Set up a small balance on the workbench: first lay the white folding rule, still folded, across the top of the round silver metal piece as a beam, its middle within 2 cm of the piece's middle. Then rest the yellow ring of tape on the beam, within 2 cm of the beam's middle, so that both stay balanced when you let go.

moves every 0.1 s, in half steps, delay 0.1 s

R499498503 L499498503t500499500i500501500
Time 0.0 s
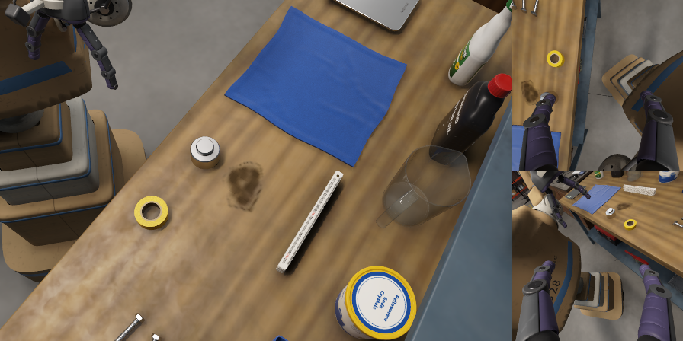C564 R380638323567560543525537410126t500426646i500574647e280609324 L436649368495596471409507540126t500575646i500426647e484591430

L511498498t500488500i500512500
L529500490498500501500i500512500
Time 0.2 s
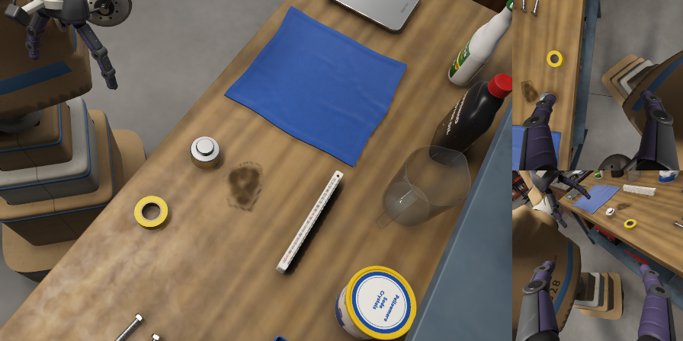C564 R380638324567560543525537410126t500426646i500574647e280609324 L437649368495596472409507540125t500571646i500430647e484592430

L552500478497502502500t500489500i500511500
L577500469493504504500t500493500i500511500
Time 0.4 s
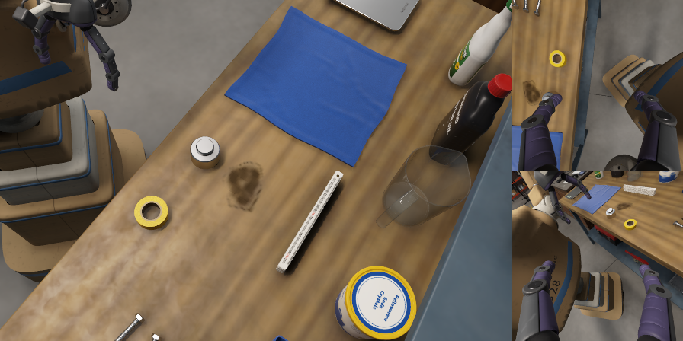C564 R380638324567560543525537410126t500426646i500574647e280609324 L442649366494595471409507540108t500562646i500438647e487593431

L592500462491504505500t500494500i500511500
L601502459491504505500t500495500i500511500
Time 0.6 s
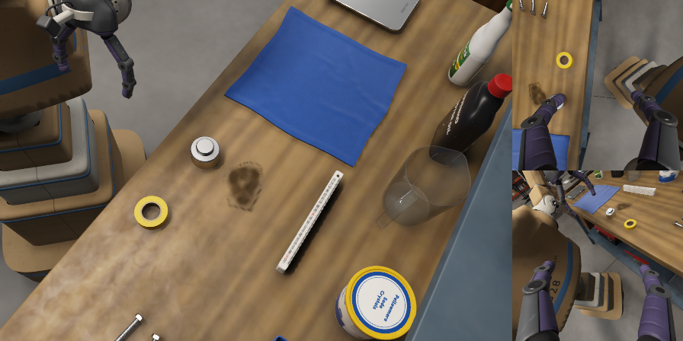C564 R380638323567560543525537410126t500426646i500574647e280609324 L449650363492595469409506541099t500559647i500443647e489595431

L602504461491506505500t500494500i500511500
L604504460492506502500t500493500i500511500e522524498
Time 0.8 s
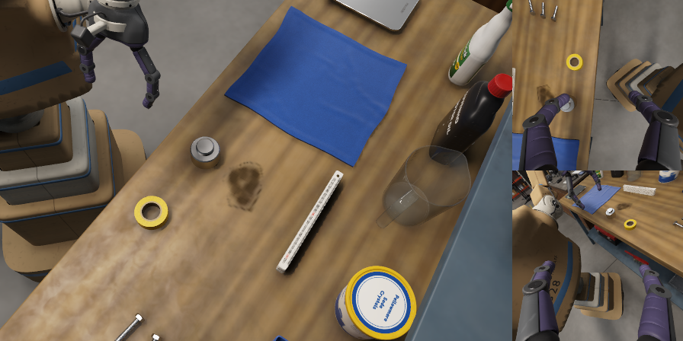C564 R380638323567560543525537410126t500426646i500574647e280609324 L459650358488594467410504543089t500556646i500450647e493599430

L605502457492504502500t500492500i500511500e506508506
L605500457490504503500t500492500i500511500
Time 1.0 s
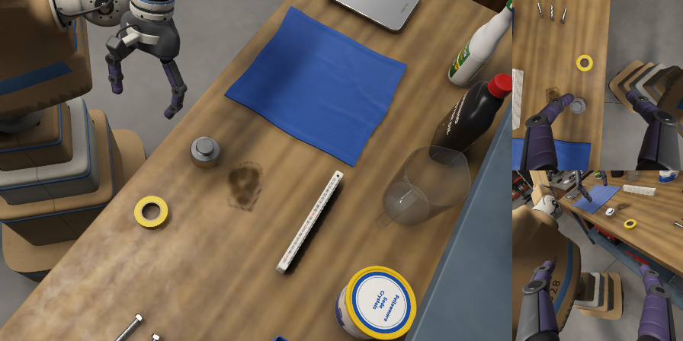C564 R380638323567560543525537410126t500426646i500574647e280609324 L470651354485593465411503545078t500551646i500457647e497603430

L590502463492502502500t500492500i500505500e496494498
L574504468494502501500t500492500i500505500e460460507
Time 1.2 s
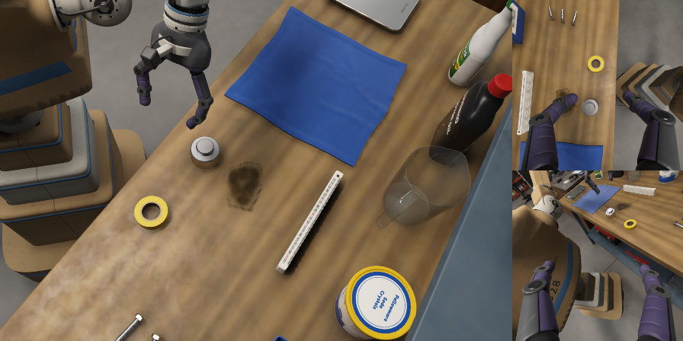C564 R380638324567560543525537410126t500426646i500574647e280609324 L480651350482591463412502547067t500546646i500463647e497603430

L562500475493502500500t500493500e429432509
L561496478491502501500t500498499i500506499e429434493
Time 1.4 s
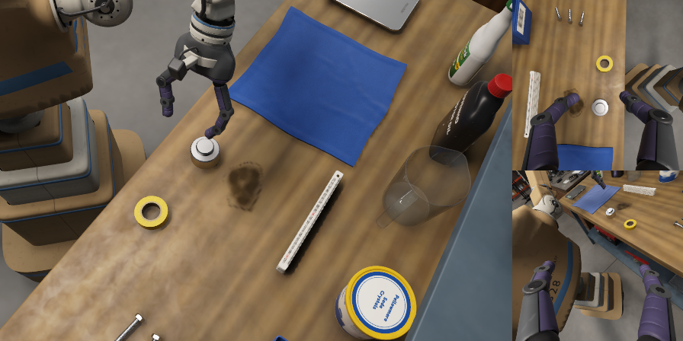C564 R380638324567560543525537410126t500426646i500574647e280609324 L489652346480590462412501548058t500540646i500465647e490596431

L576496471490502503500t500486497i500522494e451450464
R498498501 L594500463491504505500t500495499i500507499e479468436
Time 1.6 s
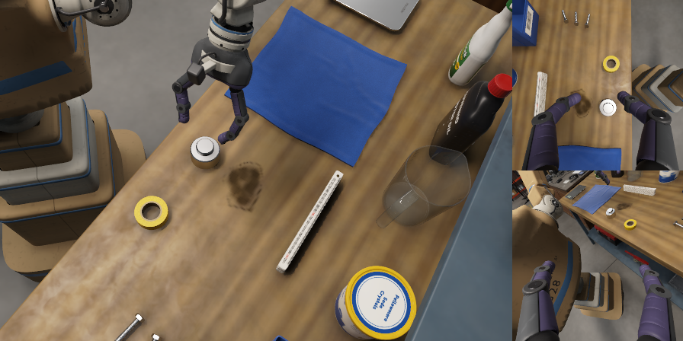C564 R380638324567560543525537410126t500426646i500574647e280609325 L493652344479589460413502548054t500539646i500468646e487593430

L605500457491504505500t500498501i500494501e511492424
L607502458489504504500e537516425
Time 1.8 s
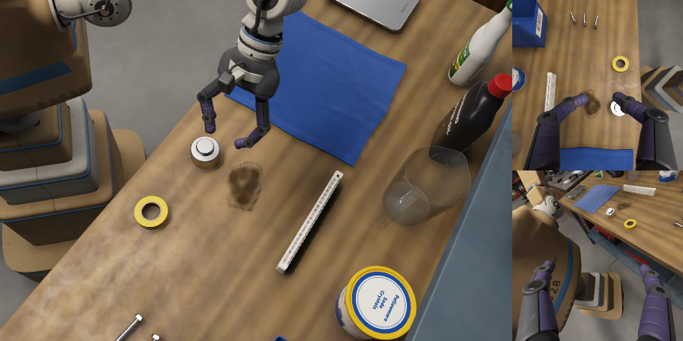C564 R380638323567560543525537410126t500426646i500574647e280609324 L506652338476588458413500550042t500533645i500475645e485589420

L606502459489504504500e552536427
L603502458489506504500e561552427
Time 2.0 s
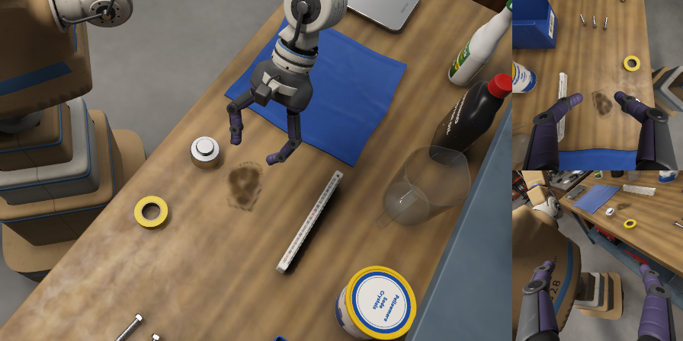C564 R380638323567560543525537410126t500426646i500574647e280609324 L514653335474586456414500551050t500534646i500468646e487591416

L600500457490506506500
L594502459491504505500
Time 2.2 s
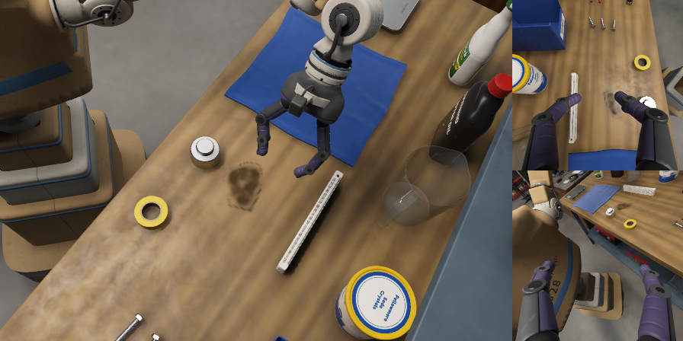C564 R380638324567561543524537410126t500426646i500574647e280609325 L527653329470584454416500554051t500534646i500467646e497599405

L575502470492502502500e553582432
L551500479494500501500e538574447
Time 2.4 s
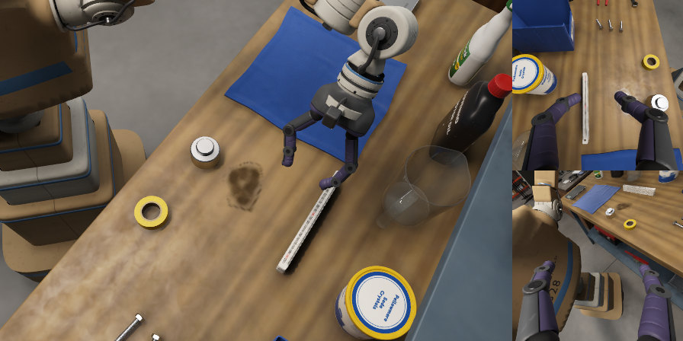C564 R380638323567561543524537410126t500426646i500574647e280609325 L536654325468582453416499555051t500534646i500466646e502607398

L530498492
L512496497
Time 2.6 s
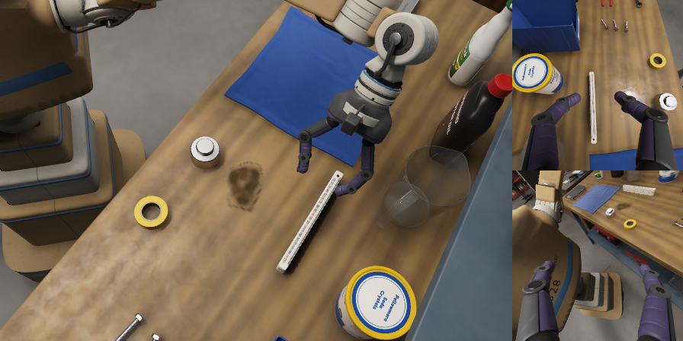C564 R380638323567561543525537410126t500426646i500574647e279609325 L539654324468582452416499555051t500534646i500466646e504611395

hold
hold
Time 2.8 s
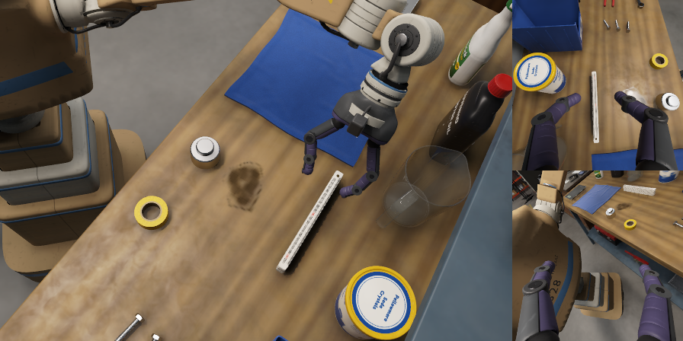C564 R380638324567560543525537410126t500426646i500574647e279609325 L541654324468581451416500555051t500534646i500466646e505614393

hold
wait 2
L493494504
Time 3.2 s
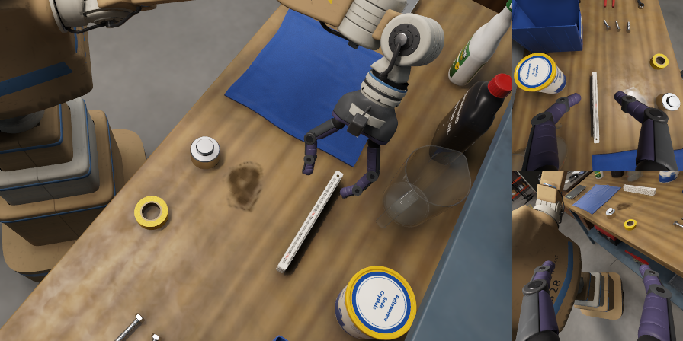C564 R380638323567560543525537410126t500426646i500574647e280609325 L541654324468581451416500555051t500534646i500466646e505614393

hold
L492494502
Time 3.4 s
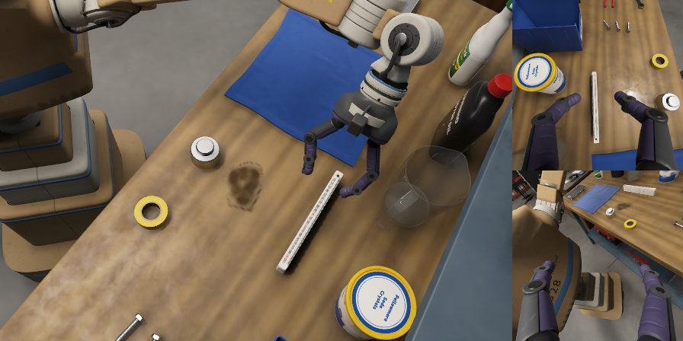C564 R380638323567560543525537410126t500426646i500574647e280609325 L540653324468581451416500555051t500534646i500466646e505614394

hold
hold
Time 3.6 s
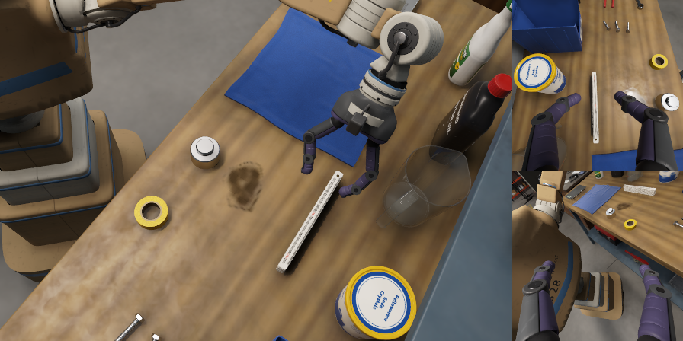C564 R380638324567560543525537410126t500426646i500574647e280609325 L540653324468581451416500555051t500534646i500466646e505613394

hold
R497504502 L498504504e506516494
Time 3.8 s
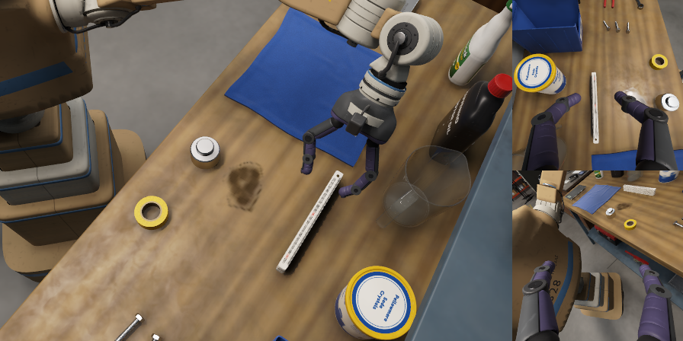C564 R380638323567560543525537410126t500426646i500574647e280609325 L540653324468581451416500555051t500534646i500466646e505613394

R497516502e505522492 L497516502e509536492
R498534501e505542488 L497534502e510554489
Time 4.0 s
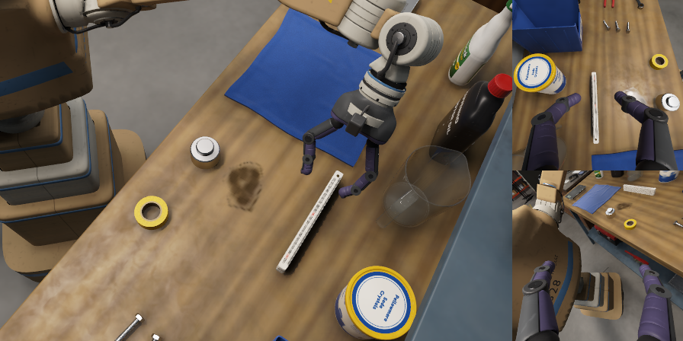C564 R380639324567560543525537410126t500426646i500574647e279611324 L540655324468581451416500554051t500534646i500466646e506616394

R498550501e505554488 L495548503e509562492
R498554501e503556489 L495554503e509564492
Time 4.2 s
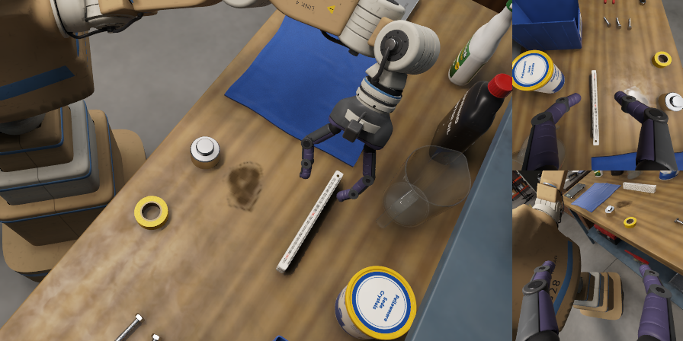C564 R380645323567560543525537410126t500426646i500574647e280617323 L540660324469582451416500554051t500534646i500466646e506622393

R497550502e503556489 L495550503e508560493
R497542502e503552489 L495542503e507556491
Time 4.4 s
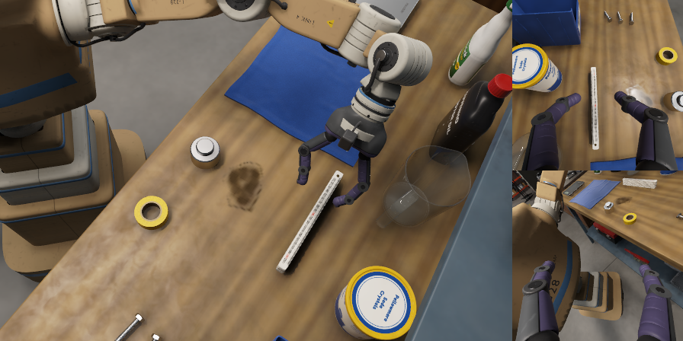C564 R380649323567560543525537410126t500426646i500574647e279620322 L540665324469581451416500554051t500534646i500466646e507625393

R497538502e504548491 L496536505e505552492
R498532504e505546492 L496530505e504552491
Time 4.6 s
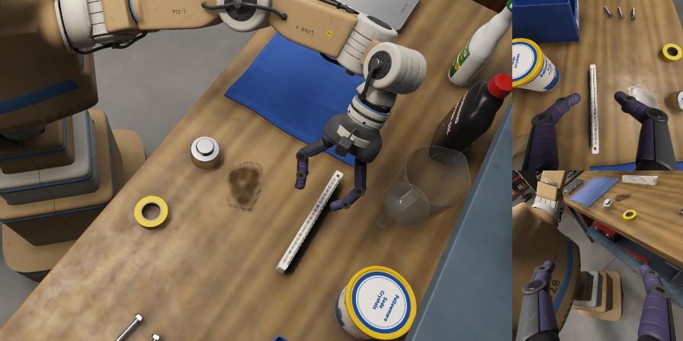C564 R380653323567560543525537410126t500426646i500574647e279625322 L540669324469581451416500554051t500534646i500466646e507630393

R498518504e506534494 L495516503e501542490
Re507516496
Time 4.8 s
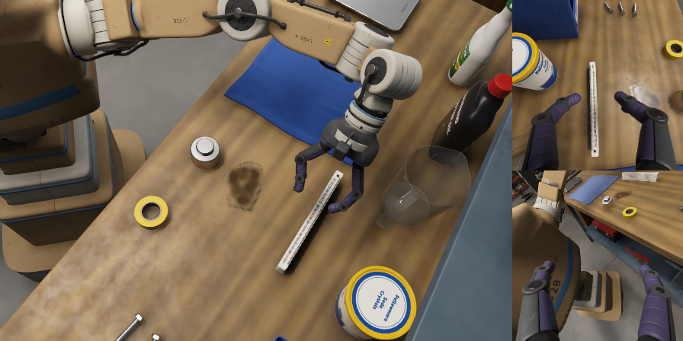C564 R380657323567560543525537410126t500426646i500574647e280632321 L540673324468581451416500554051t500534646i500466646e508638392

R498496504
hold
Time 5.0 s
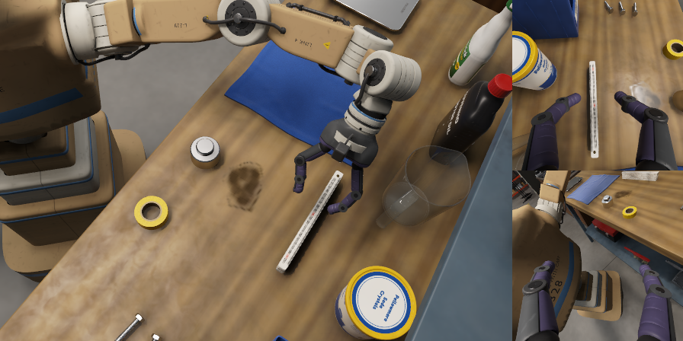C564 R380657323567560543525537410126t500426646i500574647e280632321 L540672324468581451416500554051t500534646i500466646e508638392

hold
L497500502t500498500i500501500
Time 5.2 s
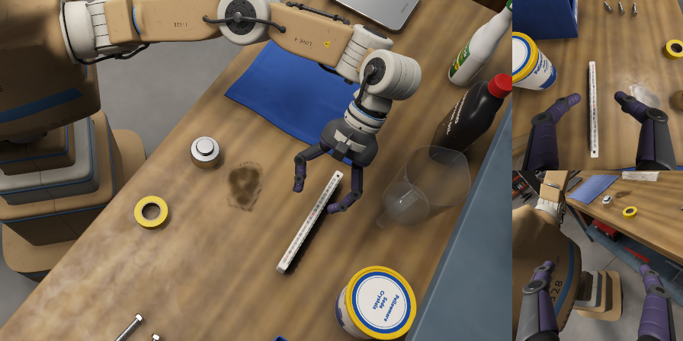C564 R380657324567560543525537410126t500426646i500574647e280632321 L540672324468581451416500555051t500534646i500466646e508638392

L498512501t500494500i500505500
L501528502
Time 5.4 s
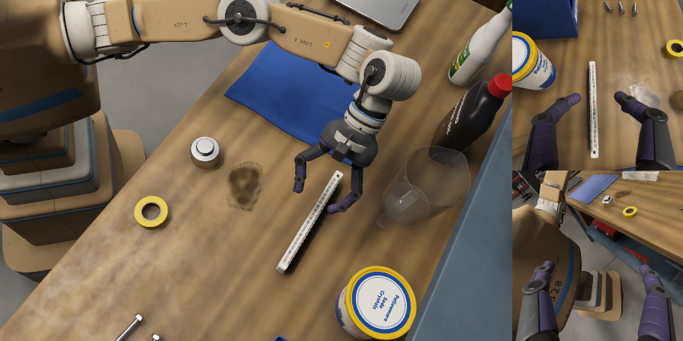C564 R380657323567560543525537410126t500426646i500574647e280632321 L540673324468581451416500555050t500533646i500467646e508638392

R497498502 L504544500502500499500t500494500i500505500
L509550499t500495500i500505500
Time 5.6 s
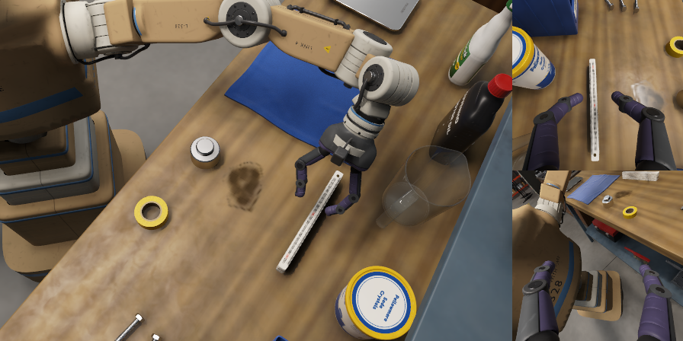C564 R380657324567560543525537410126t500426646i500574647e280632321 L541678324468582452416500555041t500528646i500471647e509640392

L508554498i500505500
L506556499t500495499i500505499
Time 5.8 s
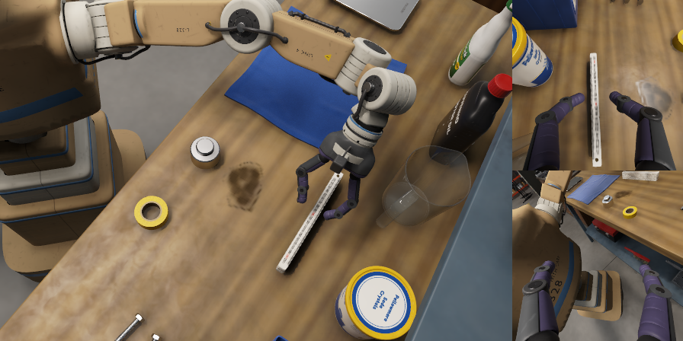C564 R380657323567560543525537410126t500426646i500574647e280632321 L542684323468582452416500555035t500525646i500474647e510642391

L503556501t500489496i500516495
L499550503t500501500i500501500
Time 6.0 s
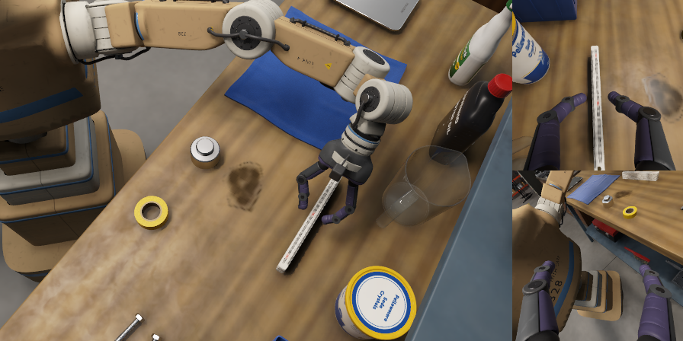C564 R380657323567560543525537410126t500426646i500574647e280632321 L543690323468582452416500555025t500521645i500479645e510644391

L498540504t500504501
L497526502
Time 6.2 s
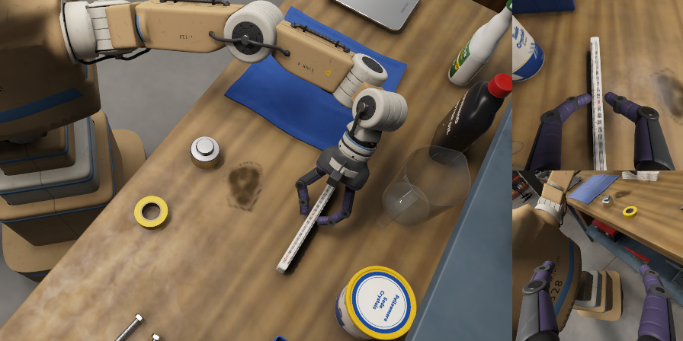C564 R380657323567560543525537410126t500426646i500574647e280632321 L543695323468582452416500555027t500523646i500479646e511646391

L497514502
hold
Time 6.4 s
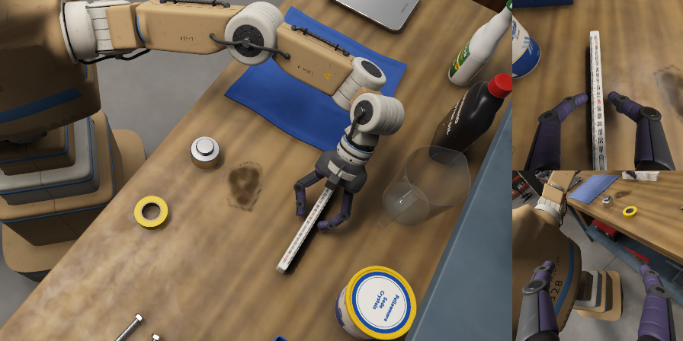C564 R380657323567560543525537410126t500426646i500574647e280632321 L543697323468582452416500555031t500524646i500477646e511646391

hold
hold
Lt500488500i500511500
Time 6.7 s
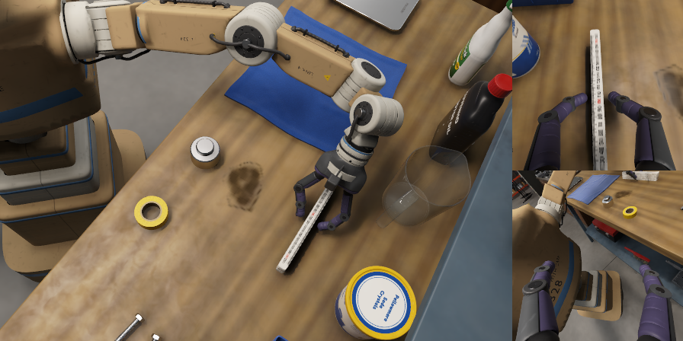C564 R380657323567560543525537410126t500426646i500574647e280632321 L543697323468582452416500555031t500524646i500476646e511647390

hold
Lt500489500i500511500
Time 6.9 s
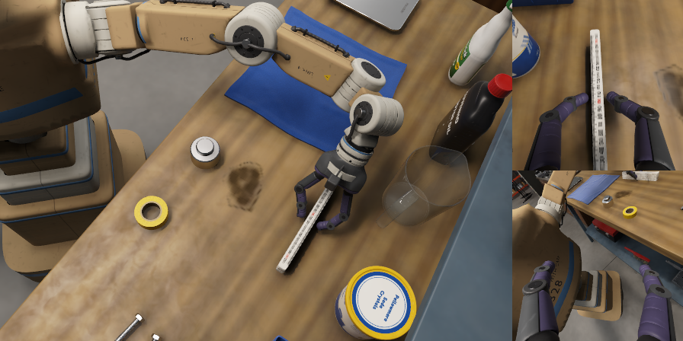C564 R380657323567560543525537410126t500426646i500574647e280632321 L543697323468582452416500555016t500516646i500483647e511647390

Lt500496498i500506498
Lt500490495i500515493
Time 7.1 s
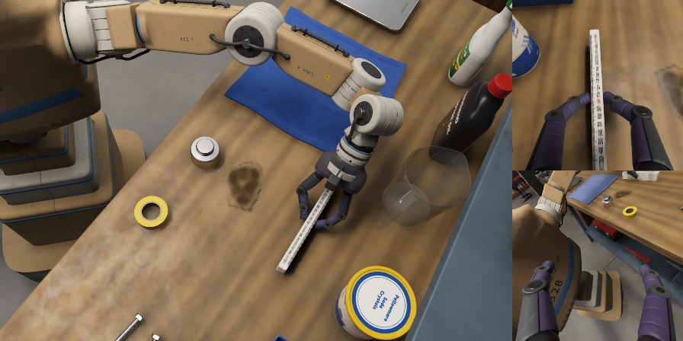C564 R380657323567560543525537410126t500426646i500574647e280632321 L543697323468582452416500555014t500514647i500484647e511646390

Lt500484491i500525487
L495496503t500482491i500526486
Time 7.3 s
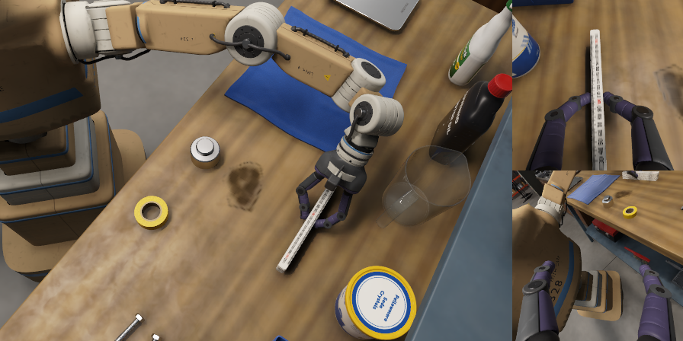C564 R380657323567560543525537410126t500426646i500574647e280632321 L543697323468582452416500555012t500514646i500486646e511647390

Lt500481491i500527486
hold
hold
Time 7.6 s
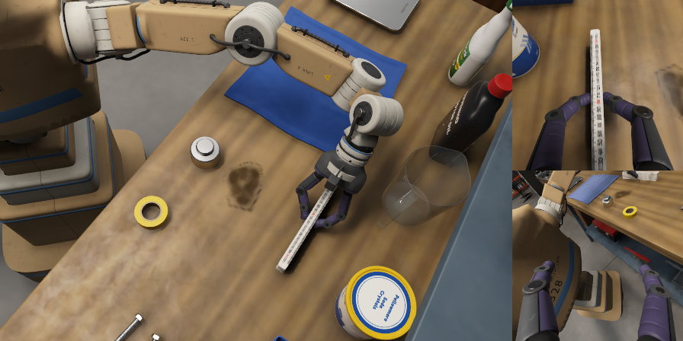C564 R380657323567560543525537410126t500426646i500574647e280632321 L543697323468582452416500555011t500513645i500486646e511646391

hold
Le496486500
Le492478502
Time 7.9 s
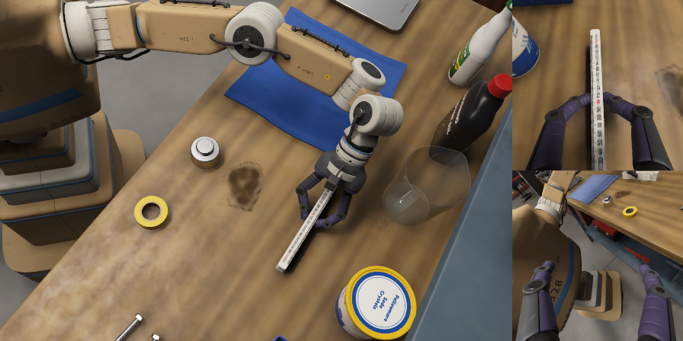C564 R380657323567560543525537410126t500426646i500574647e280632321 L543697323468582452416500555011t500513645i500486646e511645391

L495494503
L497478502
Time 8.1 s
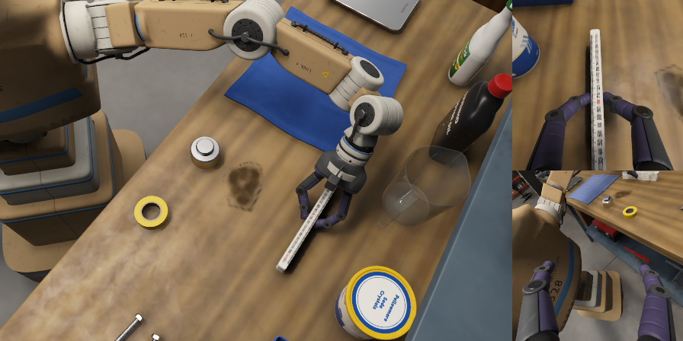C564 R380657323567560543525537410126t500426646i500574647e280632321 L543697323468582452416500555011t500513645i500486646e510643392

L497456502
L487430505502494499500
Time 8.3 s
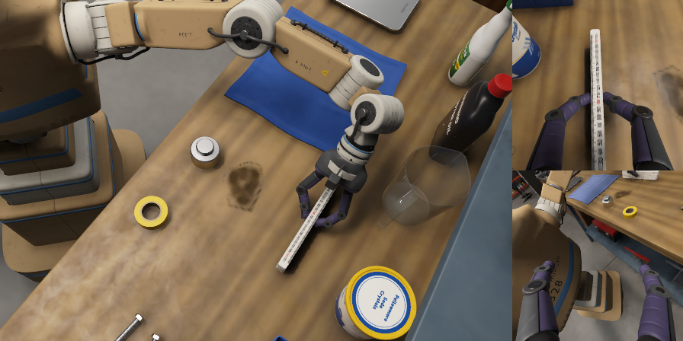C564 R380657323567560543525537410126t500426646i500574647e280632321 L543695323468582452416500555011t500513645i500486646e510643392

L472410512502488499500e473430521
L443410522501482497500
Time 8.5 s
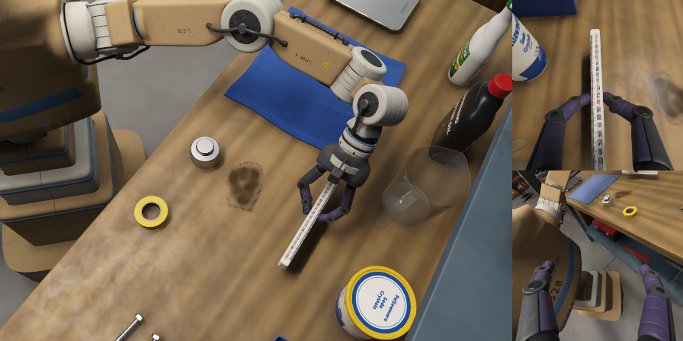C564 R380657323567560543525537410126t500426646i500574647e280632321 L541685323471582451414500551011t500513645i500486646e507636394

L418426534500474500500
L418452539498472501500e412386543
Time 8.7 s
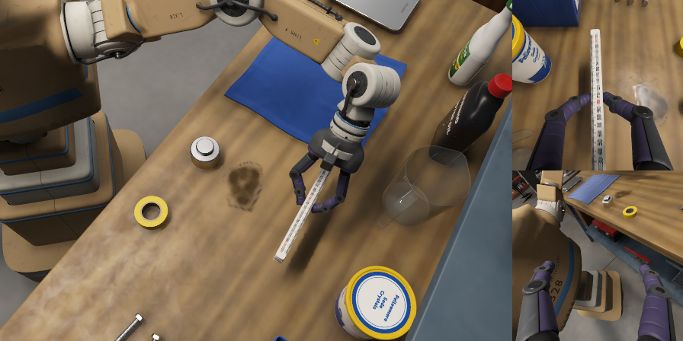C564 R380657324567560543525537410126t500426646i500574647e280632321 L534678326475582448410501544011t500513645i500486646e499621399

L435474531498478501500e431424557
L444490526501482502500e455456573
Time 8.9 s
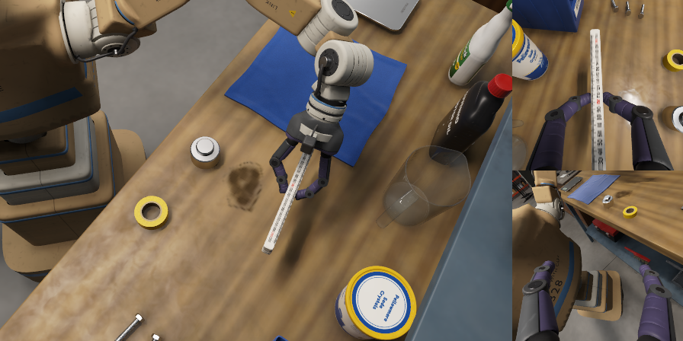C564 R380657324567560543525537410126t500426646i500574647e280632321 L528675329479581446407501537011t500513645i500486646e494616401

L442494527503484501500e471476580
L423496534503480501500e470488592
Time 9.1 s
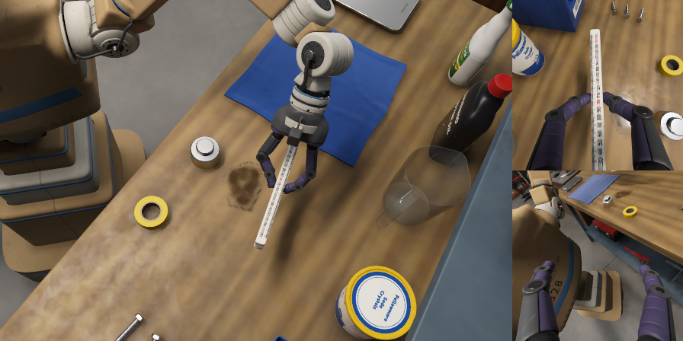C564 R380657324567560543525537410126t500426646i500574647e280632320 L522675332483581444404500530011t500513645i500486646e487610414

L402498542503474501500e469500604
L390500549503470498500e469510604
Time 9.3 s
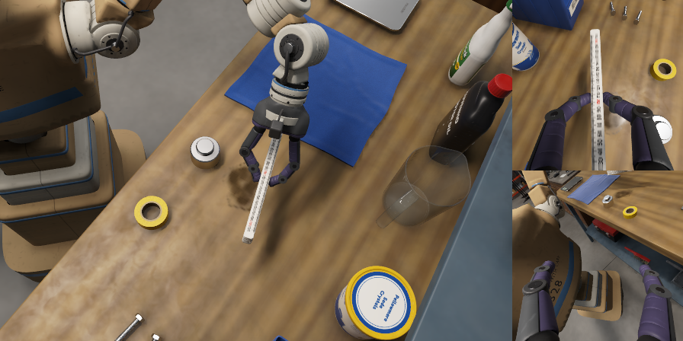C564 R380657323567560543525537410126t500426646i500574647e280632320 L515675334486581443403500524011t500513645i500486646e486609419

L396500548503470498500e474516590
L413502542503474501500e483518566
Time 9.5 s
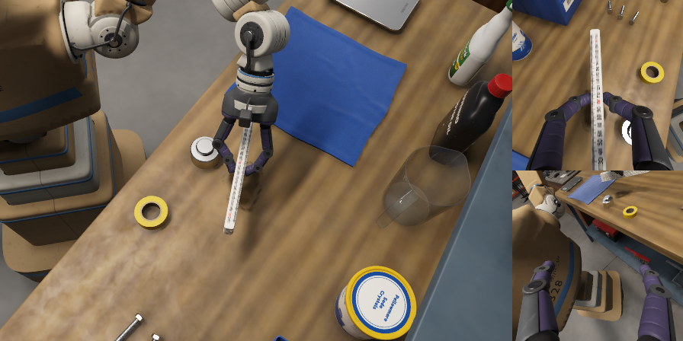C564 R380657324567560543525537410126t500426646i500574647e280632321 L501675340495582442401501510011t500513645i500486646e481611435

L438502529503482501500e493516539
L459500517e502512520
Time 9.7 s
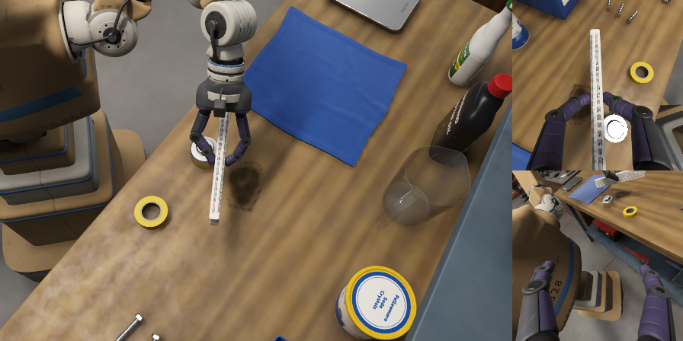C564 R380657324567560543525537410126t500426646i500574647e280632320 L495676343499582442400501503011t500513645i500486646e480613441

L477498509e509510507
L491496505501500502500
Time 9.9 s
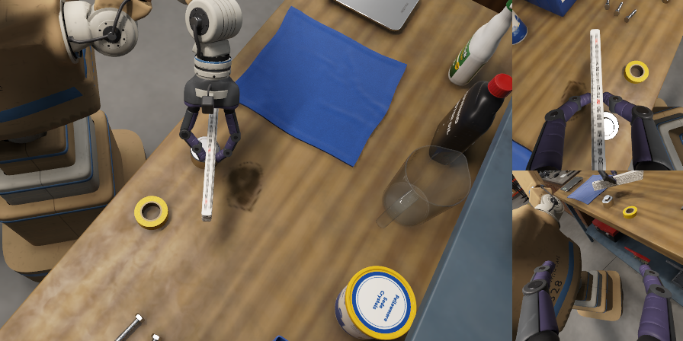C564 R380657323567560543525537410126t500426646i500574647e280632320 L493676344500582443400501502011t500513645i500486646e480614441

hold
hold
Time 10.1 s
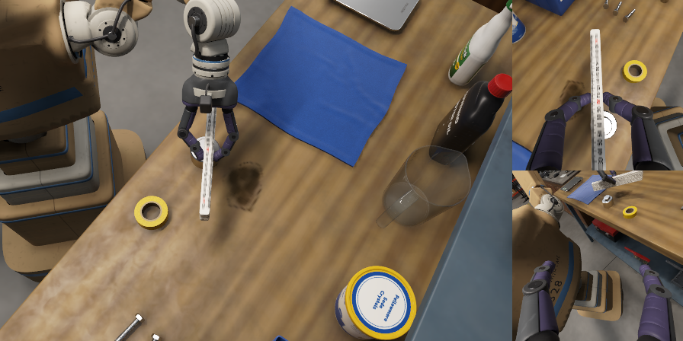C564 R380657323567560543525537410126t500426646i500574647e280632320 L492676344499582443400500502011t500513645i500486646e480615442

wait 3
L501498502
hold
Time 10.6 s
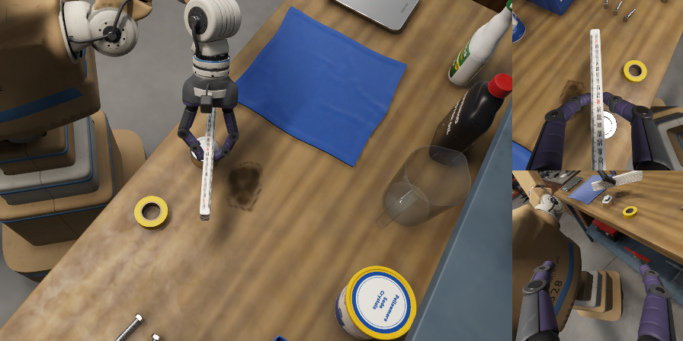C564 R380657323567560543525537410126t500426646i500574647e280632321 L493676344499582443400500502011t500513645i500486646e481615442

hold
hold
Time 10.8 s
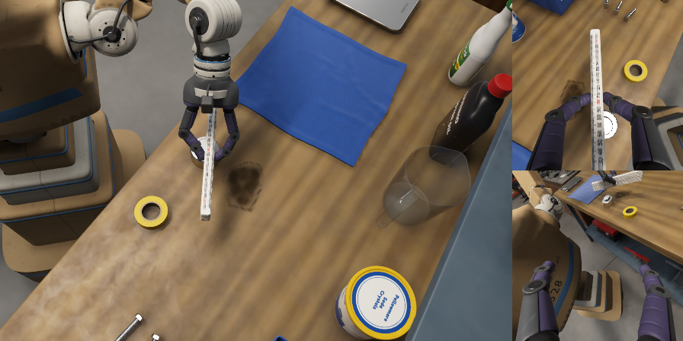C564 R380657323567560543525537410126t500426646i500574647e280632321 L493676344499582443400500502011t500513645i500486646e481615442

L496498516e508514514
L493502532e514530531
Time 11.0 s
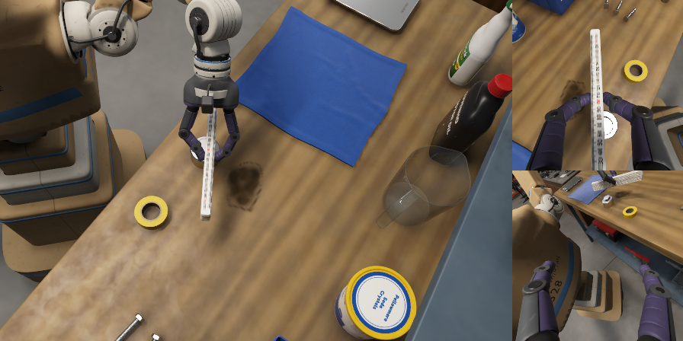C564 R380657323567560543525537410126t500426646i500574647e280632321 L493676345499582443400500502011t500513645i500486646e481616443

L490506546498500501500e515542542
L490512550e515548545
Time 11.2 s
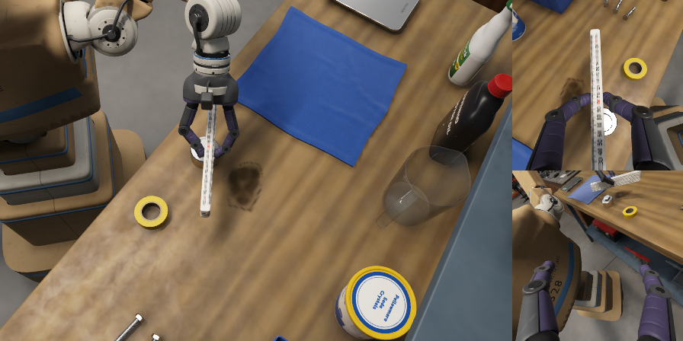C564 R380657323567560543525537410126t500426646i500574647e280632321 L492676347499582443400500502011t500513645i500486646e482618445

L491518545e516548539
L492524537e518546527
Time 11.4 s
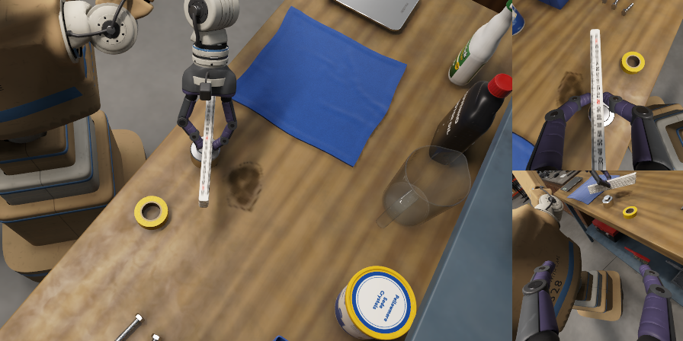C564 R380657324567560543525537410126t500426646i500574647e280632321 L492678352499581442400500502011t500513645i500486646e483623450

L494526525e519538517
L496524514e522530506
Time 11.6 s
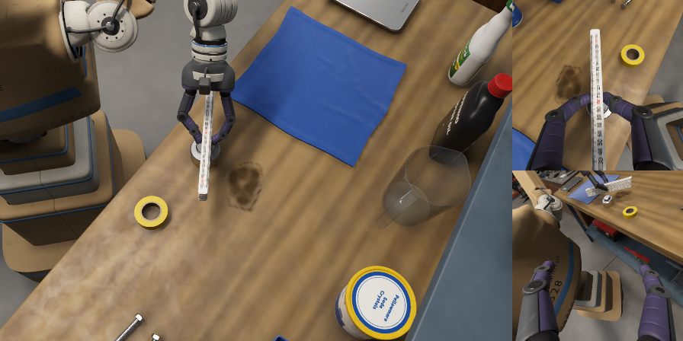C564 R380657323567560543525537410126t500426646i500574647e280632320 L491681357499582442400500502011t500513645i500486646e486630455

L499518505e520520498
L498512504e517516497
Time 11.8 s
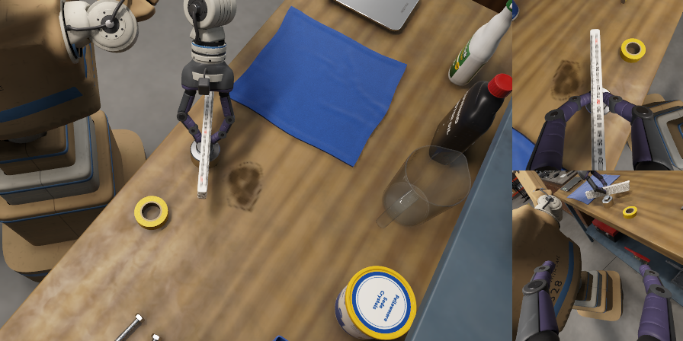C564 R380657323567560543525537410126t500426646i500574647e280632320 L491684357499582442400500502011t500513645i500486646e488633455

hold
hold
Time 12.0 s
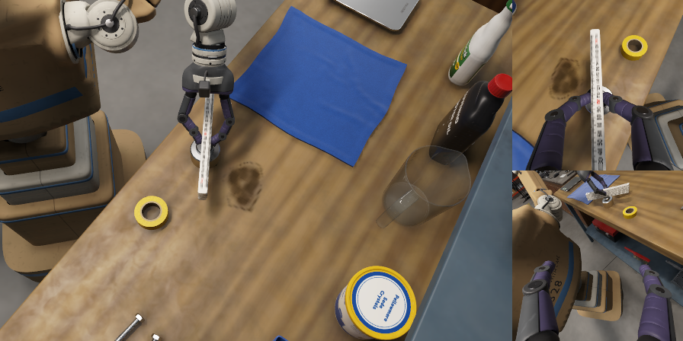C564 R380657323567560543525537410126t500426646i500574647e280632320 L491685358499582442400500502011t500513645i500486646e488634455

hold
Lt500491496i500515494
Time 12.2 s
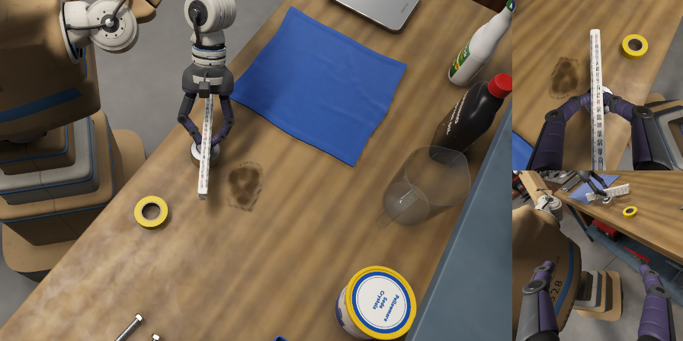C564 R380657324567560543525537410126t500426646i500574647e280632321 L491685358499582443400500502011t500513645i500486646e489634455

Lt500501500i500501500
Lt500502500i500498500
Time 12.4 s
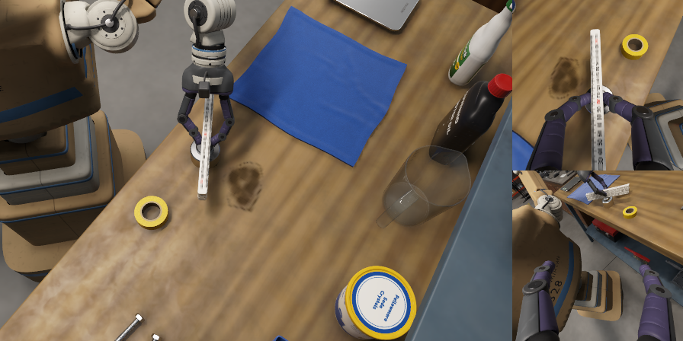C564 R380657323567560543525537410126t500426646i500574647e280632321 L491685358499582443400500502013t500514646i500485646e489634455

Lt500503500i500496500
L498498501t500505500i500494500
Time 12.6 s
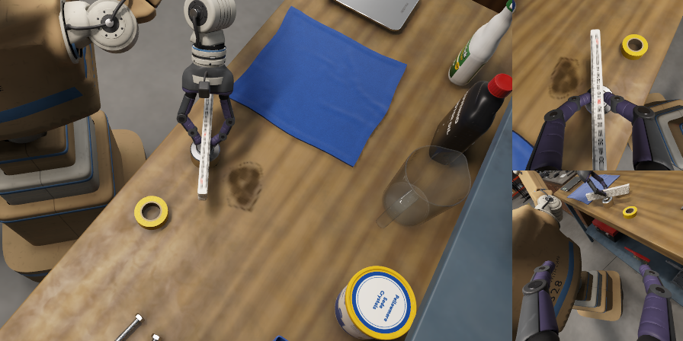C564 R380657324567560543525537410126t500426646i500574647e280632321 L491685358499582443400500502016t500516646i500484646e489634455

Lt500506500i500494500
Li500497500
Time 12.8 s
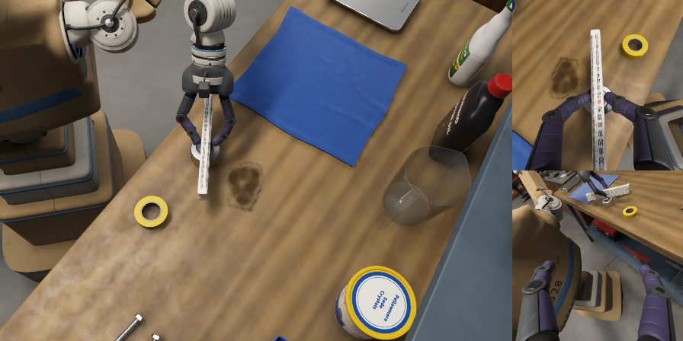C564 R380657323567560543525537410126t500426646i500574647e280632321 L491685358499582443400500502024t500520646i500480646e489634454

hold
hold
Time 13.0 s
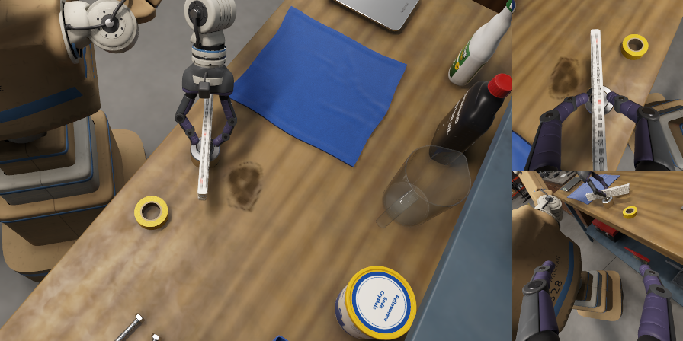C564 R380657323567560543525537410126t500426646i500574647e280632321 L491686358499582443400500502027t500522646i500479646e489634454

hold
L497480502t500512500i500487500e507502496
L496460500t500524500i500475500e511500491
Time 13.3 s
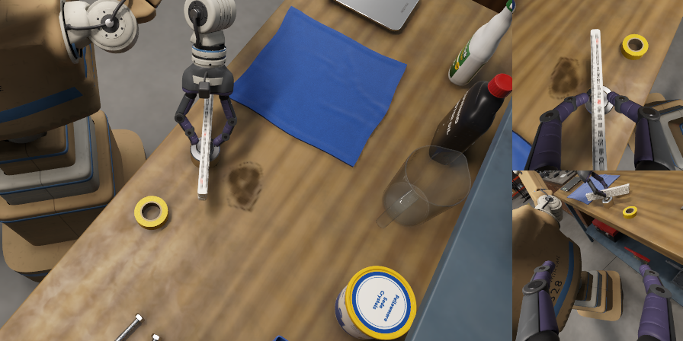C564 R380657323567560543525537410126t500426646i500574647e280632321 L491685358499582443400500502028t500523646i500478646e489634454

L489440493t500525500i500475500
L478434478i500483500
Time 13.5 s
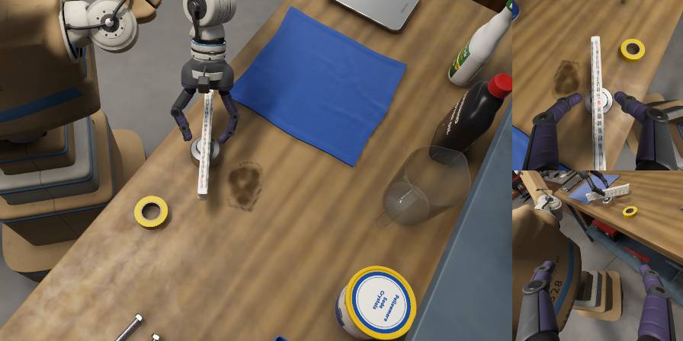C564 R380657324567560543525537410126t500426646i500574647e280632321 L491681357499582442400500502060t500539646i500463647e490634454

L460446456
L445468437500500500500e509448437
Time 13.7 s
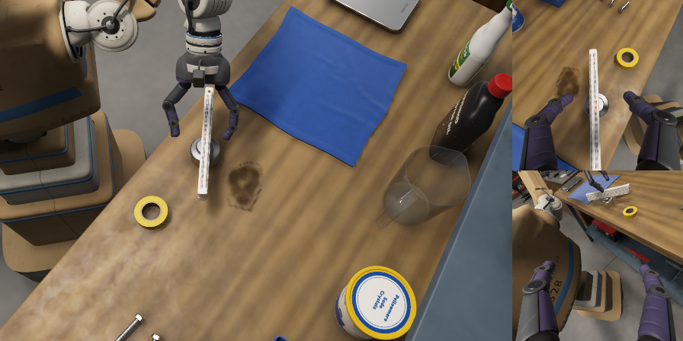C564 R380657324567560543525537410126t500426646i500574647e280632321 L487673353499582443400500502081t500549646i500452647e489627449

L437486428500498500500e513450423
L433498426e504448416
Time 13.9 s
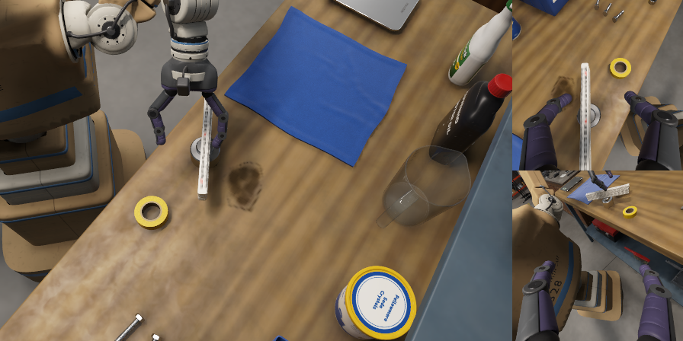C564 R380657323567560543525537410126t500426646i500574647e280632320 L481671345500582443400500501082t500550646i500452647e490622441

L431508427e505454406
L437518433498498501500e510468403
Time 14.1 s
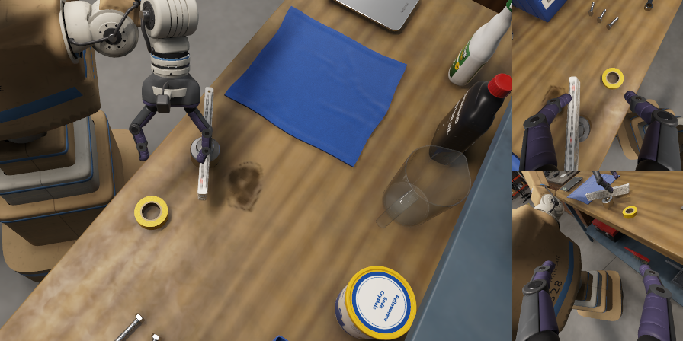C564 R380657323567561543525537410126t500426646i500574647e280632321 L474672338500583444400501500082t500550646i500451647e489616432

L450540446e514482413
L465560465
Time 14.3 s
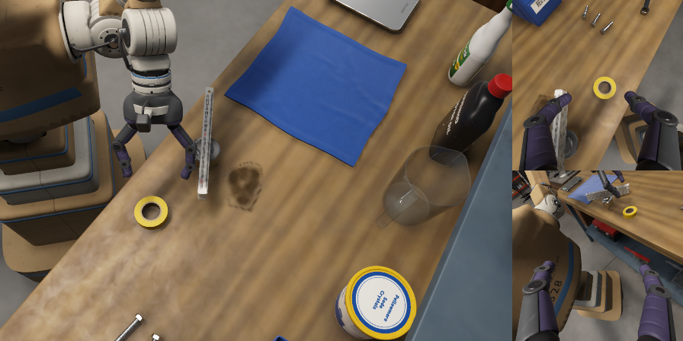C564 R380657323567560543525537410126t500426646i500574647e280632321 L469676331501583444400500499082t500550646i500451647e490614423

L481560483
L494544497
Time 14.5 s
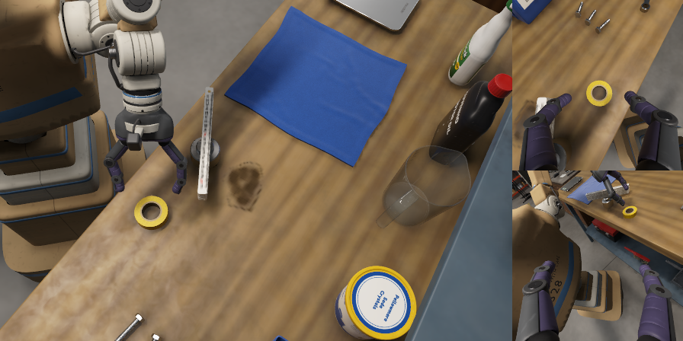C564 R380657323567560543525537410126t500426646i500574647e280632321 L466681329501583444400500499082t500550646i500451647e490613419

L499526503
L499512503
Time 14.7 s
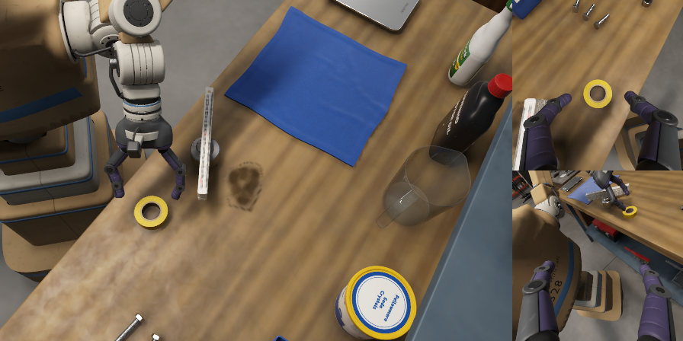C564 R380657323567560543525537410126t500426646i500574647e280632321 L466686329500582443400500499082t500550646i500451647e492614416

hold
hold
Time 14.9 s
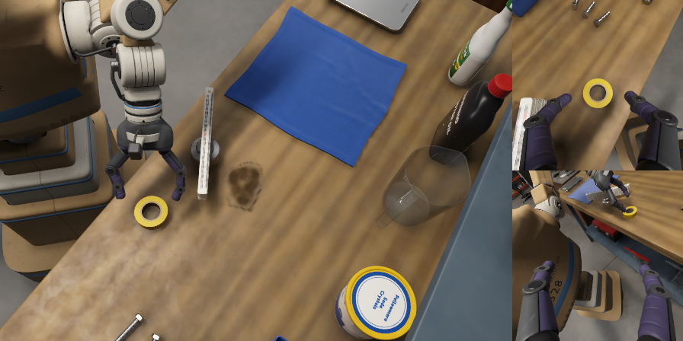C564 R380657323567560543525537410126t500426646i500574647e280632321 L466687329500582443400500499082t500550646i500451647e492614416

hold
L499510494t500495500i500504500
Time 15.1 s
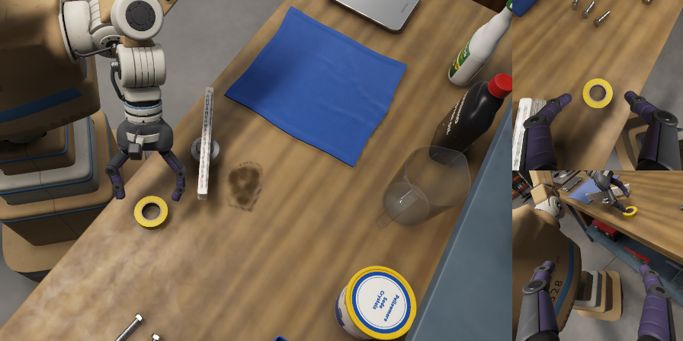C564 R380657323567560543525537410126t500426646i500574647e280632321 L466687329500582443400500500082t500550646i500451647e492614416

L499526487t500490500i500512500
L500544484t500495500i500505500
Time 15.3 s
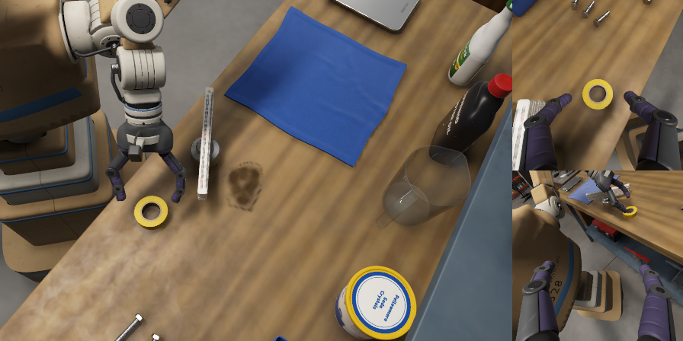C564 R380657324567560543525537410126t500426646i500574647e280632321 L466689327500582443400500500073t500545646i500455647e492614413

L499552487t500502500i500498500
L496550493502502499500e469474460
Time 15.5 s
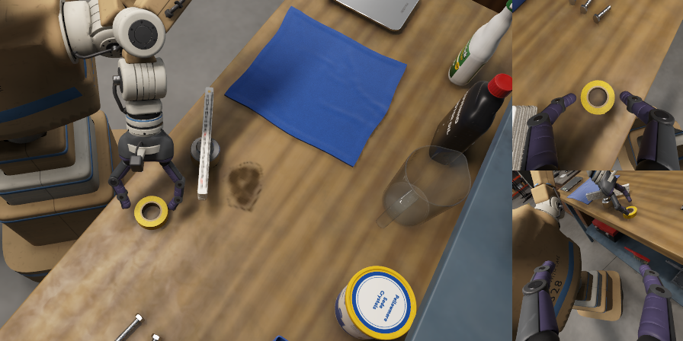C564 R380657323567560543525537410126t500426646i500574647e280632321 L466695325500582443400500500070t500544646i500457647e493615408

L499532498500500500500e433446477
L501510502e441456491
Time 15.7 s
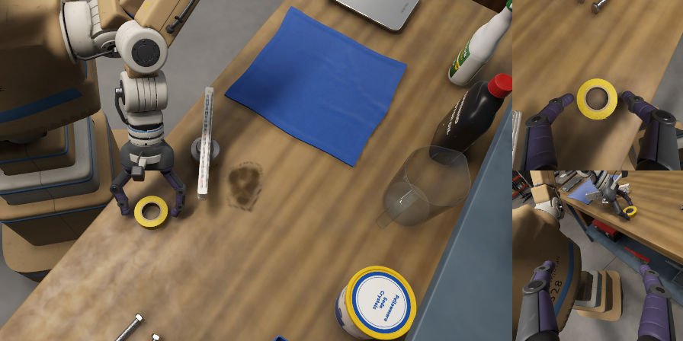C564 R380657323567561543525537410126t500426646i500574647e280632321 L466699325500583444400500500075t500546646i500455647e491613406

hold
hold
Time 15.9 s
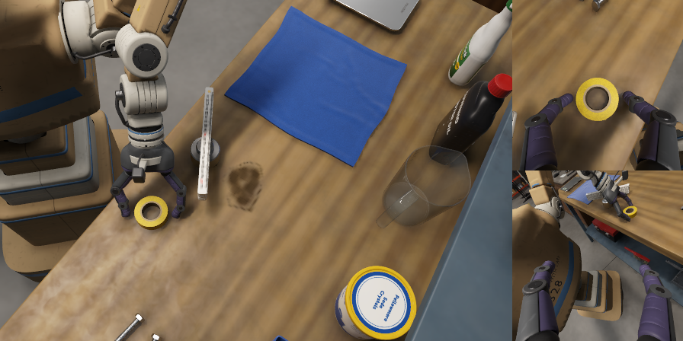C564 R379657324567560543525537410126t500426646i500574647e280632321 L466700325501583444400500499076t500547646i500454647e484607406

hold
hold
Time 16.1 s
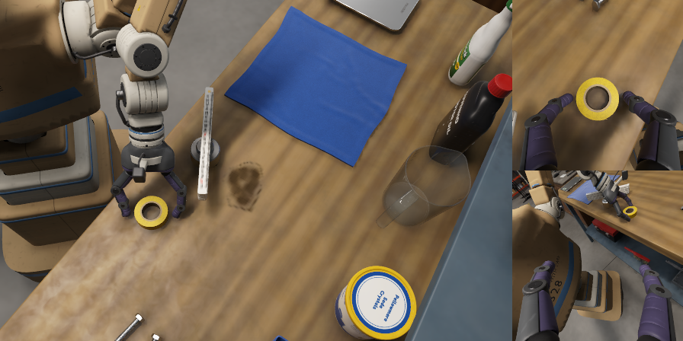C564 R380657323567560543525537410126t500426646i500574647e280632321 L466700325500583444400500499076t500547646i500454647e484607406

hold
Lt500488500i500512500
hold
Lt500489500i500511500
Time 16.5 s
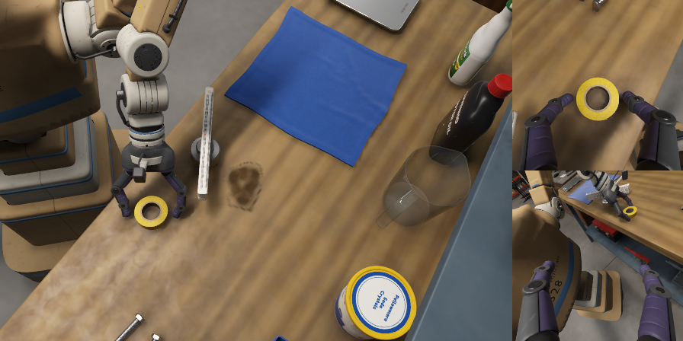C564 R380657323567560543525537410126t500426646i500574647e280632321 L466700325500583444400500499065t500541646i500459647e484607406

Lt500496499i500506499
Lt500492499i500513498
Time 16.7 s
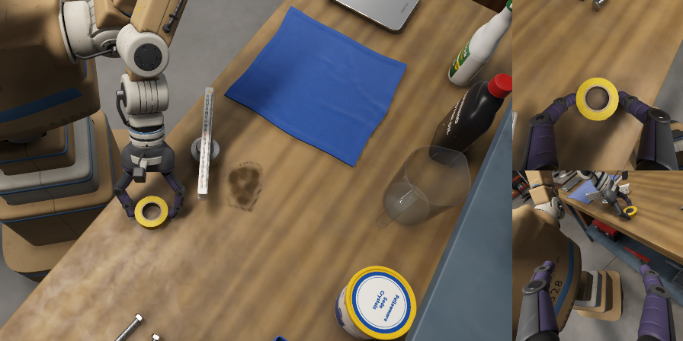C564 R380657323567560543525537410126t500426646i500574647e280632321 L466700325500583444400500499057t500536646i500463647e484607406

Lt500488498i500520496
Lt500487498i500520496
Lt500485497i500522495
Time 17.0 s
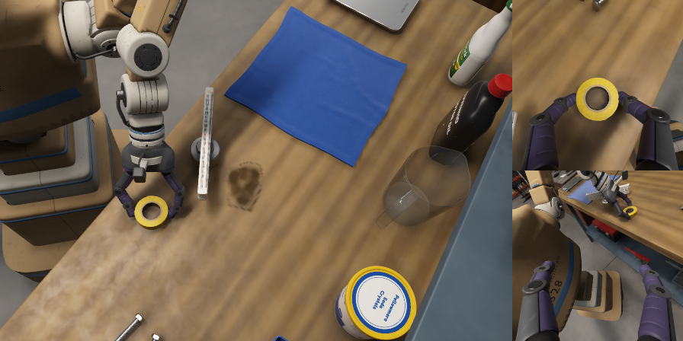C564 R380657323567560543525537410126t500426646i500574647e280632321 L466700325500583444400500499056t500536646i500464647e484607406

hold
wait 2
L499478503e504502511
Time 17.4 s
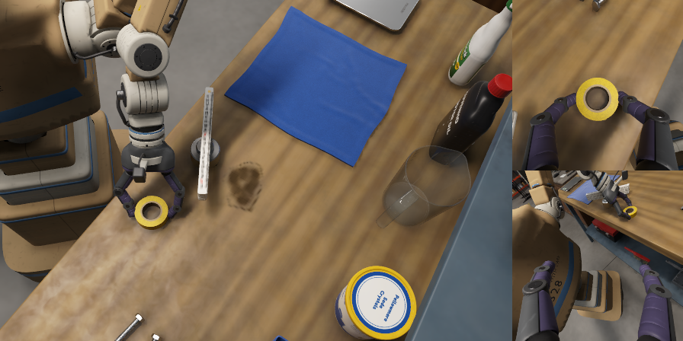C564 R380657323567560543525537410126t500426646i500574647e280632321 L466700325500583444400500499055t500535646i500464647e484607406

L500454504e510506529
L501426506e520514546
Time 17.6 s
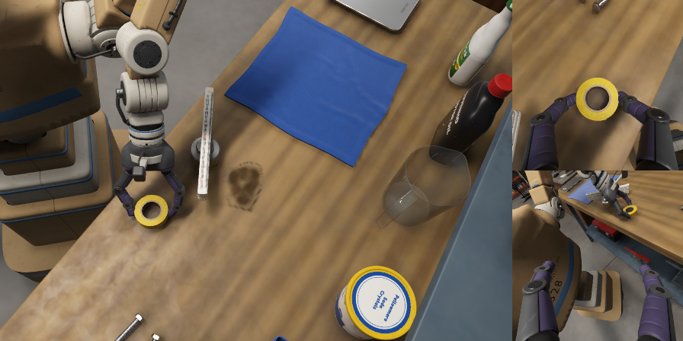C564 R380657323567560543525537410126t500426646i500574647e280632321 L466697325500582443400500500055t500535646i500464647e484607407

L504406511499502498500e529524553
L515400526e536536560
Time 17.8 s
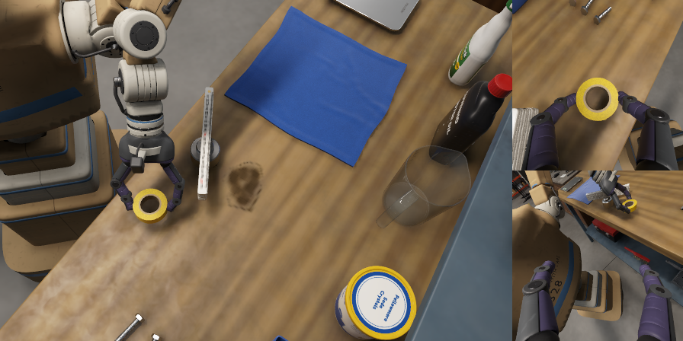C564 R380657323567560543525537410126t500426646i500574647e280632321 L467689326500582443400500500055t500535646i500464647e486609412

L530404543500504500500e529538569
L546426563500504500500
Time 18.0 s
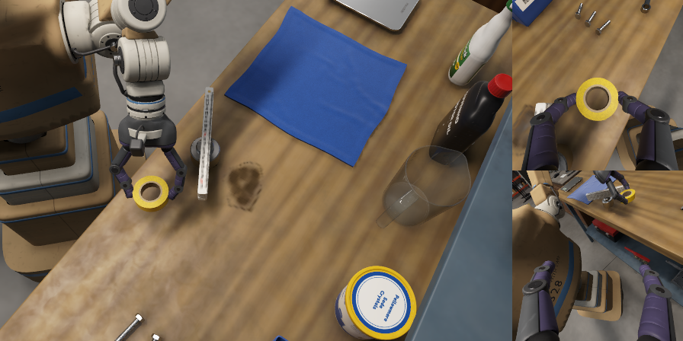C564 R380657323567560543525537410126t500426646i500574647e280632321 L470677330499582443400500502055t500535646i500464647e491615423

L559452577502504499500
L565476587502504499500
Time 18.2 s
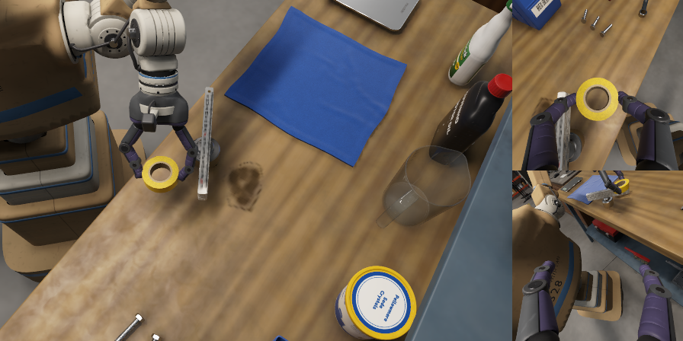C564 R380657323567560543525537410126t500426646i500574647e280632321 L474672336498582442400500503055t500535646i500464647e493617427

L567494590502504499500
L562508586e511568566
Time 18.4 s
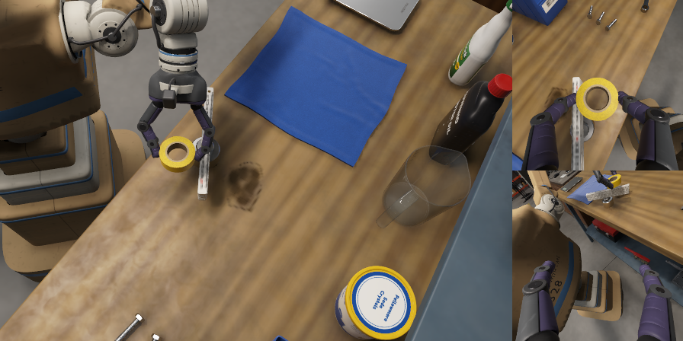C564 R380657324567560543525537410126t500426646i500574647e280632321 L481671344497582442400500505055t500535646i500464647e495625436

L554516575502502499500e499556557
L535524551
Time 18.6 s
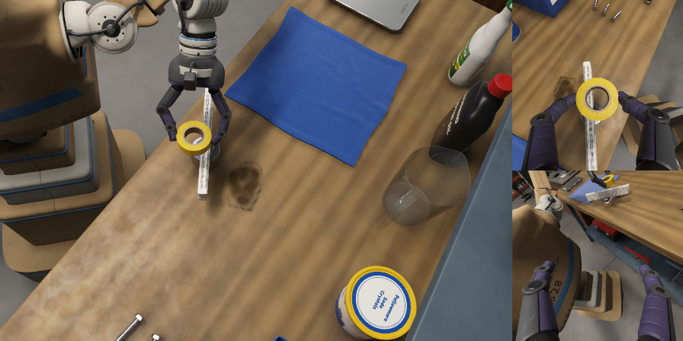C564 R380657324567560543525537410126t500426646i500574647e280632320 L488672354496581442400500506055t500535646i500464647e497636447

L519528528503500498500
L507520512
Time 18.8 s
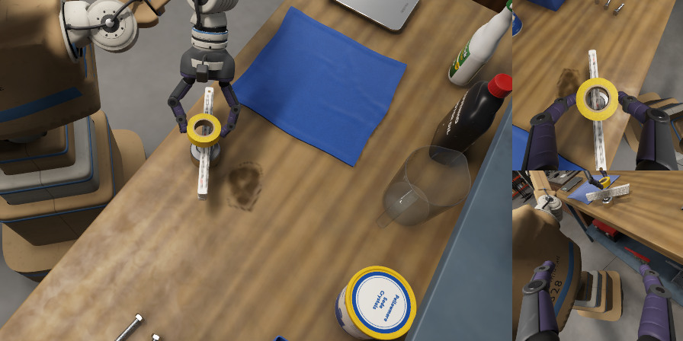C564 R380657324567560543525537410126t500426646i500574647e280632320 L490675357496581442400499506055t500535646i500464647e497639448

hold
hold
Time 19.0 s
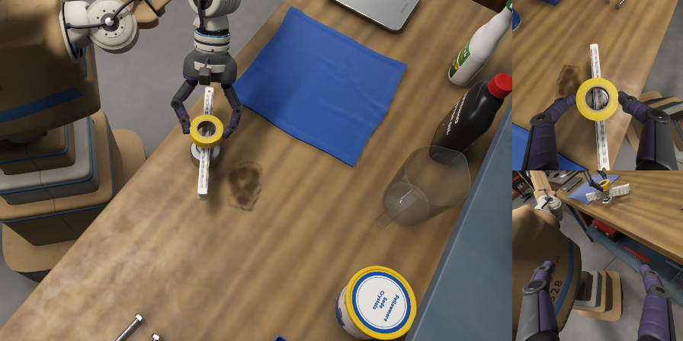C564 R380657323567560543525537410126t500426646i500574647e280632320 L491677358496582443400500506055t500535646i500464647e497640449

hold
L498500501
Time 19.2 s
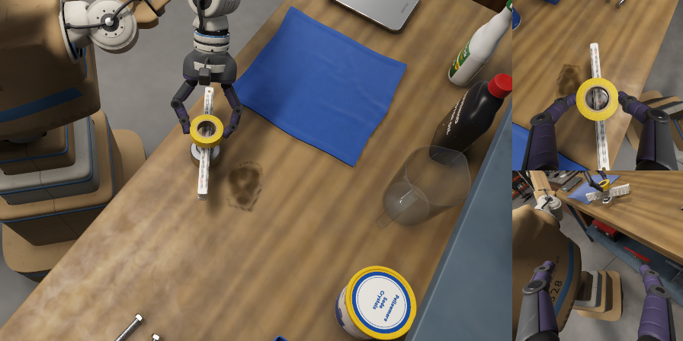C564 R380657323567560543525537410126t500426646i500574647e280632320 L491677358497582443400500506055t500535646i500464647e497640449

L500504500502500499500
L500508500
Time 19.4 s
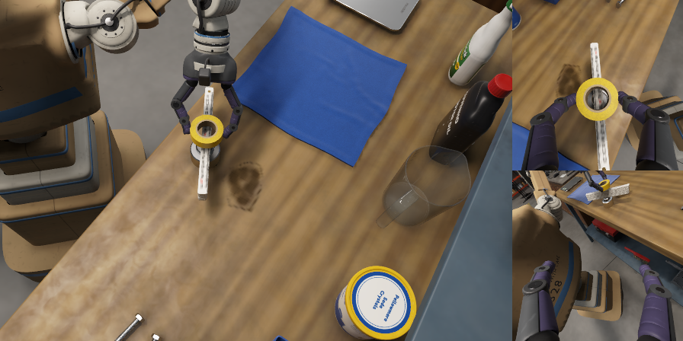C564 R380657324567560543525537410126t500426646i500574647e280632320 L491677358497582444400500506055t500535646i500464647e498640449

L499508498
L497508499
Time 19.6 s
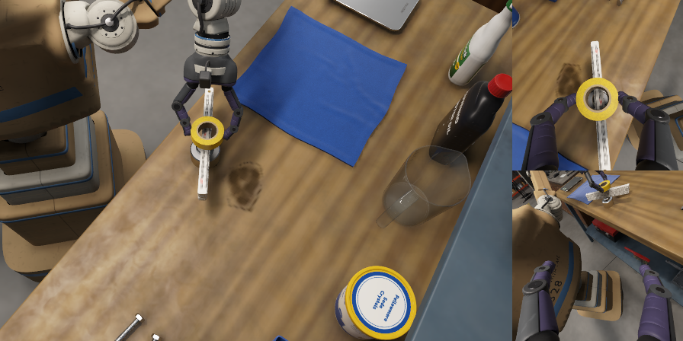C564 R380657323567560543525537410126t500426646i500574647e280632320 L492679358497583444400500506055t500535646i500464647e498640448

L497510502
L498508504
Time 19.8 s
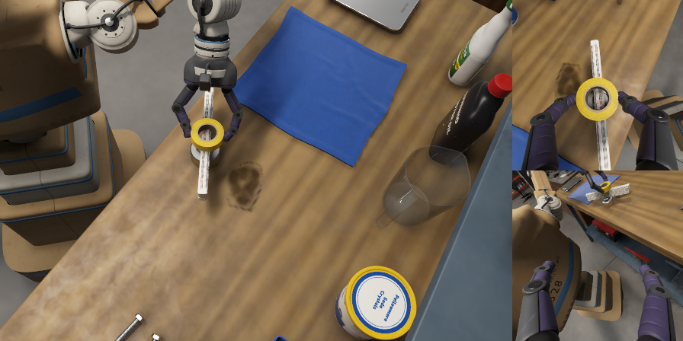C564 R380657323567560543525537410126t500426646i500574647e280632321 L491680357497583444400500506055t500535646i500464647e498641448

L498496501
L498496501
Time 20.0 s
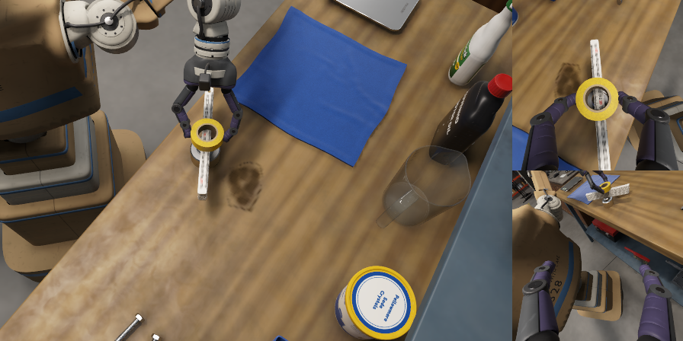C564 R380657324567560543525537410126t500426646i500574647e280632321 L491680357497582443400500506055t500535646i500464647e498642449

hold
hold
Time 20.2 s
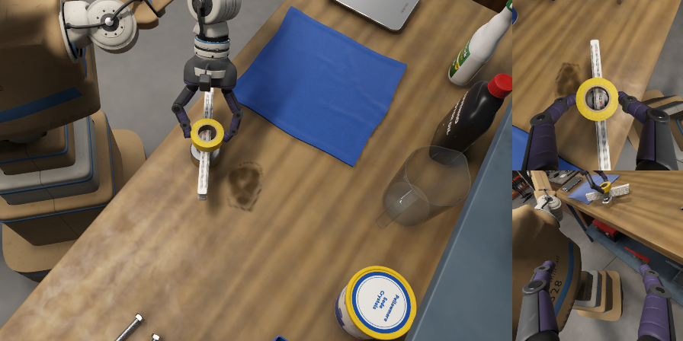C564 R380657323567560543525537410126t500426646i500574647e280632320 L491679357497583444400500506055t500535646i500464647e498641448

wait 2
Lt500490498i500515497
Lt500497500i500505500
Lt500501500i500499500
Lt500503500i500497500
Lt500506500i500495500
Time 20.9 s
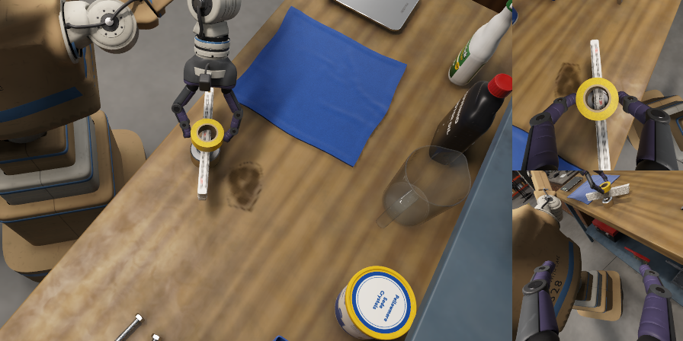C564 R380657324567560543525537410126t500426646i500574647e280632321 L491679357497583444400500506058t500537646i500462647e498641448

Lt500509500i500492500
Lt500506500i500495500
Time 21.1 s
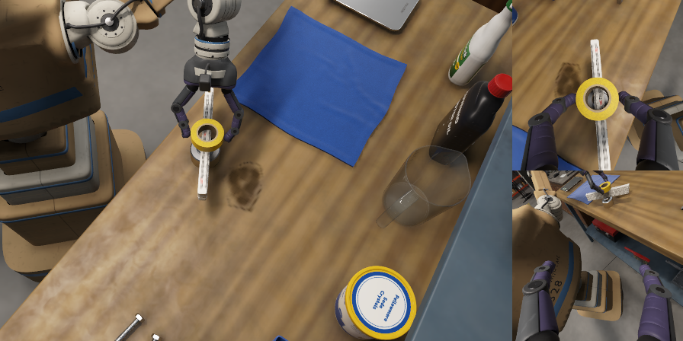C564 R380657323567560543525537410126t500426646i500574647e280632320 L491680357497583444400500506064t500540646i500460647e498641448

hold
hold
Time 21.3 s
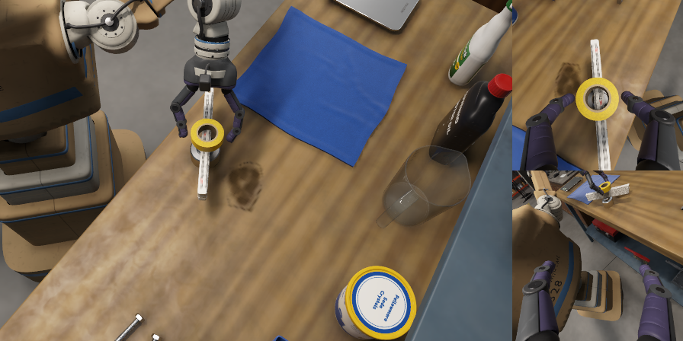C564 R380657323567560543525537410126t500426646i500574647e280632320 L491680357497583444400500506072t500545646i500456647e498641448

hold
L498476504t500507500i500493500
L499452505t500514500i500486500
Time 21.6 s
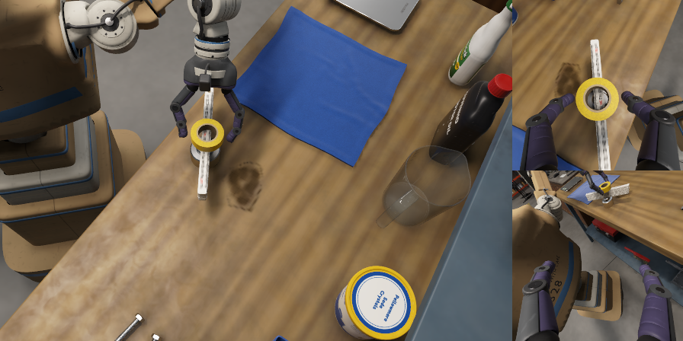C564 R380657323567560543525537410126t500426646i500574647e280632321 L491679357497583444400500506073t500545646i500456647e498641448

L499428514
L498416524
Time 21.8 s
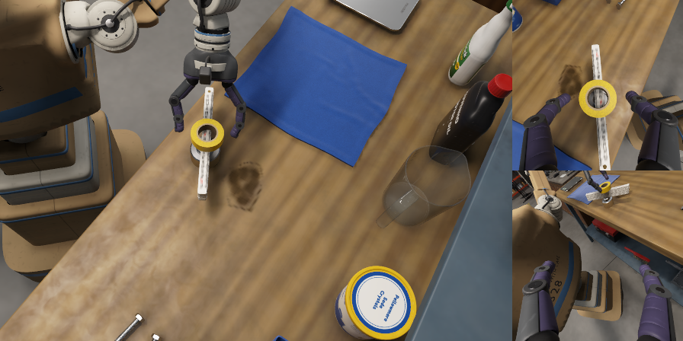C564 R380657323567560543525537410126t500426646i500574647e280632321 L492674358497583444400500506091t500555646i500447647e497638448

L499416538
L501420546
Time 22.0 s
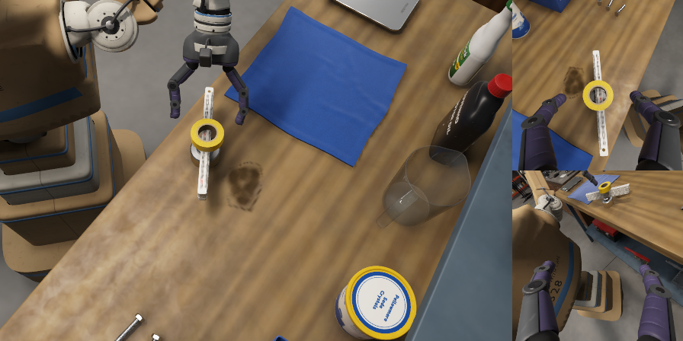C564 R380657323567560543525537410126t500426646i500574647e280632321 L492665361497583444400501506099t500558646i500443647e493634450

L500436544
L499454533
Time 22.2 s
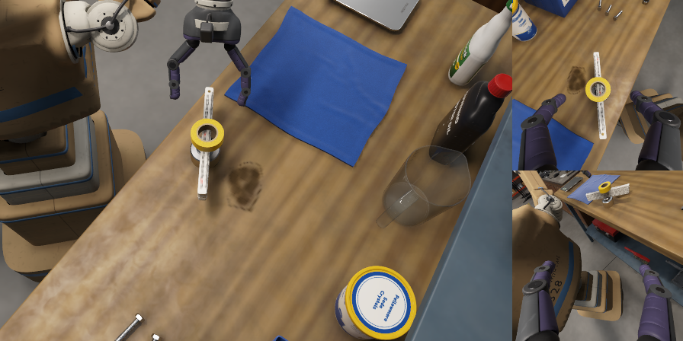C564 R380657324567560543525537410126t500426646i500574647e280632320 L492656367497583444400500506100t500559646i500442647e485628453

L500476519
L500490507
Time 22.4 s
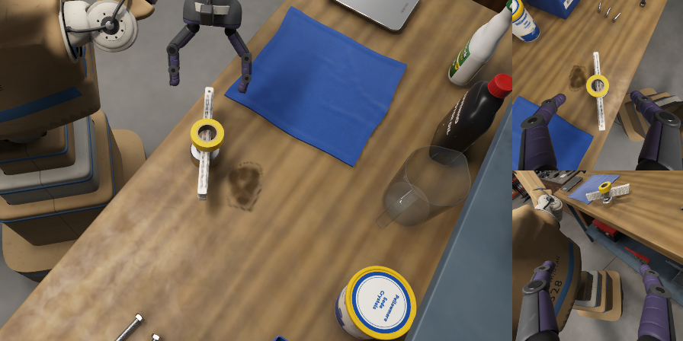C564 R380657324567560543525537410126t500426646i500574647e280632320 L492653368497583444400501506100t500559646i500442647e484627454

hold
hold
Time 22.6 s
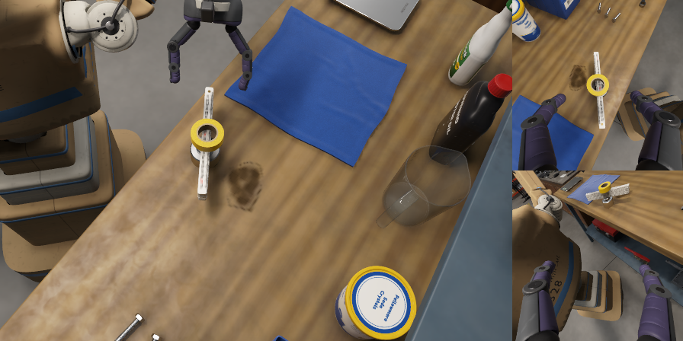C564 R380657323567560543525537410126t500426646i500574647e280632320 L492653369497583444400500506100t500559646i500442647e483626454

hold
hold
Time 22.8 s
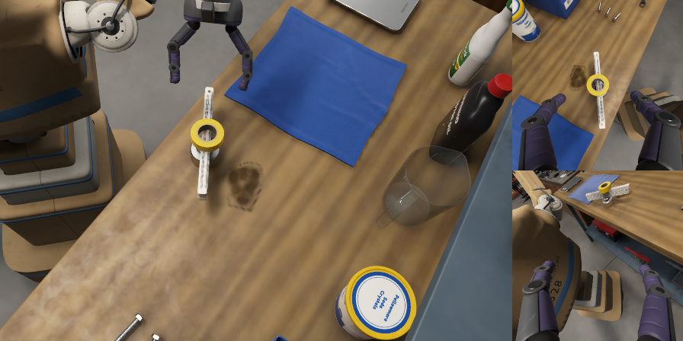C564 R380657323567560543525537410126t500426646i500574647e280632320 L492653369497583444400500506100t500559646i500442647e483626454

hold
hold
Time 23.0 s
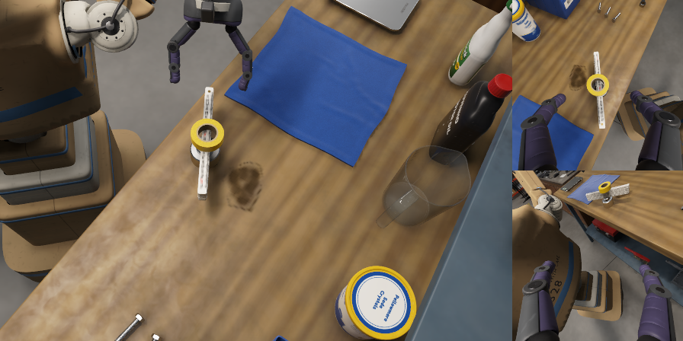C564 R380657324567560543525537410126t500426646i500574647e280632320 L492653369497583444400500506100t500559646i500442647e483626454

hold
hold
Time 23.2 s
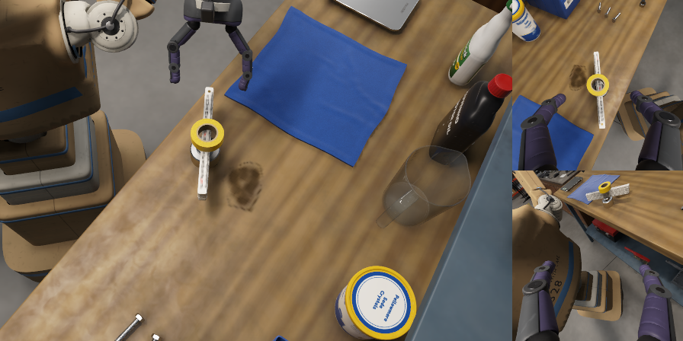C564 R380657323567560543525537410126t500426646i500574647e280632320 L492653369497583444400500506100t500559646i500442647e483626454

done
